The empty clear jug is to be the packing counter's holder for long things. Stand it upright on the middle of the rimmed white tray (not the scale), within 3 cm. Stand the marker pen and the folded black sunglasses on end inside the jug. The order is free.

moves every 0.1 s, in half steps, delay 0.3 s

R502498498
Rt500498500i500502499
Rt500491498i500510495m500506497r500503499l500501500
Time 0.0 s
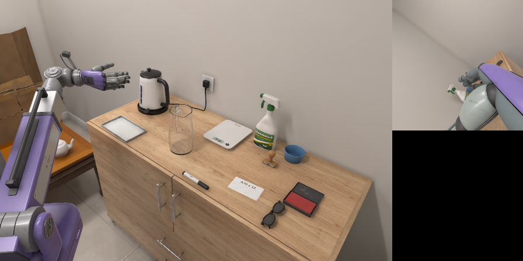C534 R428604510573497568568506427093t515490622i521603619m504605623r487605619l472601598e375616472

Rt499482493i500519489m500511493r500507496l499506496
Rt500478487i500522484m500518488r500519487l498513490
Rt501481485i500520483m500518486r500521485l497519482
Rt499490490i500510489m500512490r500517487l497517482
Rt500496494m500510491r500507493
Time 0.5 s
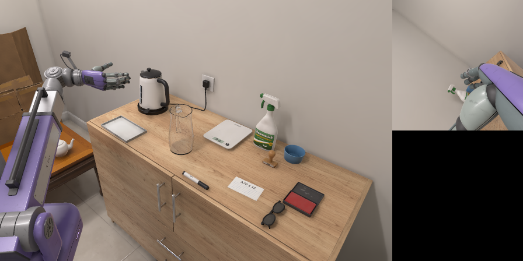C534 R428604510573497568568506427093t514478619i521617613m504613619r487610617l471605596e375616472

Rr500505494
Ri500499501m500502499r500501498l501500500
R510500500498498498500t500503502i500495505m500494506r500494506l502496505
R523504505497496493500t500507505i500492508m500490509r500489510l503493509
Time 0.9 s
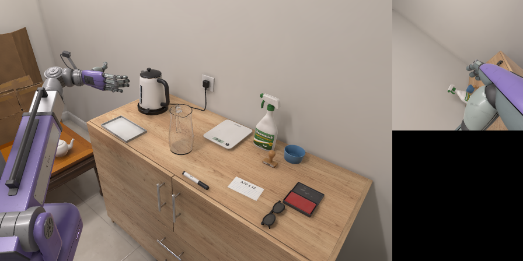C534 R428604510573497568568506427093t514463606i521631599m504630605r487629603l468623578e375616472

R545508512494492489500t500509508i500490509m500489509r500489509l503492510
R561510519494488482500t500510508i500494505m500494504r500496503l501496505
R575510524490484478500t500504504i500494504m500496502r500498502l501498503
R584510528488480471500t500501502m500498501l500498502
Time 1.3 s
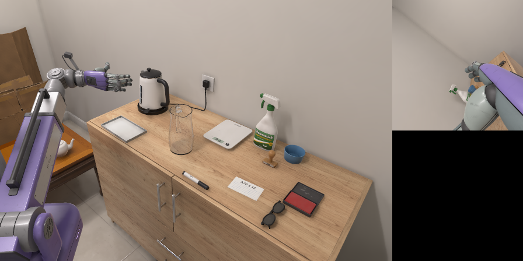C534 R431604511572496570570503428093t515467608i521625605m504624611r487623608l470619583e376617472

R584510528486476468500t500502502i500499501m500501500
R580506529487474466500t500505502i500497501m500499500r500499500
R568504527486474468500t500499499i500499500
R556502524488474469500t500501500m500499500
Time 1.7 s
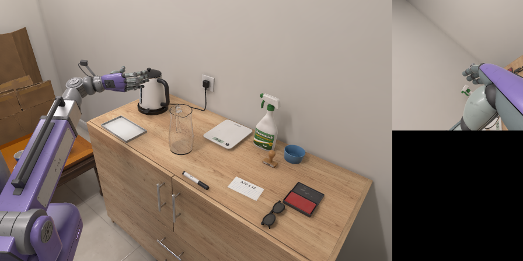C534 R445606516562490578576486437093t515473614i521618610m504619614r487620611l471615588e390624470

R544500524488472471500t500505503i500497502m500498501
R536500524488470471500t500501500i500501500m500500501
R528502524485470474500t500504501i500501500m500501500
R521506525485468476500t500497498m500501500
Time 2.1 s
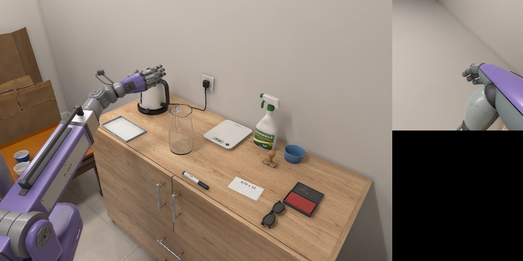C534 R458607523543486589581461455093t515477616i521616610m504618614r487619611l471614589e410633466

R517512524482468480500
R518522522477468485500
R521530519473470492500
R523536517470472498500
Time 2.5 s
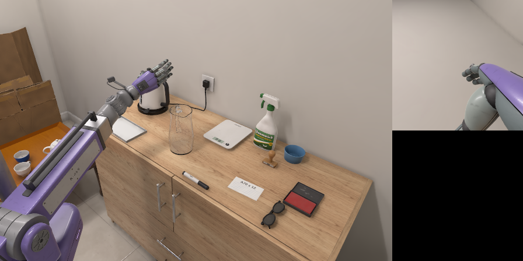C534 R461608528524490597580446474093t515478616i521617610m504618614r487619611l471614589e419635463

R526540514467476501500
R527542510465478503500
R528538504462478504500
R529536498462482506500
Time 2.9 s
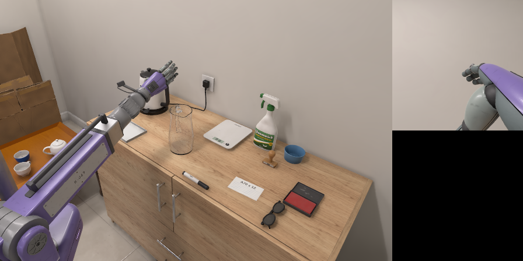C534 R465615532504507600580440501093t515476615i521617610m504618614r487619611l471614589e430636459

R533534491459486508500
R532532484461490510500
R537526479459496510500
R540524474459502510500
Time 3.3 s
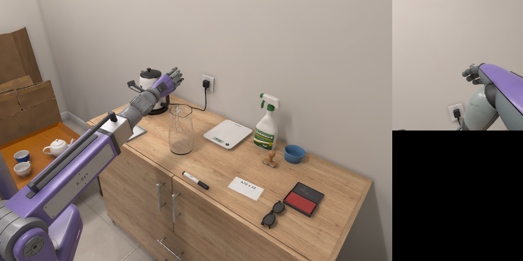C534 R469624533490531595581447526093t515476615i521617610m504618614r487619611l471614589e440632457

R545520471459506508500
R548518465459510508500
R546514465459514508500
R544510464459514508500
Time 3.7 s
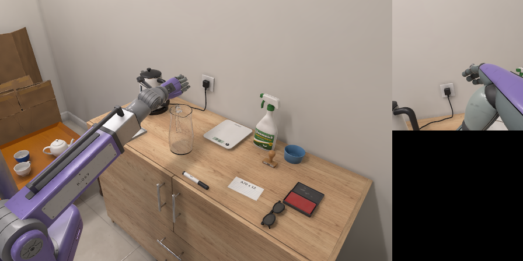C534 R476630529485554583583462540093t515476615i521617610m504618614r487619611l471614589e448624455

R539508470459514508500
R536508475459512508500
R528510482461512508500
R523510487465510509500
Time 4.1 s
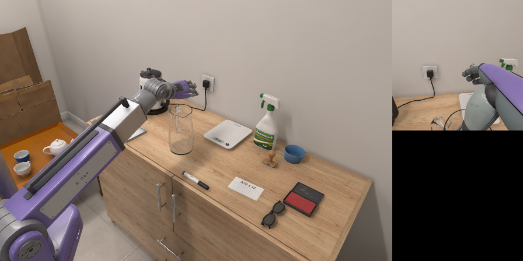C534 R486634522487574567589478541093t515476615i521617610m504618614r487619611l471614589e454615455

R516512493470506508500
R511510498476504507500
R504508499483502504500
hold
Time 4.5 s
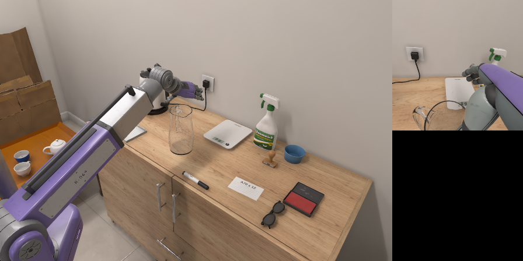C534 R491637518486587548593494537093t515476615i521617610m504618614r487619611l471614589e459607460

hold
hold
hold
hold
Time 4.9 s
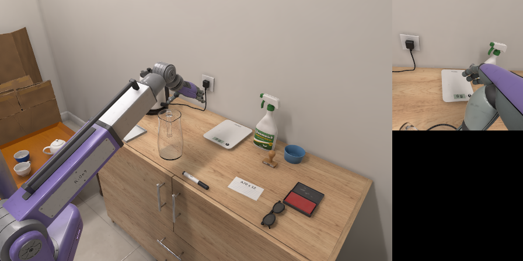C534 R492639517484591539593501536093t515476615i521617610m504618614r487619611l471614589e461604465

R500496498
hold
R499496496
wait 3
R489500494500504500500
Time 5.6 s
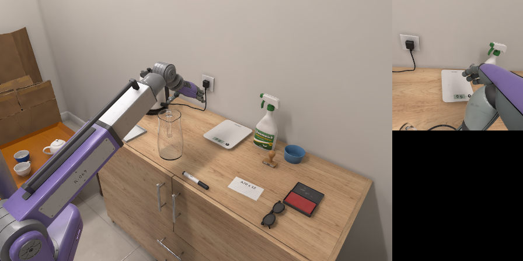C534 R492639517484591539593500537093t515476615i521617610m504618614r487619611l471614589e461604465

R476502487500510500500
R460506477500516500500
R447510470502520500500
R439514469502522500500
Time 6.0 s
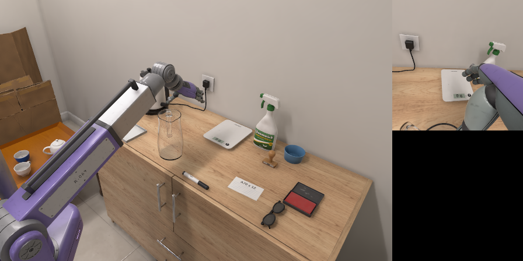C534 R490639516485591539594500534093t515476615i521617610m504618614r487619611l471614589e459604465

R441518469500522500500
R454524476500518500500
R469532483500512500500
R486538491500506500500
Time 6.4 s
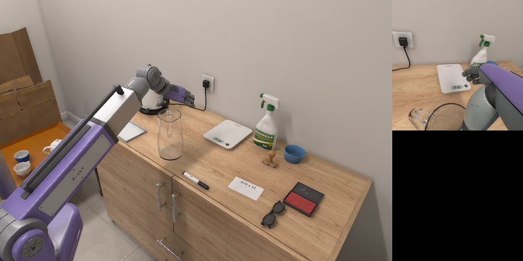C534 R481641512490590542598500522093t515476615i521617610m504618614r487619611l471614589e449607462

R495540497
R498540498
R500538498
R500532498
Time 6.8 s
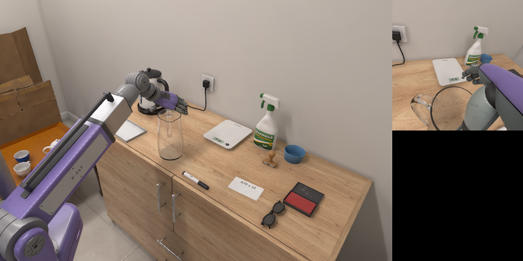C534 R475649509494590543599500514093t515476615i521617610m504618614r487619611l471614589e440614460

R500524498
R498512498
hold
R500500498
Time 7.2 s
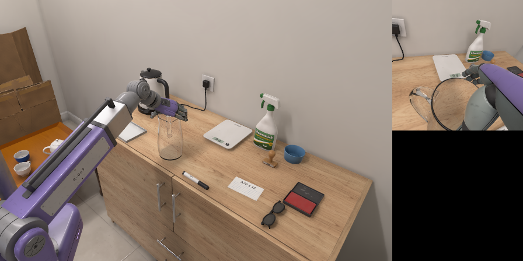C534 R475655509494590542599500515093t515476615i521617610m504618614r487619611l471614589e440619460

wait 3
Rt500502500i500499501m500499501r500499501l501498502
Rt500506502i500495504m500495504r500496503l501495504
Rt500509504i500492506m500492506r500492505l501492506
Rt500510505i500489506m500490506r500490506l500491507
Rt500509505i500489506m500489505r500489506l500491507
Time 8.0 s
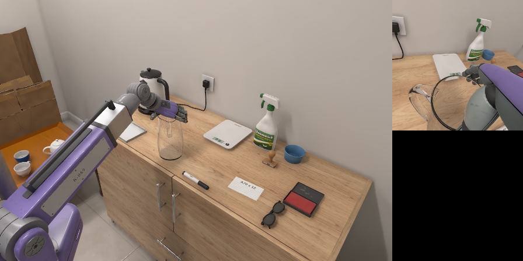C534 R475656509494590542599500515093t515476615i521617611m504618615r487619611l471613589e440620459

Rt500505503i500498501m500489503r500490504l500491506
Rt500496499i500499500m500488502r500490502l500491505
Rt501491495m500490501r500490500l500492504
Rt501504499i499489504m500498500r500496500l500499500
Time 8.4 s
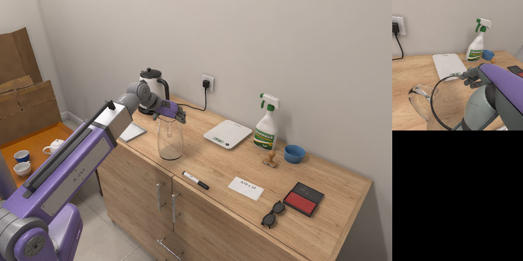C534 R476656509494590542599500515093t515486620i522610616m504608621r488609617l472604597e440620459

Rt501525503i499482506m500493501
Rt502543504i499475506m500489501r500501500l500503499
Rt502541501i499474505m500486501
Rt501538500i498466506m501478499
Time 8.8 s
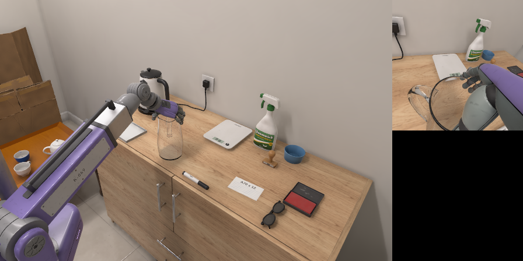C534 R476656509494590542599500515093t515482618i522608617m504600623r488597619l472594602e440620459

Rt500542499i498464506r500496500l500497502
Rt499542499r500494500l500495502
Ri498466506
Rt499544498i498467506r500493501
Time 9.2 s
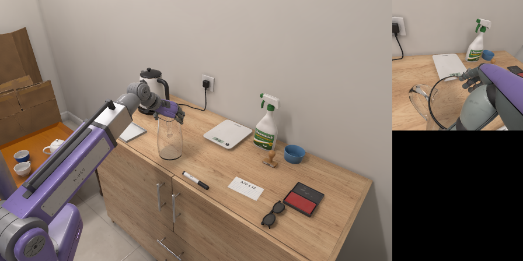C534 R476656509494590543599500515093t517494622i522607617m503600623r488598619l472597601e440620459

hold
R498498500t498544498i498464505r501492501
R500492500
R498480502i498465505r501493501
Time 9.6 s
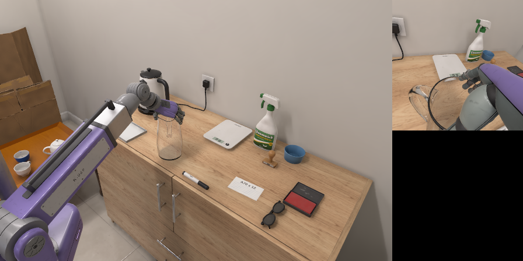C534 R476656509494590543599499515093t517493622i522607618m503599623r487596619l472592603e440620459

R496468501
R485456505500496502500
R474454515500494502500
R460454526500490500500
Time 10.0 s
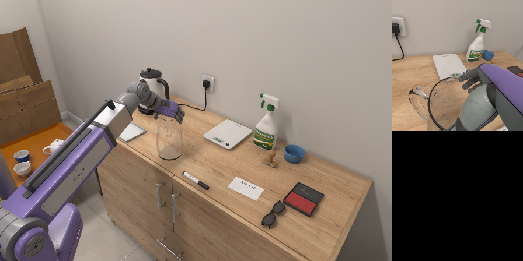C534 R475655510494590542599500515093t515492622i522605618m503598623r487595619l472592603e440619460

R445462537500486500500
R431474547500484500500
R421488555500482502500
R416492558500480500500t501543499i497467505m502480499
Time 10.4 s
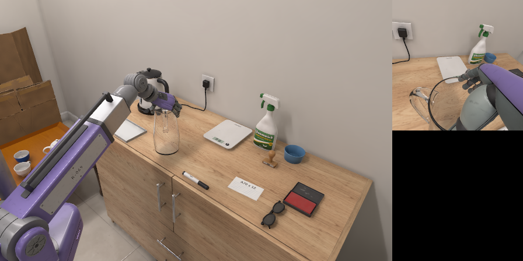C534 R471648513492591541598501518093t514492622i523605618m503598623r487595619l472592603e437613462

R414494557502480500500
R416494558502480500500
R416494558502480502500
R416492558500480502500
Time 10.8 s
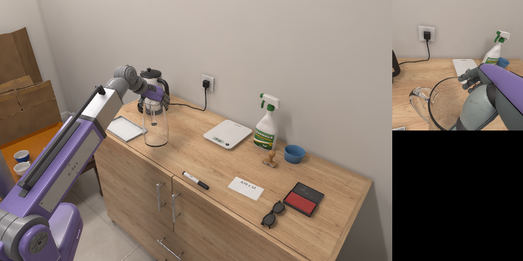C534 R457646524487591540596501529093t514492622i523605618m503598623r487595619l472592603e429610470

R416490558500480500500
R416490558502480500500
R416490558502480500500t502543499i496466505m503481499r501494501
R418494556502482502500
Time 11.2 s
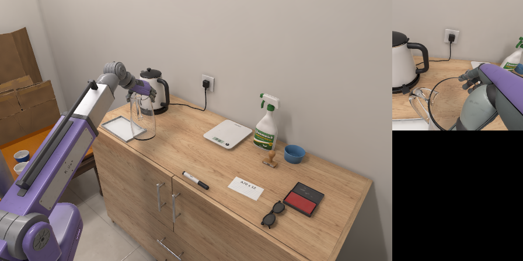C534 R440646536482591538591501542093t514492622i523606618m503598623r487595619l472592603e419610479

R425498554500482500500
R433502547500484500500
R445506539500486500500
R460508526502490502500
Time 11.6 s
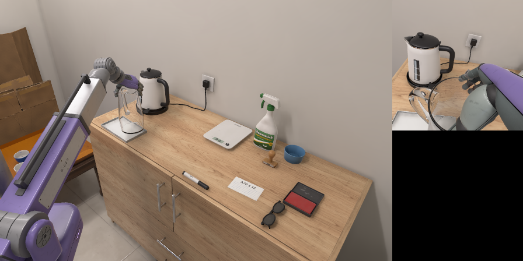C534 R423645548477591535585501553093t515492621i522606618m503598623r487595620l472592603e409610489

R474510515502494502500
R489506506
R496500501500498500500
R500496498
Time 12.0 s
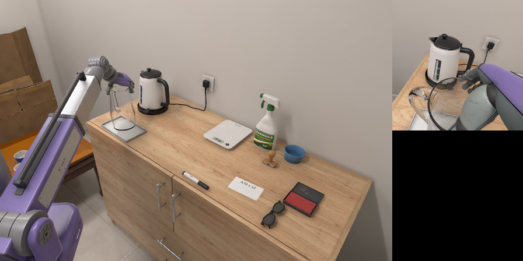C534 R412648557474591533579501561093t515491622i522606618m503598623r487594620l472592603e402611496

hold
hold
hold
hold
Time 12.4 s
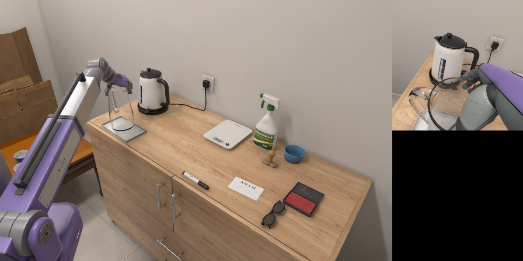C534 R410649558473591533578501562093t515492622i521606618m503598623r487594620l472592603e401613497

hold
R502496500
R504498501
R505502503t500542499
R506502501
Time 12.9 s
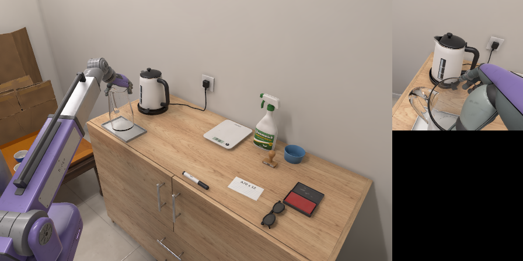C534 R410650558473591533578501562093t515492622i521606618m503598623r487594620l472592603e401613497

R504504501
R502504498
R500506498
R500506498
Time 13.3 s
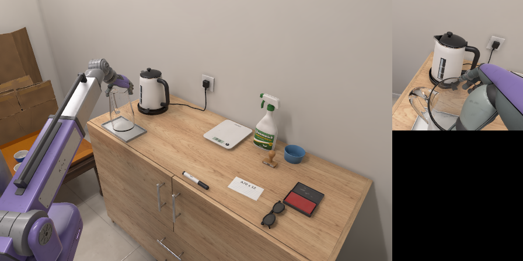C534 R411651559473591532578501562093t515492621i522606618m503598623r487594620l472592603e402614498

R501506496
R501506496
R501506496
R500506498
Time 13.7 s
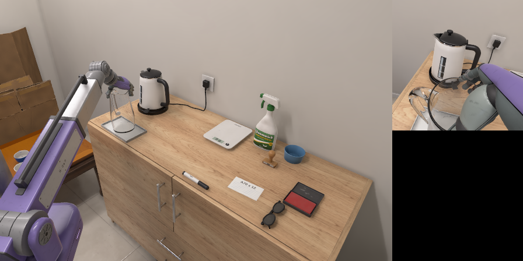C534 R411653559473591533578501562093t515492622i521606618m503598623r487594620l472592603e402616498

R500492498t499541500m503480500
Rt499541499i497467505
Ri497465505
hold
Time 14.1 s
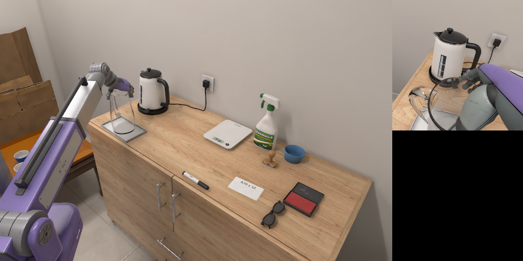C534 R411655559473591533578500562093t515491621i522606618m503598623r487594620l472592603e402617498

hold
hold
R506496493
R509498488
R510500484
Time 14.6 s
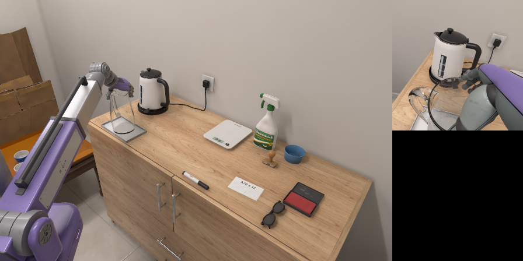C534 R411655559473591533578501562093t515491621i522605618m504598623r487594620l472592603e402617498

R508500483
Ri497467505
R503498495
hold
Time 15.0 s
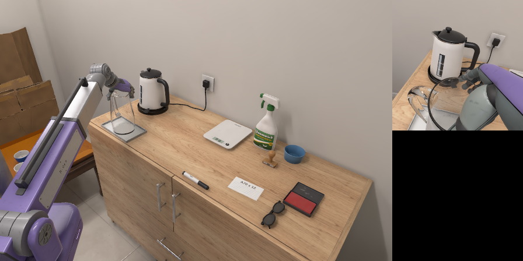C534 R412655557473591533578500563093t515491621i521606618m504598623r487594620l472592603e403618496

hold
R500494498500500500500i497466505
hold
hold
hold
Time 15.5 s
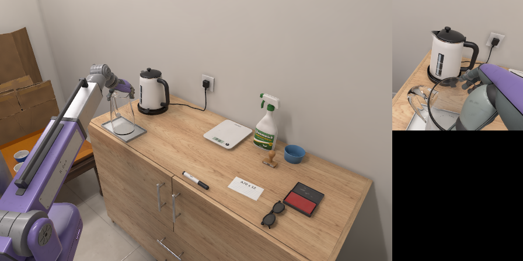C534 R412655556473590533578501563093t516491621i521606618m504598623r488594620l472592603e403618495

R501494496
hold
hold
hold
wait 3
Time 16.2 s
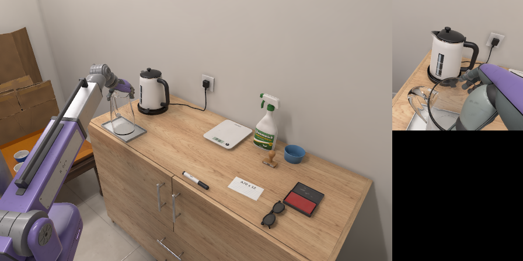C534 R412655556473590533578500563093t516491621i521606618m504598623r488594620l472592603e403618495

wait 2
R500498498t498525502i498479505m501488500r501497500
Rt500504501i500497501m500498500r500499500
Rt500499500i500501500m500501500r500501500
Rl500501499
Rt499500500i499500500m501500500r500501500l500502499
Rt500499500m501500500r500501500l500503499
Rt500497499i500503498m501504501r500504500l500505498
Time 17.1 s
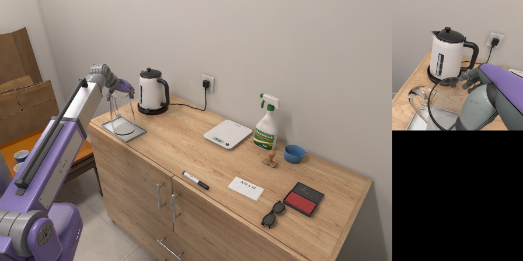C534 R412655556473590533578500563093t516489621i522609617m503600623r487596620l472593602e403618495

Rt500493497i500506495m500512497r500506500l500512493
Rt502490494i500510491m500515493r500517494l499516489
Rt502488492i500511491m500511493r501514495l500514491
Rt498491493i500504496m500507494r501511495l499510492
Rt498497498i500499501r500507496l500505496
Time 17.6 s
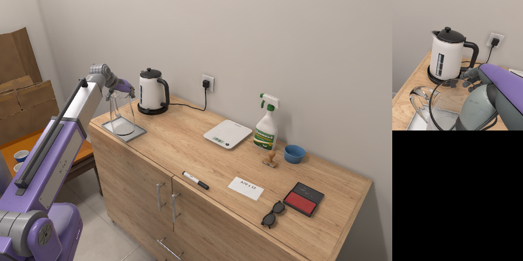C534 R412655556473590533578500563093t515483619i522613615m504607622r487601620l472602598e403618495

Rt499497499i500496503m500502499
R502498498i500497503l501500500
R502492500t500497499l500499501
R502480500
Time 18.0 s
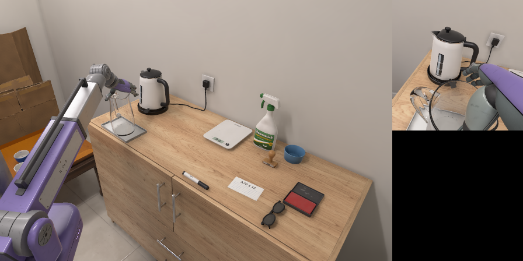C534 R412655556473591533578500563093t514480616i521618609m504617615r488616613l471614589e403618495

R500466498l500499501
R501454496t501500500
R500448498
R500450498
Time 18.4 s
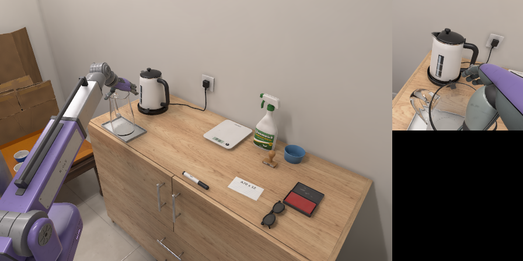C534 R412653557473591533578500563093t514477615i521616612m504617615r487618612l471613589e403617496

R500462498
R500478498
hold
hold
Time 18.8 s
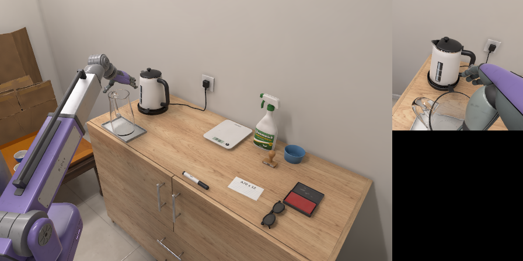C534 R412644557473591533578500563093t515477616i521616612m504617615r487618612l471613590e403609496

hold
hold
R502498498
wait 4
Rt500502502i498497502m500488503r500496502
Rt501506504i496493505m500464503r499477506l500488508
Rt500510505i495489506m500438491r501437497l502460514
Rt500511505i496490505m502433470r503423473l507431498
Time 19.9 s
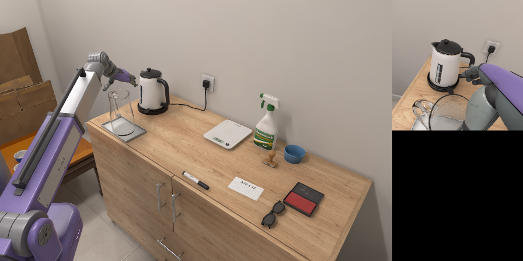C534 R412642557473591533578500563093t515478616i521616612m504615616r487617612l471613590e403607496

Rt501508503r504440461l510434474
Rr502472468l506458469
Rt500501500m501494491r501493486l504486481
Rr501499495l502498495
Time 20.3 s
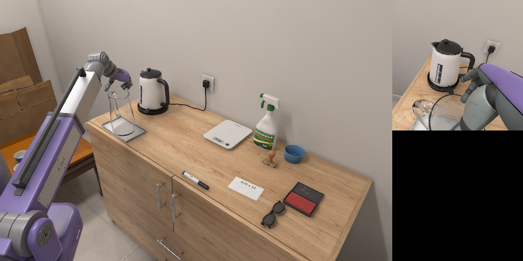C534 R412642557473591533578500563074t515487621i516605618m505548602r489546603l478561600e403607496

R507498495500502500500t499504500i500497501m500499498r501499497l502499496
R519494490500504500500t500507500i500494502
R535490481502506502500t500510500i500492502
R551486470502510502500t500511500i499490502
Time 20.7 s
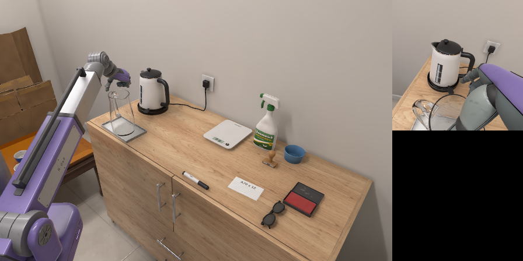C534 R413642557473591533578500562064t515491622i516603619m506537587r491532579l480533574e403607496

R568484459503512503500t500511500i499491502
R585484449506516501500t500511500
R595486440506518501500t500503500i500495501
R598490433505520503500t500501500
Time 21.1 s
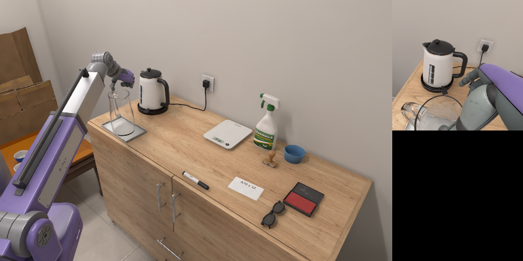C534 R420641553474590535581501558048t515502622i515594621m506537587r491531578l481533571e407606493

R599494429505520503500i500496501
R596496426506520501500t500501500i500496501
R592500424504520501500t500502500
R590504421504522501500t500502500
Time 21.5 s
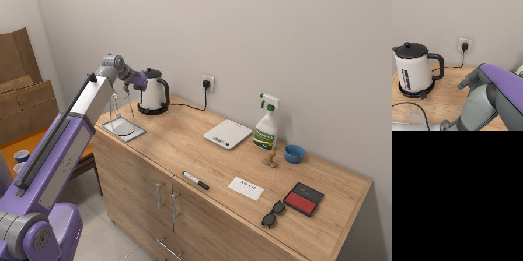C534 R438639541477588542588501548040t515508622i515588622m506537587r491531578l481533571e419605483

R589506419506522501500t500499500i500498500
R589508419506520501500t500508499i500490500m500499498r500500498l501499498
R587510418506520501500t499500500i500501500m500499500r500500499l501500500
R585514418506520501500t500501500i500503500m500500501
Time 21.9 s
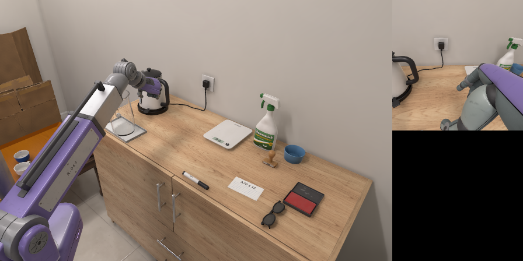C534 R456639526482586548593500536036t515509622i515584623m506537587r491531578l481533571e430607469

R583516416506522501500m500500501r500500501
R584518414506522501500
R584518414506522499500
R582518413506522499500
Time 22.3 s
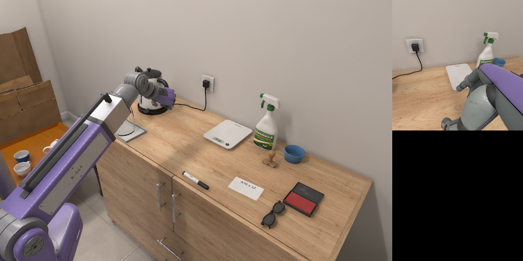C534 R473641510487584554597500523034t515511622i515583623m506536587r492531578l482532570e440611456

R580520413504522499500
R578522412504522499500
R578524410506522499500
R578524410506522499500
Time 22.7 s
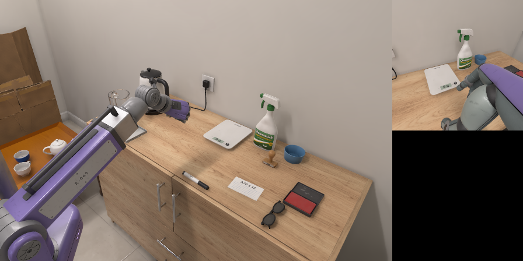C534 R489645494495581559600500509034t515511622i515584623m506536587r492531578l482532570e449615442

R576526412506522499500
R576528412506522499500
R576528412506522499500
R574528412504522499500
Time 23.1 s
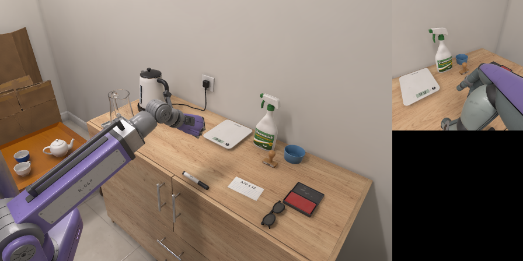C534 R505650477504578562600500495034t515511622i515584623m506536587r492531578l482532570e456621429

R572532411505524497500
R572532411507524497500
R570534411507522497500
R570534411507522497500
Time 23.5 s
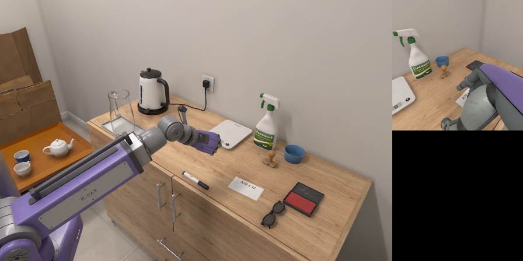C534 R520656459513576564598500480034t515511622i515584623m506536587r492531578l482532570e464626418

R570536411505524497500
R570538413505524497500
R568540412505524497500
R566542412507522497500
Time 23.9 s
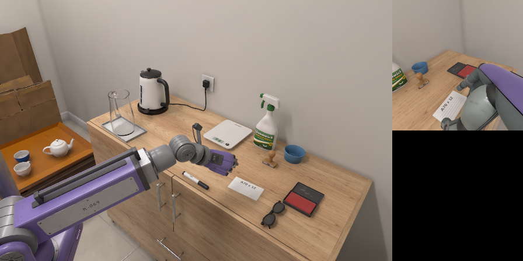C534 R536663440525572565593500464034t515511622i515584623m506536587r492531578l482532570e474635404

R566544412507524497500
R564550413505524497500
R560552419505524497500
R554552428505522497500
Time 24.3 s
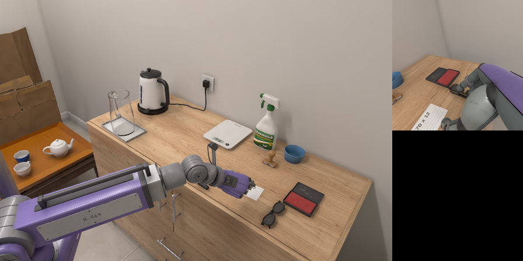C534 R547671425534569564588500452034t515511622i515584623m506536587r492531578l482532570e480641397

R544548438505518497500
R532544454503514497500
R521534468501512496500
R512518484
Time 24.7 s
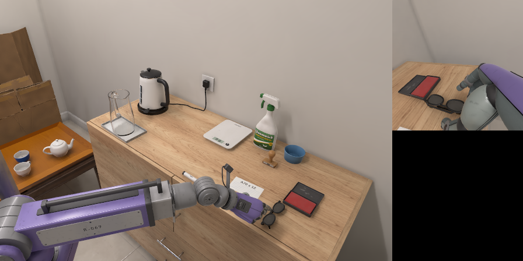C534 R560682408546565560579501439034t515511622i515584623m506536587r492531578l482532570e489652387

hold
hold
hold
hold
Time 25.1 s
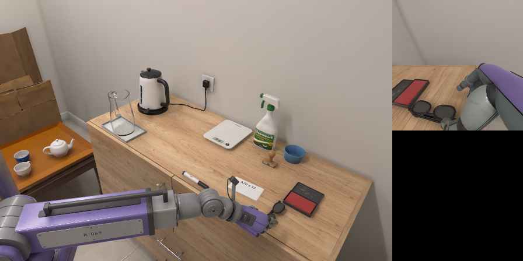C534 R563686404550564558576500435034t515511622i515584623m506536587r492531578l482532570e491657385

hold
R496496499
hold
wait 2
R502504502
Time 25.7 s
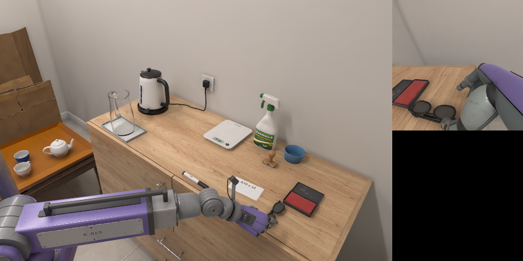C534 R563686404550565558576500435034t515511622i515584623m506536587r492531578l482532570e491657386

R503510505
R508518510
R510524512502500500500
R511528515
R511530515
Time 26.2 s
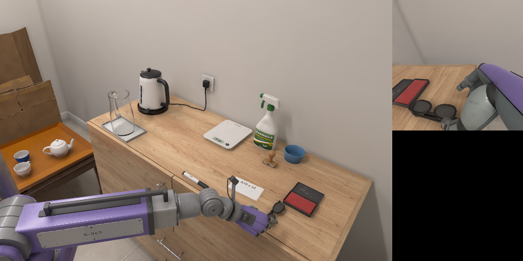C534 R563688405550565558576500435034t515511622i515584623m506536587r492531578l482532570e491658387

R509530514
R506530509
R503528505
R500522500500502500500
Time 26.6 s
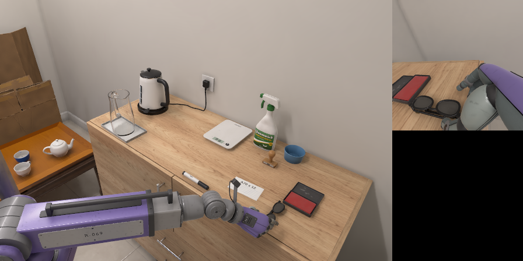C534 R565693407550564558576501435034t515511622i515584623m506536587r492531578l482532570e493662389

R498512500
hold
hold
hold
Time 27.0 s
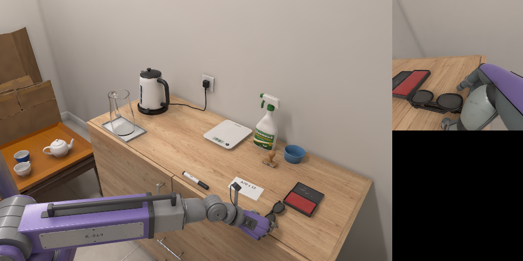C534 R567698409550564558576501435034t515511622i515584623m506536587r492531578l482532570e495666390

Rt500503500i500497500
Rt500505500i500496500
Ri500496500
Ri500495500
Ri500495500
Rt500501500i500495500
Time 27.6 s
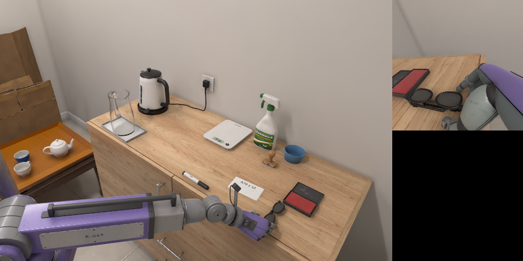C534 R566699409550564558575500434028t515515622i516580623m506536587r492531578l482532570e494667390

Rt500502500i500495500
Rt500502500i500495500
Rt500503500i500495500
Rt500503500i500495500
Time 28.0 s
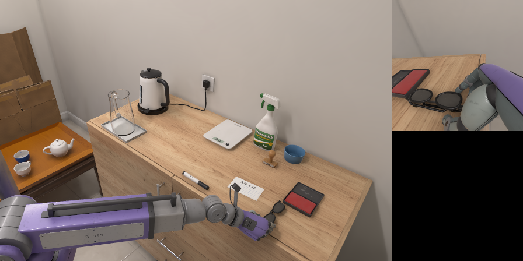C534 R566699409550564558575500434024t515517622i516575623m506536587r492531578l482532570e494667390

Rt500504500i500495500
Rt500504500i500495500
Rt500505500
Rt501515496i502484497m500500498r500499498l501500499
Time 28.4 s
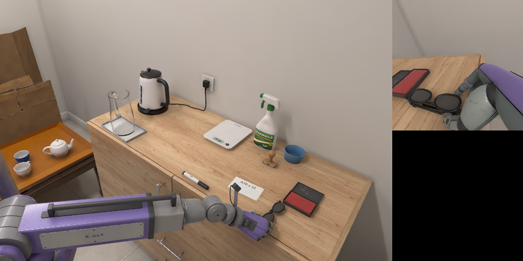C534 R566699409550564558575500434018t515519622i516570623m506536587r492531578l482532570e494667390

Rt503531489i505468490m500498496r500499496l501499496
Rt505542480i508457480m500498496l502499496
Rm500498496r500499496l502499496
Rt505542480i509456479m500498496r500499496l502500496
Rm500498496r500499496l501499496
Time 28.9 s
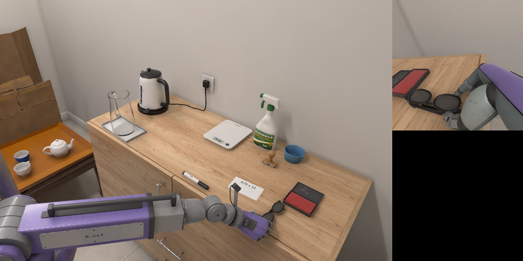C534 R566699409550564558575500434014t515522622i515567623m506536585r492531577l482532569e494667390

Rm500499496r500499496l501499496
Rt505542479m501499496r500499496l500499496
Rm501499496r500499496
R498488500500498500500m500499496r500499496l500500498
R498476502498496500500m500499496r500499496l501501498
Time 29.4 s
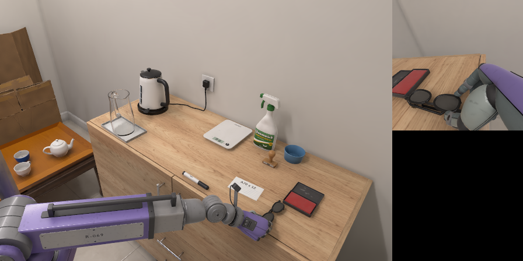C534 R566699409550564558575500434012t516523622i515566623m506533579r492529571l484530562e494667390

R492460510497492497500
R484450519493486496500t504541480m500500497r500500497l500501498
R473440533489478494500
R464438543485472493500
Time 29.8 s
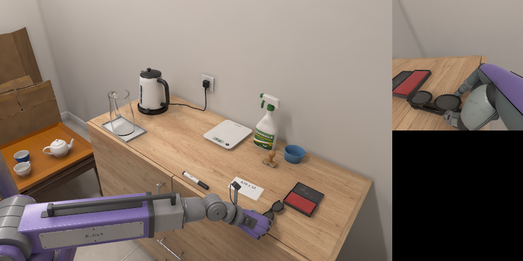C534 R566697410549565558577500436011t516523622i515566623m507532574r492528567l484530558e494665390

R455440556484468490500m500501498r500501498
R449446565482466490500
R444452570482464490500
R442454571482464490500
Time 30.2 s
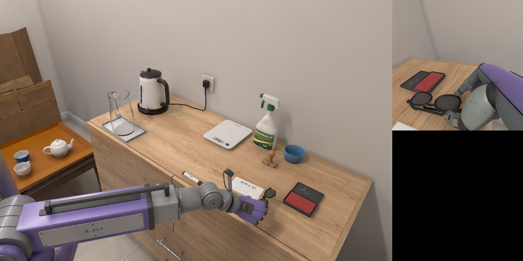C534 R561686417543568559585492448011t514523622i515567623m507532572r492528565l483531557e491657392

R440458571482464488500
R437460573482464488500
R436460572484464488500
R436460572484464488500
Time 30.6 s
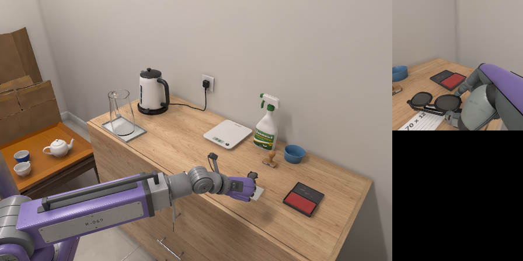C534 R550677431534574559594480471011t514523622i515567623m507533570r492529565l483531556e484650397

R436462572484462486500
R434462572484462486500
R434462572484462486500
R432462571484464486500
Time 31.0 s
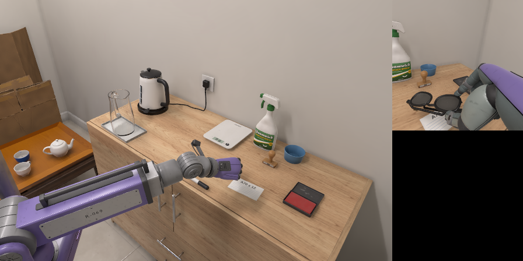C534 R538669445526578556596471497011t514523622i515567623m507533570r492529565l483531556e477644404

R432462569484464486500
R430462567484464486500
R430462569487464485500
R430462571487462485500
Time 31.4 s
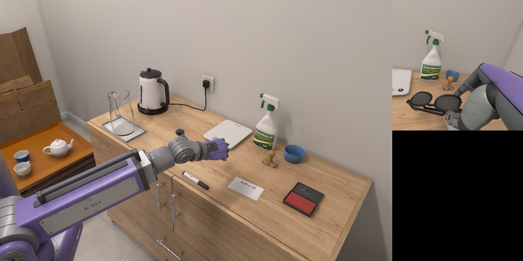C534 R525663460520583552590463524011t514523622i515567623m507533570r492529565l483531556e470638411

R430462569487462485500
R430462567487464485500
R429462567487464483500
R427462566487464483500
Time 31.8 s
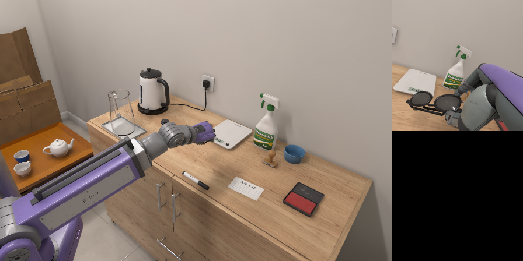C534 R511656474517586548577458548011t514523622i515567623m507533570r492529565l483531556e464632418

R427462566487464483500
R427462566487464483500
R425460566489462483500
R425460566489462483500
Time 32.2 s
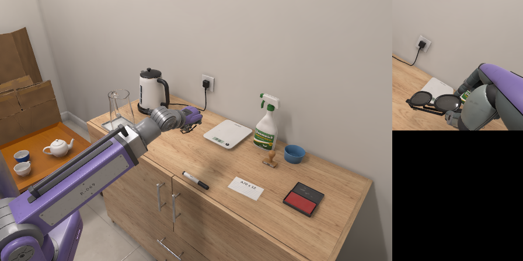C534 R496648489516589542555456571011t514523622i515567623m507533570r492529565l483531556e458623429

R425462566489464483500
R425460564490464481500t507541480r500500498
R423460563490464481500
R423460561492464482500
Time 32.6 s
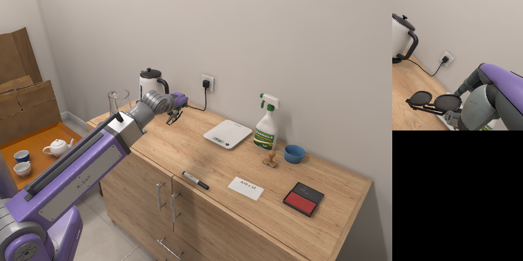C534 R482641502517591538531458585011t514523622i515567623m507533570r492529565l483531556e452616440

R422462561492464482500
R422462561492464482500
R422460559492464482500
R422460559494464480500
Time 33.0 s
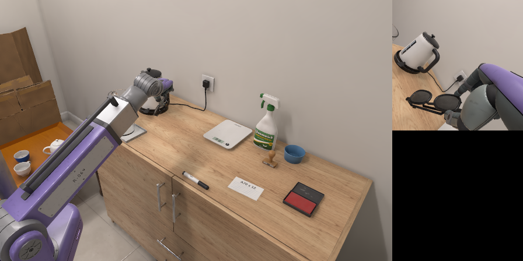C534 R467633515520591536504462593011t516523622i515566623m507533570r492529564l483531556e446608451

R420462559494462480500
R418462558494464480500
R418462556494464480500
R418462556494464480500
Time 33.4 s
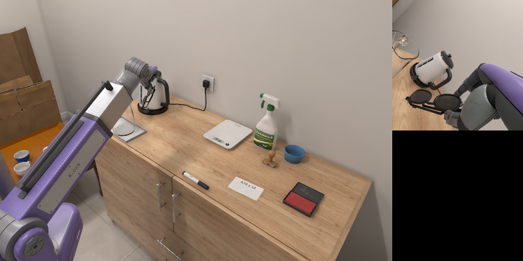C534 R454627525523590536480468593011t516523622i515566623m507533570r492529564l483531556e441601460

R419464554496464481500
R417464556496464481500
R415470553496464479500
R415476551496464479500
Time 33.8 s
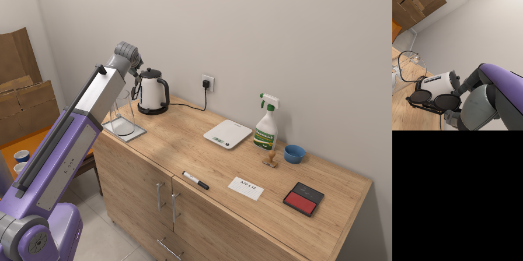C534 R436619539527588538451478585011t516523622i515566623m507533570r492529564l483531556e431591476

R423486545498468481500t504541480
R432494539497472483500
R449504530499476487500
R460508522500480490500
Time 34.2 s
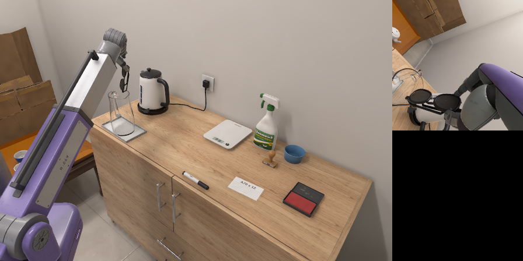C534 R421615549530586542432488573011t516523622i515566623m507533570r492529564l483531556e423585486

R478506510
R491502502500496498500
R500498498
hold
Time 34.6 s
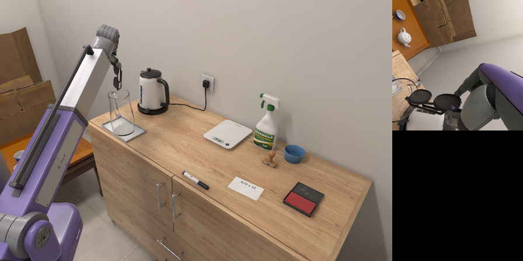C534 R411616555531583546421496561011t516523622i515566623m507533570r492529564l483531556e415584495

hold
hold
hold
R503498495
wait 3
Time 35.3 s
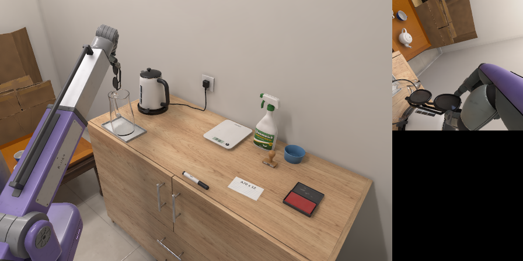C534 R411616555531583546421496561011t516523622i515566623m507533570r492529564l483531556e415584495

R502512498
R502528498502500502500
R500552498
R500570498503500503500
R500586498503500503500
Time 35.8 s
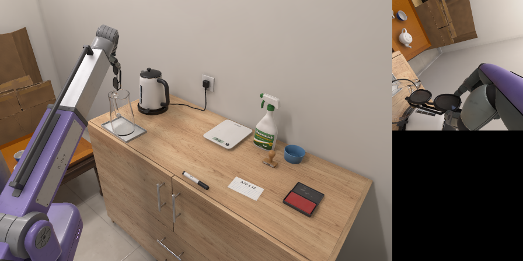C534 R412616555531583546421496561011t515523622i515566623m507533570r492529564l483531556e415585495

R502592498505500503500
R502590498
R500584498503500503500
R500572498
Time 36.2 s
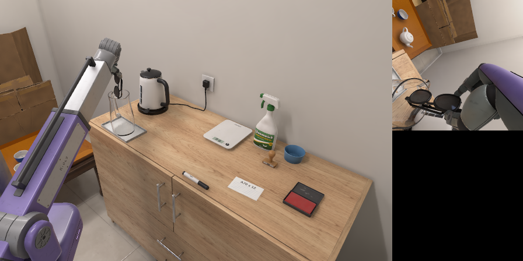C534 R412632555529583548421493561011t515523622i515566623m507533570r492529564l483531556e416602493

R500560498
R500548498502500500500
R500540498
R501532496t504541480i509455479
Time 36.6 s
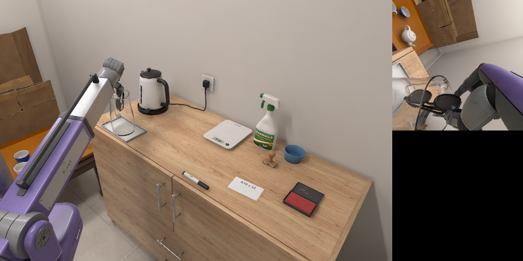C534 R412646555528582549421490561011t515523622i515566623m507533570r492529564l483531556e416613492

R500524498
hold
hold
hold
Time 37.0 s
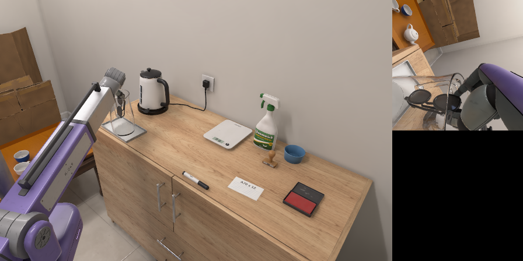C534 R412655555528582550421490561011t515523622i515567623m507533570r492529564l483531556e416621491

Rt503531488i506464487
Rt501511497i502487497r500500499
Rt501500500i500501500r500499500
Rt501500500i499501500r499500500
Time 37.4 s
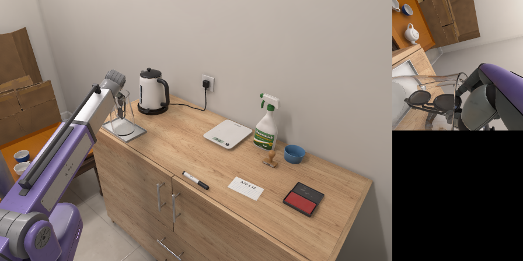C534 R412657555528582550421490561011t514524622i515567623m507533570r492529564l483531556e416622491

Rt501500500i500501500r500501500
Rr500501500
Rt500498499i500502500
Rt500495499i499506500m500500504r500500503l500499504
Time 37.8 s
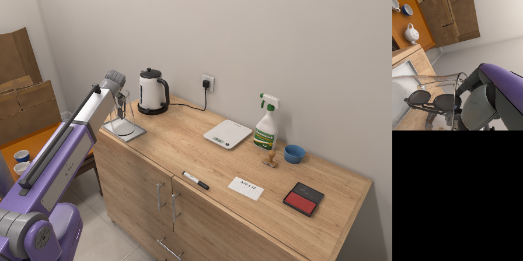C534 R412657555528582550421490561015t514522622i515570623m507533570r492528564l483531556e416622491

Rt501494500i500509500m500501505r500499506l500500505
Rt501497501i500505500m499502511r499501510l500500509
Rt501500501m499502507l500501506
R500500498t500502500r499502507l499501507
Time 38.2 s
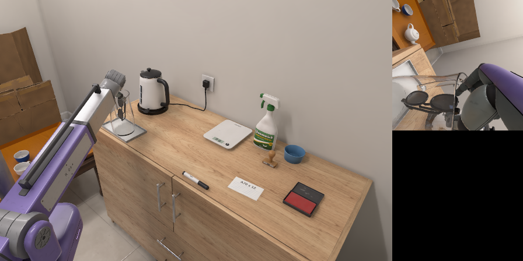C534 R412657555528582550421490561017t514520621i515572623m507533571r493529565l483531557e416622491

Rm500501503r500501503
Rt500501500m500501503r500501503l500501505
Rm500501503
Ri499500500m500501503
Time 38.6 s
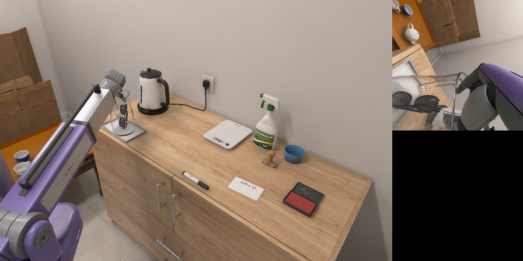C534 R412657555528582550421490561023t515517622i515577623m506534580r492530575l482531566e416622491

R501492496t500501500m500501504
R499482494m500501503
R500468492m500501502
R502454490498502502500i500499500
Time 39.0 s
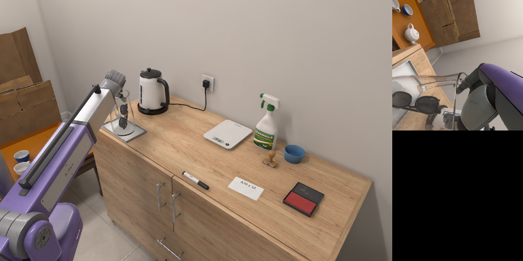C534 R412657555528582550421490561023t515518622i515576623m506536584r492531578l482532570e416622491

R510442484497504503500
R518438473494508507500
R533446462492514510500
R547460453489520514500
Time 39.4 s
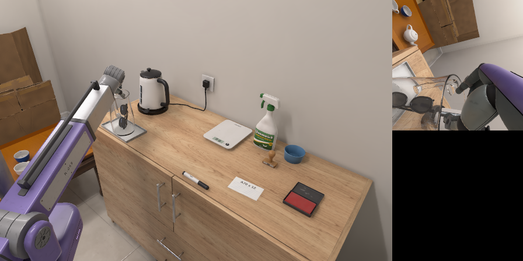C534 R412650554528583549422490562023t515519622i515576623m506536586r492531578l482532570e416618491

R563478444488524518500
R573498438487528522500
R580514431485530523500
R583526430485530523500
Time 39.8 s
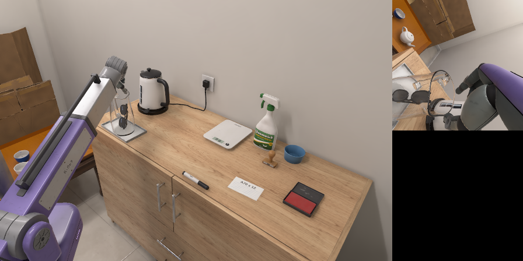C534 R420641545525588540431487571023t515519622i515576623m506537586r492531578l482532570e423608484

R583530428487530524500
R583532428486530526500
R581532427488530526500
R583534428488530526500
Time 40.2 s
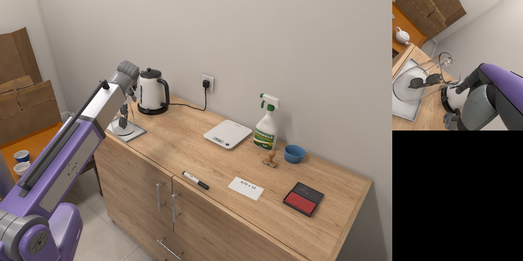C534 R433645532518594529447485583023t515519622i515576623m506537586r492531578l482532570e432609476

R581536425488530526500
R581536425490528527500
R581534425493528525500
R581534425493530525500
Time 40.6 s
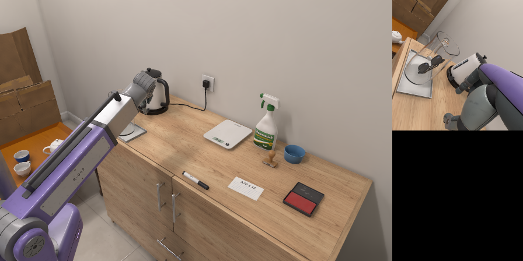C534 R449652518505598519468483593023t515519622i515576623m506537586r492531578l482532570e445614464

R583536426492530527500
R583536426494530527500
R582536423496530528500
R580536423496530528500
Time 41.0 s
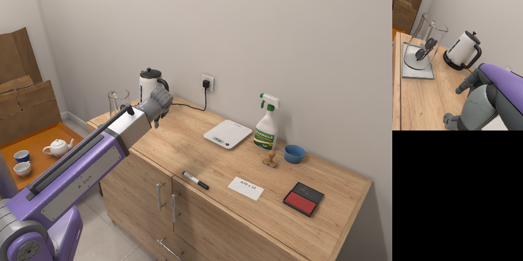C534 R464659503490598515490484598023t515519622i515576623m506537586r492531578l482532570e458621452

R580536423497530526500
R582536423498530526500
R580536423500528527500
R580538421500528527500
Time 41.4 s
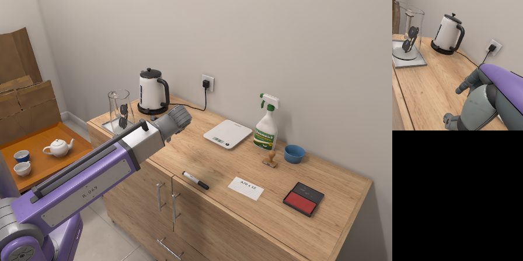C534 R479667488474595517513486598023t515519622i515576623m506537586r492531578l482532570e472628438

R578540421502530527500
R578542421502530527500
R576546422504530528500
R576550424504530528500
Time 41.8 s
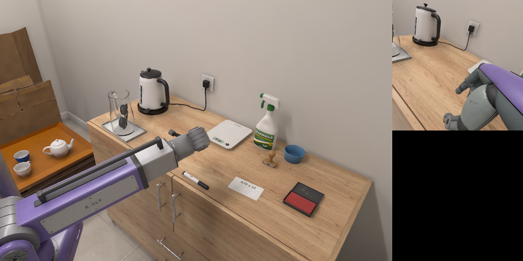C534 R494674473461589524534490594023t515519622i515576623m506537586r492531578l482532570e485637424

R566552432505528526500
R556554440506526522500
R543552452504522519500
R530546464503516515500
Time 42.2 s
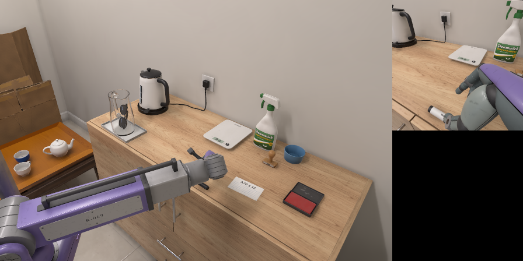C534 R509683459451579536554495584023t515519622i515576623m506537586r492531578l482532570e496647408

R519532477502512509500
R508514490
R501502494500502500500
R498498498
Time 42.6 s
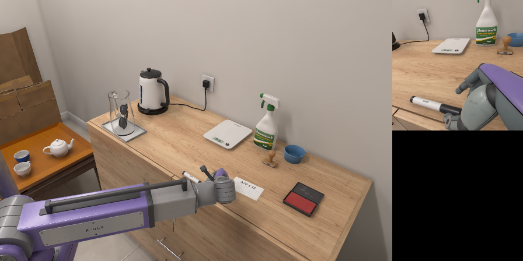C534 R517693451446571546565500576023t515519622i515576623m506537586r492531578l482532570e503658398

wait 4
R496498499
hold
hold
hold
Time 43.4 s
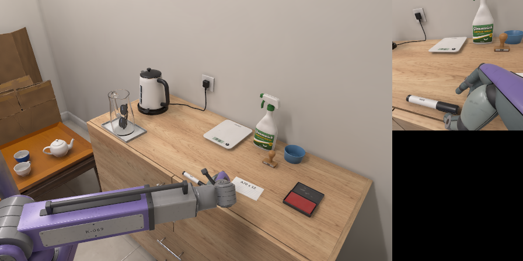C534 R517694450447571547566500575023t515519622i515576623m506537586r492531578l482532570e503660397

hold
R498500500
R496504499
R496508501
R496508501
R495508503
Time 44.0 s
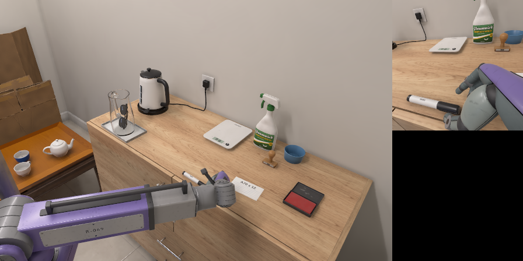C534 R517694450447571547566500575023t515519622i515576623m506537586r492531578l482532570e503661397

R496508501
R496510501
R496510501
R498510500
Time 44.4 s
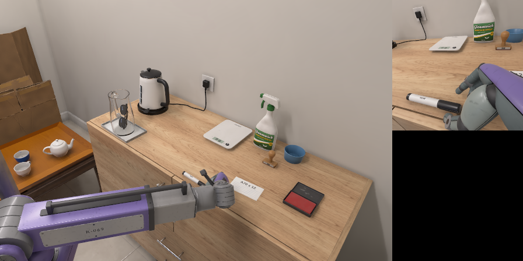C534 R516696451447571547566500575023t515519622i515576623m506537586r492531578l482532570e502662398

R498510500
R498510498
R498510498
R498510498
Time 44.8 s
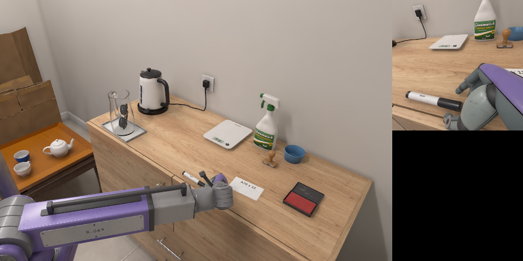C534 R516699451447571547566500575023t515519622i515576623m506537586r492531578l482532570e502664398

R498510498
R498508498
R498498498
hold
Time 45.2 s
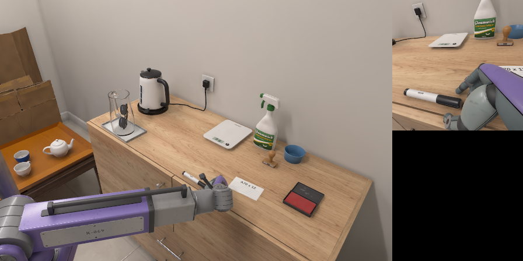C534 R516701451447571547566500575023t515519622i515576623m506537586r492531578l482532570e502666398

hold
hold
hold
hold
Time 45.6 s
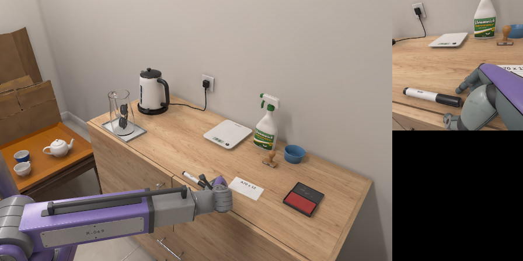C534 R516701451447571547566500575022t515519622i515576623m506537586r492531578l482532570e502666398

Ri500495500
Rt500504500i500492500
Rt500505500i500491500
Ri501491499
Rt500504500i501493499
Rt500504500
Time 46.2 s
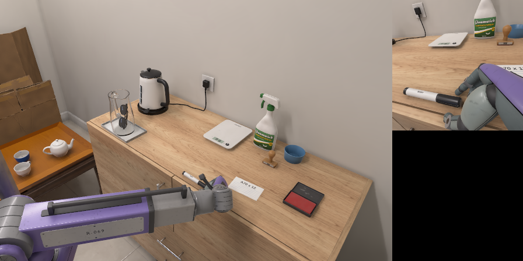C534 R516701451447571547566500575018t515521622i515571623m506537586r492531578l482532570e502666398

Rt500504500i500499500
Rt500505500i500502501
Rt500505500i500501500
Rt500505500i500498500
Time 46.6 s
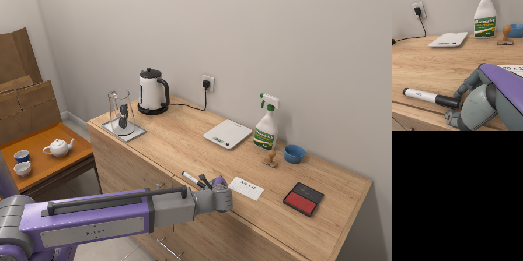C534 R516701451447571547566500575009t515526622i516563622m506537586r492531578l482532570e502666398

Rt500501500i500498500
Ri499500500
Ri500498499
Ri501495499
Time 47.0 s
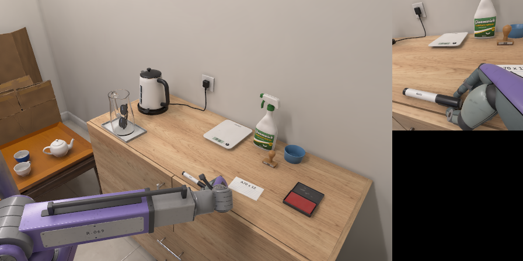C534 R516701451447571547566500575006t515529623i516563622m506537586r492531578l482532570e502666398

Ri500498500
Rt501508498i500502500
Rt502524491i502486496m500498497r500499497l501500498
Rt505537482i506469487m500498496r500499496l501499496
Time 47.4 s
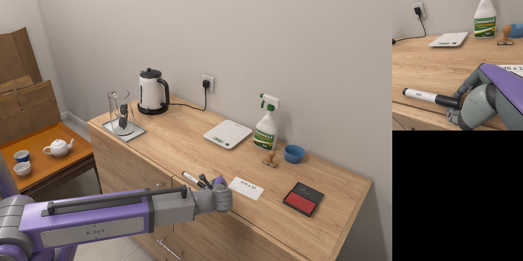C534 R516701451447571547566500575006t515528623i516561622m506537586r492531578l482532570e502666398

Rt506542476i507464482m500498496r500499496
Rt506544475i507465482m500498496r500499496l501499496
Ri507465482m500498496r500499496l501500496
Rm500499496r500499496l501500496
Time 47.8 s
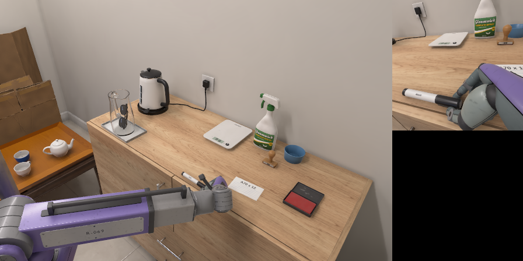C534 R515701451447571547566500575002t515530622i516559622m506535584r492530576l483531567e502666398

Rt507544474m500499496r500499496l501500496
R502498500m500499496r500499496l501500496
R502494500m500499496r500499496l501500496
R500482502498500498500m501499496r500499496l500500497
R497468505497498497500m501499496r500500496l500500498
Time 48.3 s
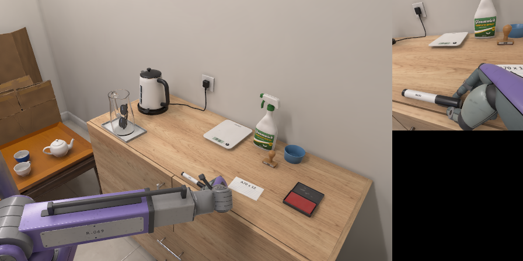C534 R515701451447571547566500575000t515531622i516559622m506533578r492529571l484531561e502666398

R489450514493496494500
R477438522489492494500t509541476i508462481m500500497r500500497
R464424535486488489500
R453418547483486486500
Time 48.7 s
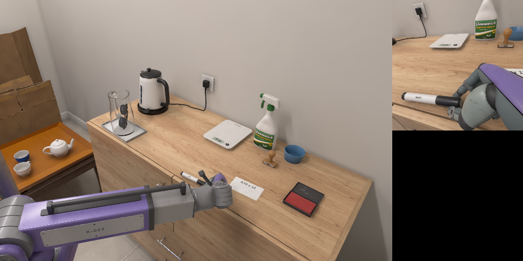C534 R515698452447572545566501576000t513533622i516561622m507532573r492528566l484531557e501663399

R443418557479484483500
R435422564477484481500t508539477i508460480m500501499r500501498
R430428569477482481500
R428430570480482479500
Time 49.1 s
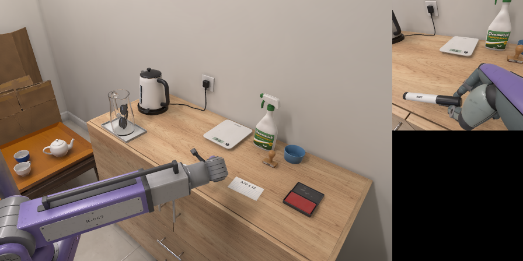C534 R508684460450580533560504580000t514534622i516562622m507532571r492528565l484531557e497649407

R425432572482482480500
R425434572482482478500
R423436574482482478500
R423436574483482476500
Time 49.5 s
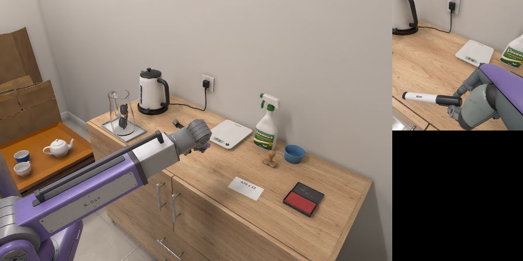C534 R495670473459590514551510586000t514534622i516562622m507533570r492529565l483531556e485631425

R423436572485484476500
R423436572487484475500
R425438572487482475500
R423438574487482473500
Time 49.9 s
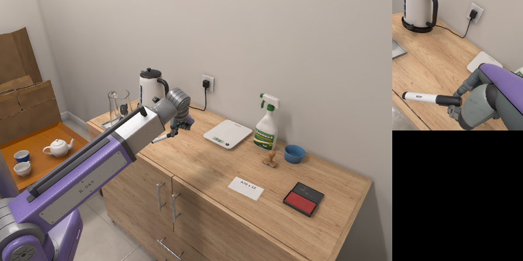C534 R480657489476597496541514590000t514534622i516562622m507533570r492529565l483531556e467613447

R423440572489482473500
R423440572491482474500
R421440571491482474500
R423442572494484472500
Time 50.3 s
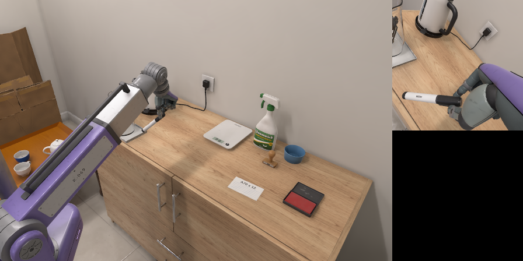C534 R467646502492599486534516593000t514534622i516562622m507533570r492529565l483531556e455604460

R421440571494482470500
R421442571496482471500
R421442571496482471500
R421442571498484471500
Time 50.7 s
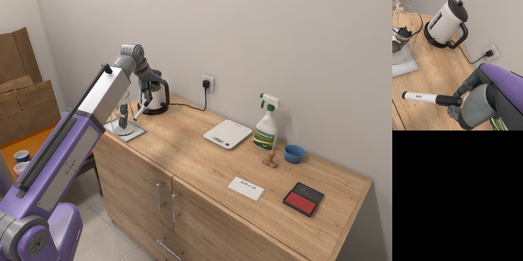C534 R452633518516597480526516595000t514534622i516562622m507533570r492529565l483531556e432591479

R424444570500484471500t509539477i508460479
R422448569500482471500
R421452571502482472500
R424460570502482472500
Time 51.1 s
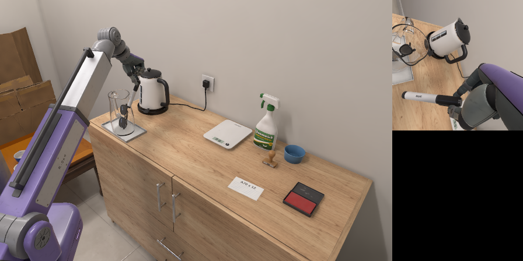C534 R439623531534592480519514597000t514534622i516562622m507533570r492529565l483531556e418585490

R431472563503484474500
R442484551505486478500
R455496539504490482500
R467502528503492486500
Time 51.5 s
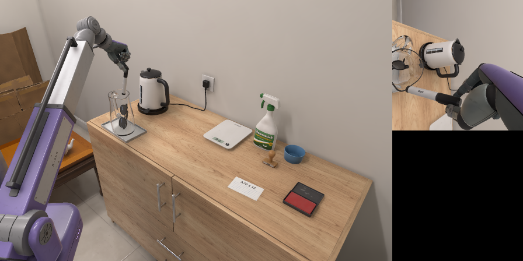C534 R425615545553583485509512599000t518533622i516561622m507533570r492529565l483531556e399579501

hold
R495500503t503540477i508461480
hold
hold
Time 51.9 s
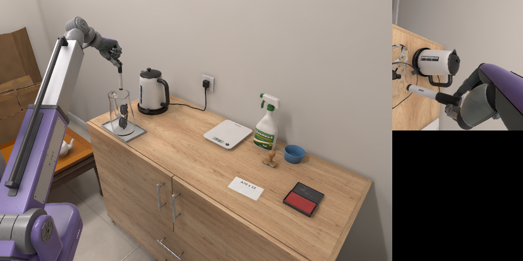C534 R417614553563577490504509599000t519533622i516561622m507533570r492529565l483531556e388581507

hold
hold
R505498497
Rt502540477i508460479
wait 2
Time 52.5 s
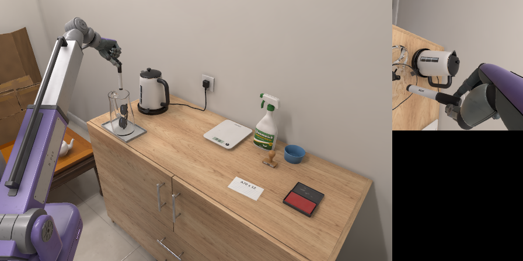C534 R417614554564577491504509600000t519533622i516561622m507533570r492529565l483531556e387582508

R501512496
R503526497
R502546498
R502560498498500500500
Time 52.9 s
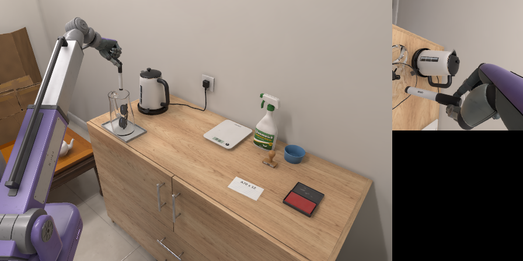C534 R417614554564577491504509600000t517533622i516561622m507533570r492529565l483531556e387582508

R500574498
R501584496
R501588496498500502500
R503586497
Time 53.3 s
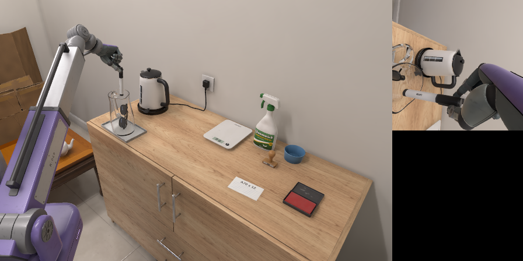C534 R417624554564576490504510599000t515533622i516561622m507533570r492529565l483531556e387592507

R502580498498500500500
R500570498498500500500
R500558498
R500550498
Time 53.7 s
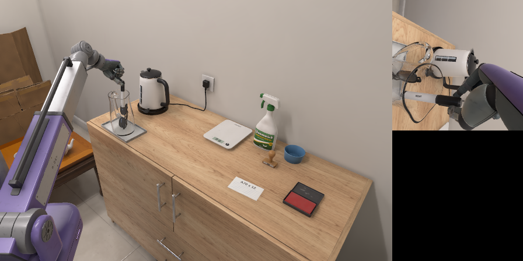C534 R417639553563576489504511599000t514533622i516561622m507533570r492529565l483531556e387603507

R502542498
R500536498
R500526498
R501520496t510539477i508460479
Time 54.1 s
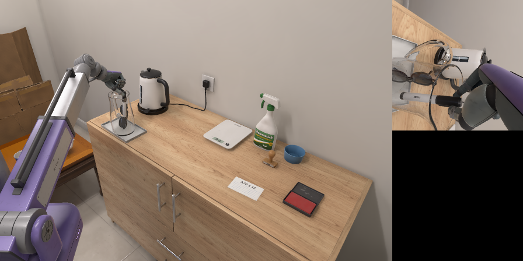C534 R417652553564576488504512599000t513533622i516561622m507533570r492529565l483531556e387614507

R500512498
hold
R500498498
hold
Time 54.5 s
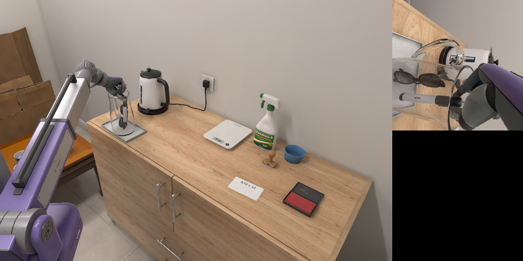C534 R417658553564576488504512599000t513533622i516561622m507533570r492529565l483531556e387620507

hold
Rt502522491i503478493
Rt499500500i500501500r500501500
Rt499499500r500501500
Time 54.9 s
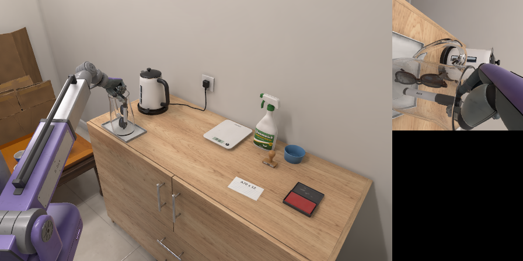C534 R417659553564576488504512599000t516533622i516561622m507533570r492529565l483531556e387620507

Ri500501500r500500499
Rt500500499r500499499
Ri500501500
Rt500496499i499505500m500500501r500500501
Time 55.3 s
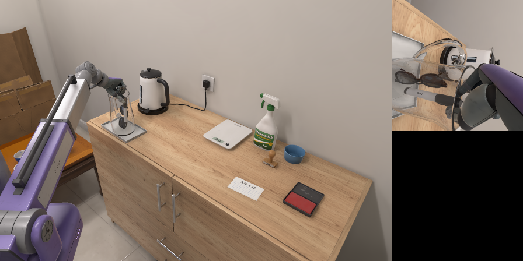C534 R417659553564576488504512599002t516531623i516563622m507533570r493529565l483531557e387620507

Rt500495499i500507500m500502505r499501506l499500502
Rt500496500m499501510l499500508
Rt500499500i500502500m499502512l499500506
Rt500501501i500499500r499502507l500501509
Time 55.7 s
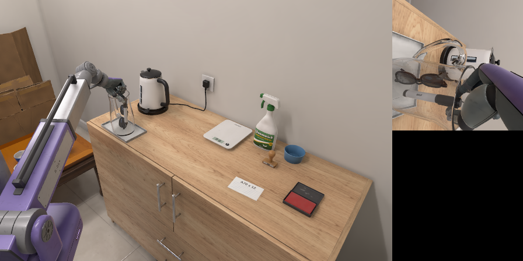C534 R417659553564576488504512599004t516529622i515565623m507533570r493528565l484531557e387620507

Ri500498500m500502504r499502507
Rm500501503l500501506
Rm500501504
Rt499501500l500501502
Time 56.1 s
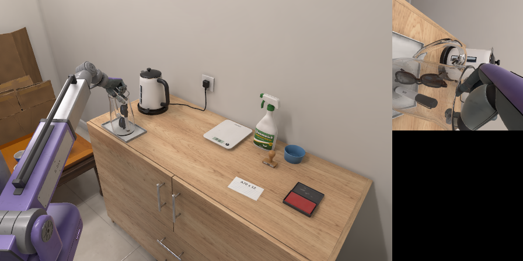C534 R417659553564576488504512599011t516526622i515569623m506535583r491530574l482531565e387620507

Rl500501502
hold
hold
hold
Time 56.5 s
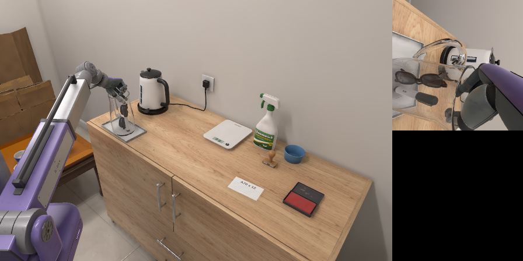C534 R417659553564576488504512599010t515527622i515568623m506536586r491532578l482532569e387620507

hold
hold
hold
hold
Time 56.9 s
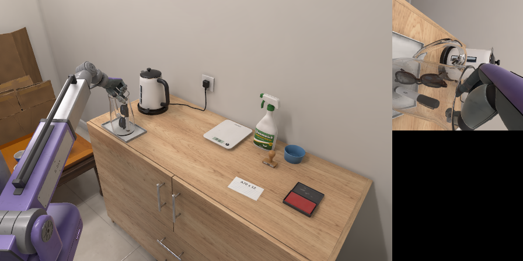C534 R417659553564576488504512599010t515528622i515568623m506536587r491532579l482532570e387620507

hold
hold
hold
hold
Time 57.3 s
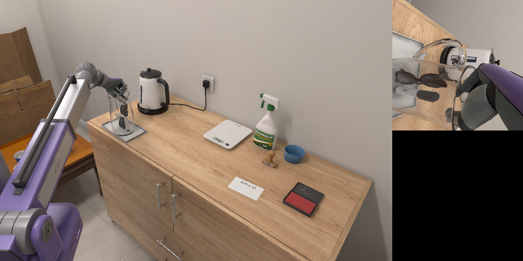C534 R417659553564576488504512599010t515528622i515568623m506536587r491532579l482532570e387620507

hold
hold
hold
hold
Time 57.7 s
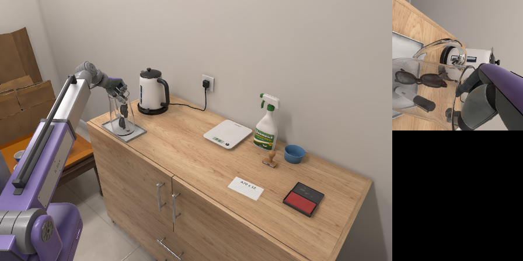C534 R417659553564576488504512599010t515528622i515568623m506536587r491532579l482532570e387620507

hold
hold
hold
hold
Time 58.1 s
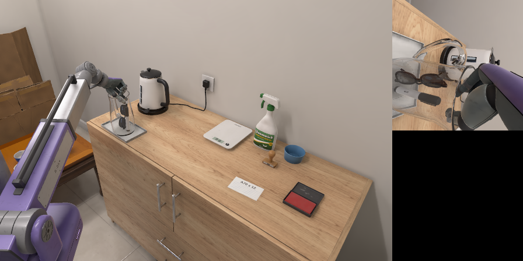C534 R417659553564576488504512599010t515528622i515568623m506536587r491532579l482532570e387620507

hold
hold
hold
hold
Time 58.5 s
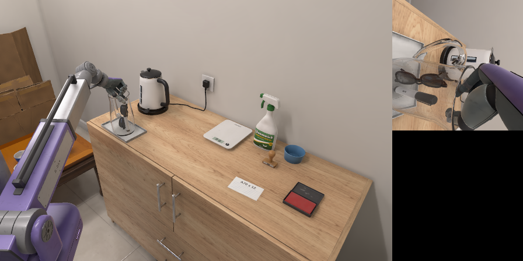C534 R417659553564576488504512599010t515528622i515568623m506536587r491532579l482532570e387620507

hold
hold
R500496498i499499500
R500488498t500497500i499502500
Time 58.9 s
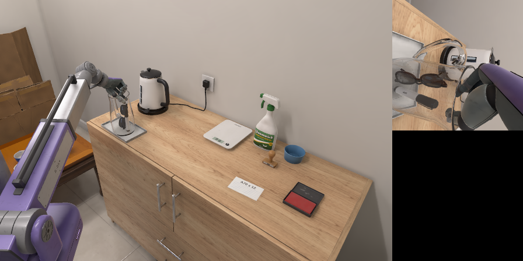C534 R417659553564576488504512599010t515528622i515568623m506536587r491532579l482532570e387620507

R498478498t500494500i500506500
R496466499t500490499i500510500
R493454496t500489500i500511500
R491440492500500502500t500488500i500511500
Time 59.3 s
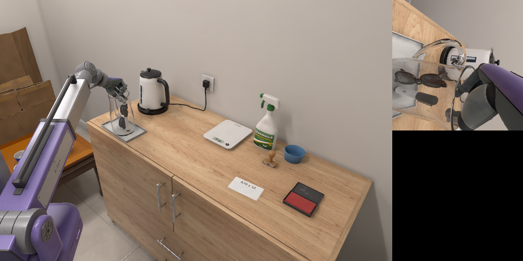C534 R417658553564576488504512599010t515527622i515568623m506536587r491532579l482532570e387620507

R493432484501500504500t500488500i500511499
R496430472501502506500t500488500i500512499
R497430458500502510500t500491500i500509499
R498434444499502514500
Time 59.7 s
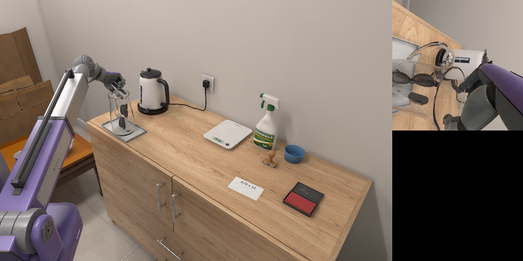C534 R416650553563577488504512599028t515515622i515580623m506536587r491532579l482532570e386613507

R500440434501502516500
R500446433500502518500
R501452437501502516500
R503462447499502514500
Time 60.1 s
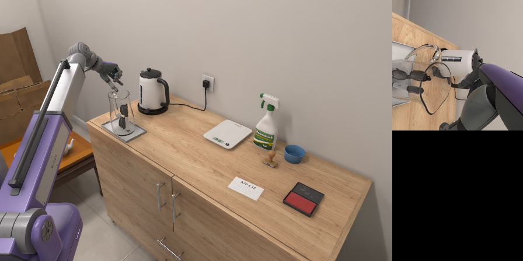C534 R414637546558580488504512599045t515504622i515591622m506536587r491532579l482532570e387600501

R503470458500502510500
R502482474
R501492488499502504500
hold
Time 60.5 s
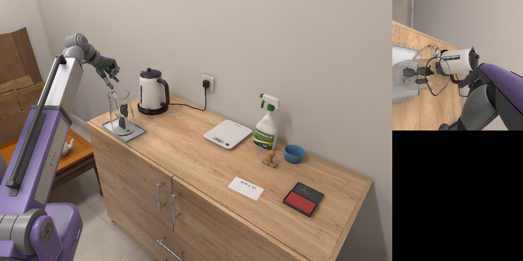C534 R414628534549586488504512599047t515503622i515592622m506536587r491532579l482532570e391591490

hold
hold
hold
hold
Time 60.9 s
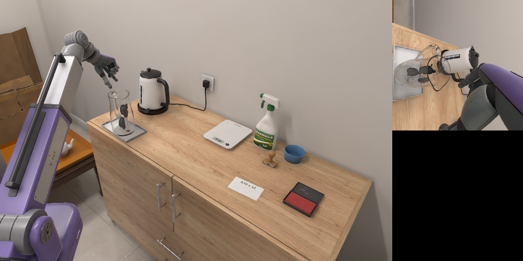C534 R414626531546588487504512599047t515503622i515592622m506536587r491532579l482532570e392589487

hold
hold
hold
hold
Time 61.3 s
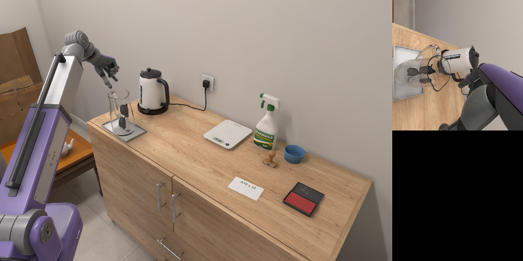C534 R414626531546588487504512599047t515503622i515592622m506536587r491532579l482532570e392589487

hold
hold
hold
hold
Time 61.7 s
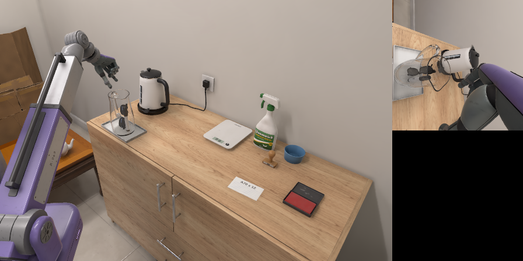C534 R414626531546588487504512599047t515503622i515592622m506536587r491532579l482532570e392589487

hold
hold
hold
hold
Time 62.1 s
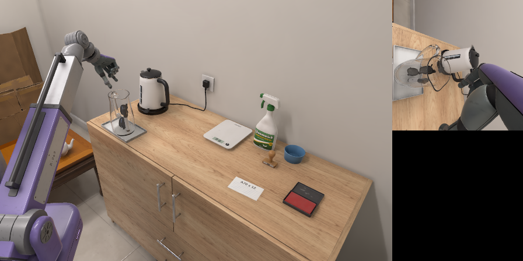C534 R414626531546588487504512599047t515503622i515592622m506536587r491532579l482532570e392589487

hold
hold
hold
hold
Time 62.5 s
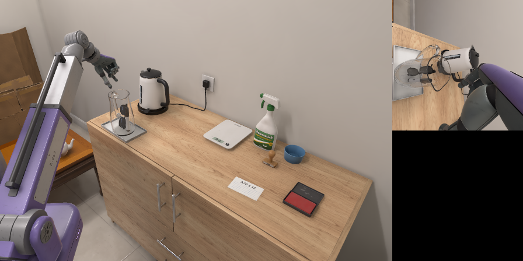C534 R414626531546588487504512599047t515503622i515592622m506536587r491532579l482532570e392589487

hold
hold
hold
hold
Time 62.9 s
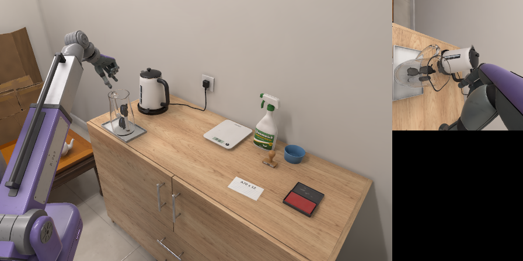C534 R414626531546588487504512599047t515503622i515592622m506536587r491532579l482532570e392589487

hold
hold
hold
hold
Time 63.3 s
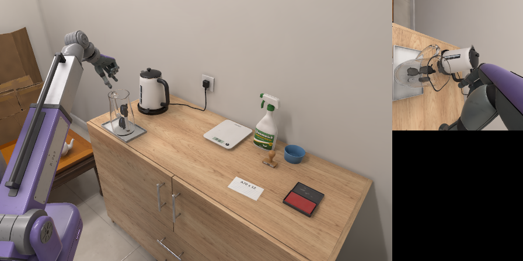C534 R414626531546588487504512599047t515503622i515592622m506536587r491532579l482532570e392589487

hold
hold
hold
hold
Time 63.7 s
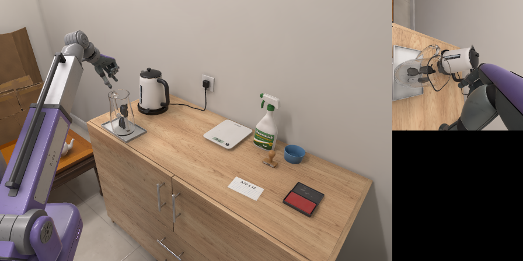C534 R414626531546588487504512599047t515503622i515592622m506536587r491532579l482532570e392589487

hold
hold
hold
hold
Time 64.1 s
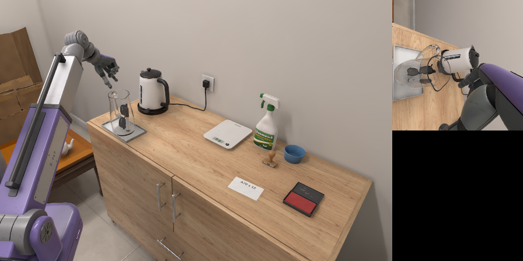C534 R414626531546588487504512599047t515503622i515592622m506536587r491532579l482532570e392589487

hold
hold
hold
hold
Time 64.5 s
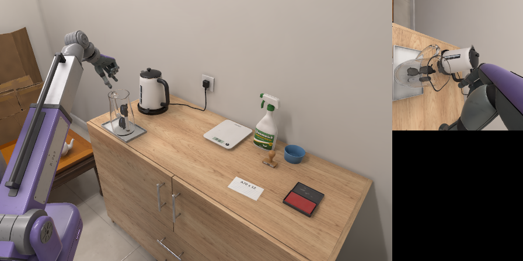C534 R414626531546588487504512599047t515503622i515592622m506536587r491532579l482532570e392589487

hold
hold
hold
hold
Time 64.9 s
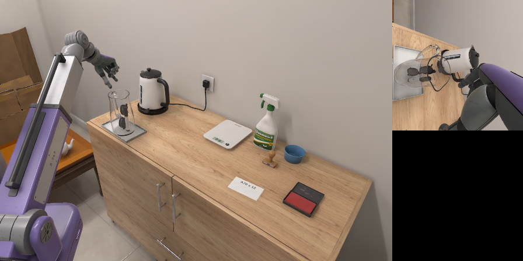C534 R414626531546588487504512599047t515503622i515592622m506536587r491532579l482532570e392589487

hold
hold
hold
hold
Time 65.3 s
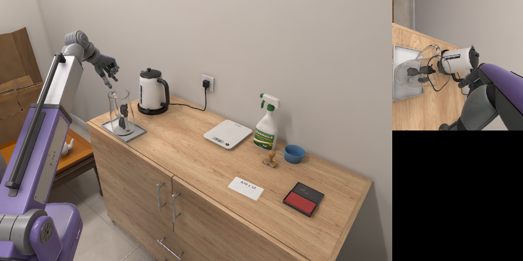C534 R414626531546588487504512599047t515503622i515592622m506536587r491532579l482532570e392589487

done
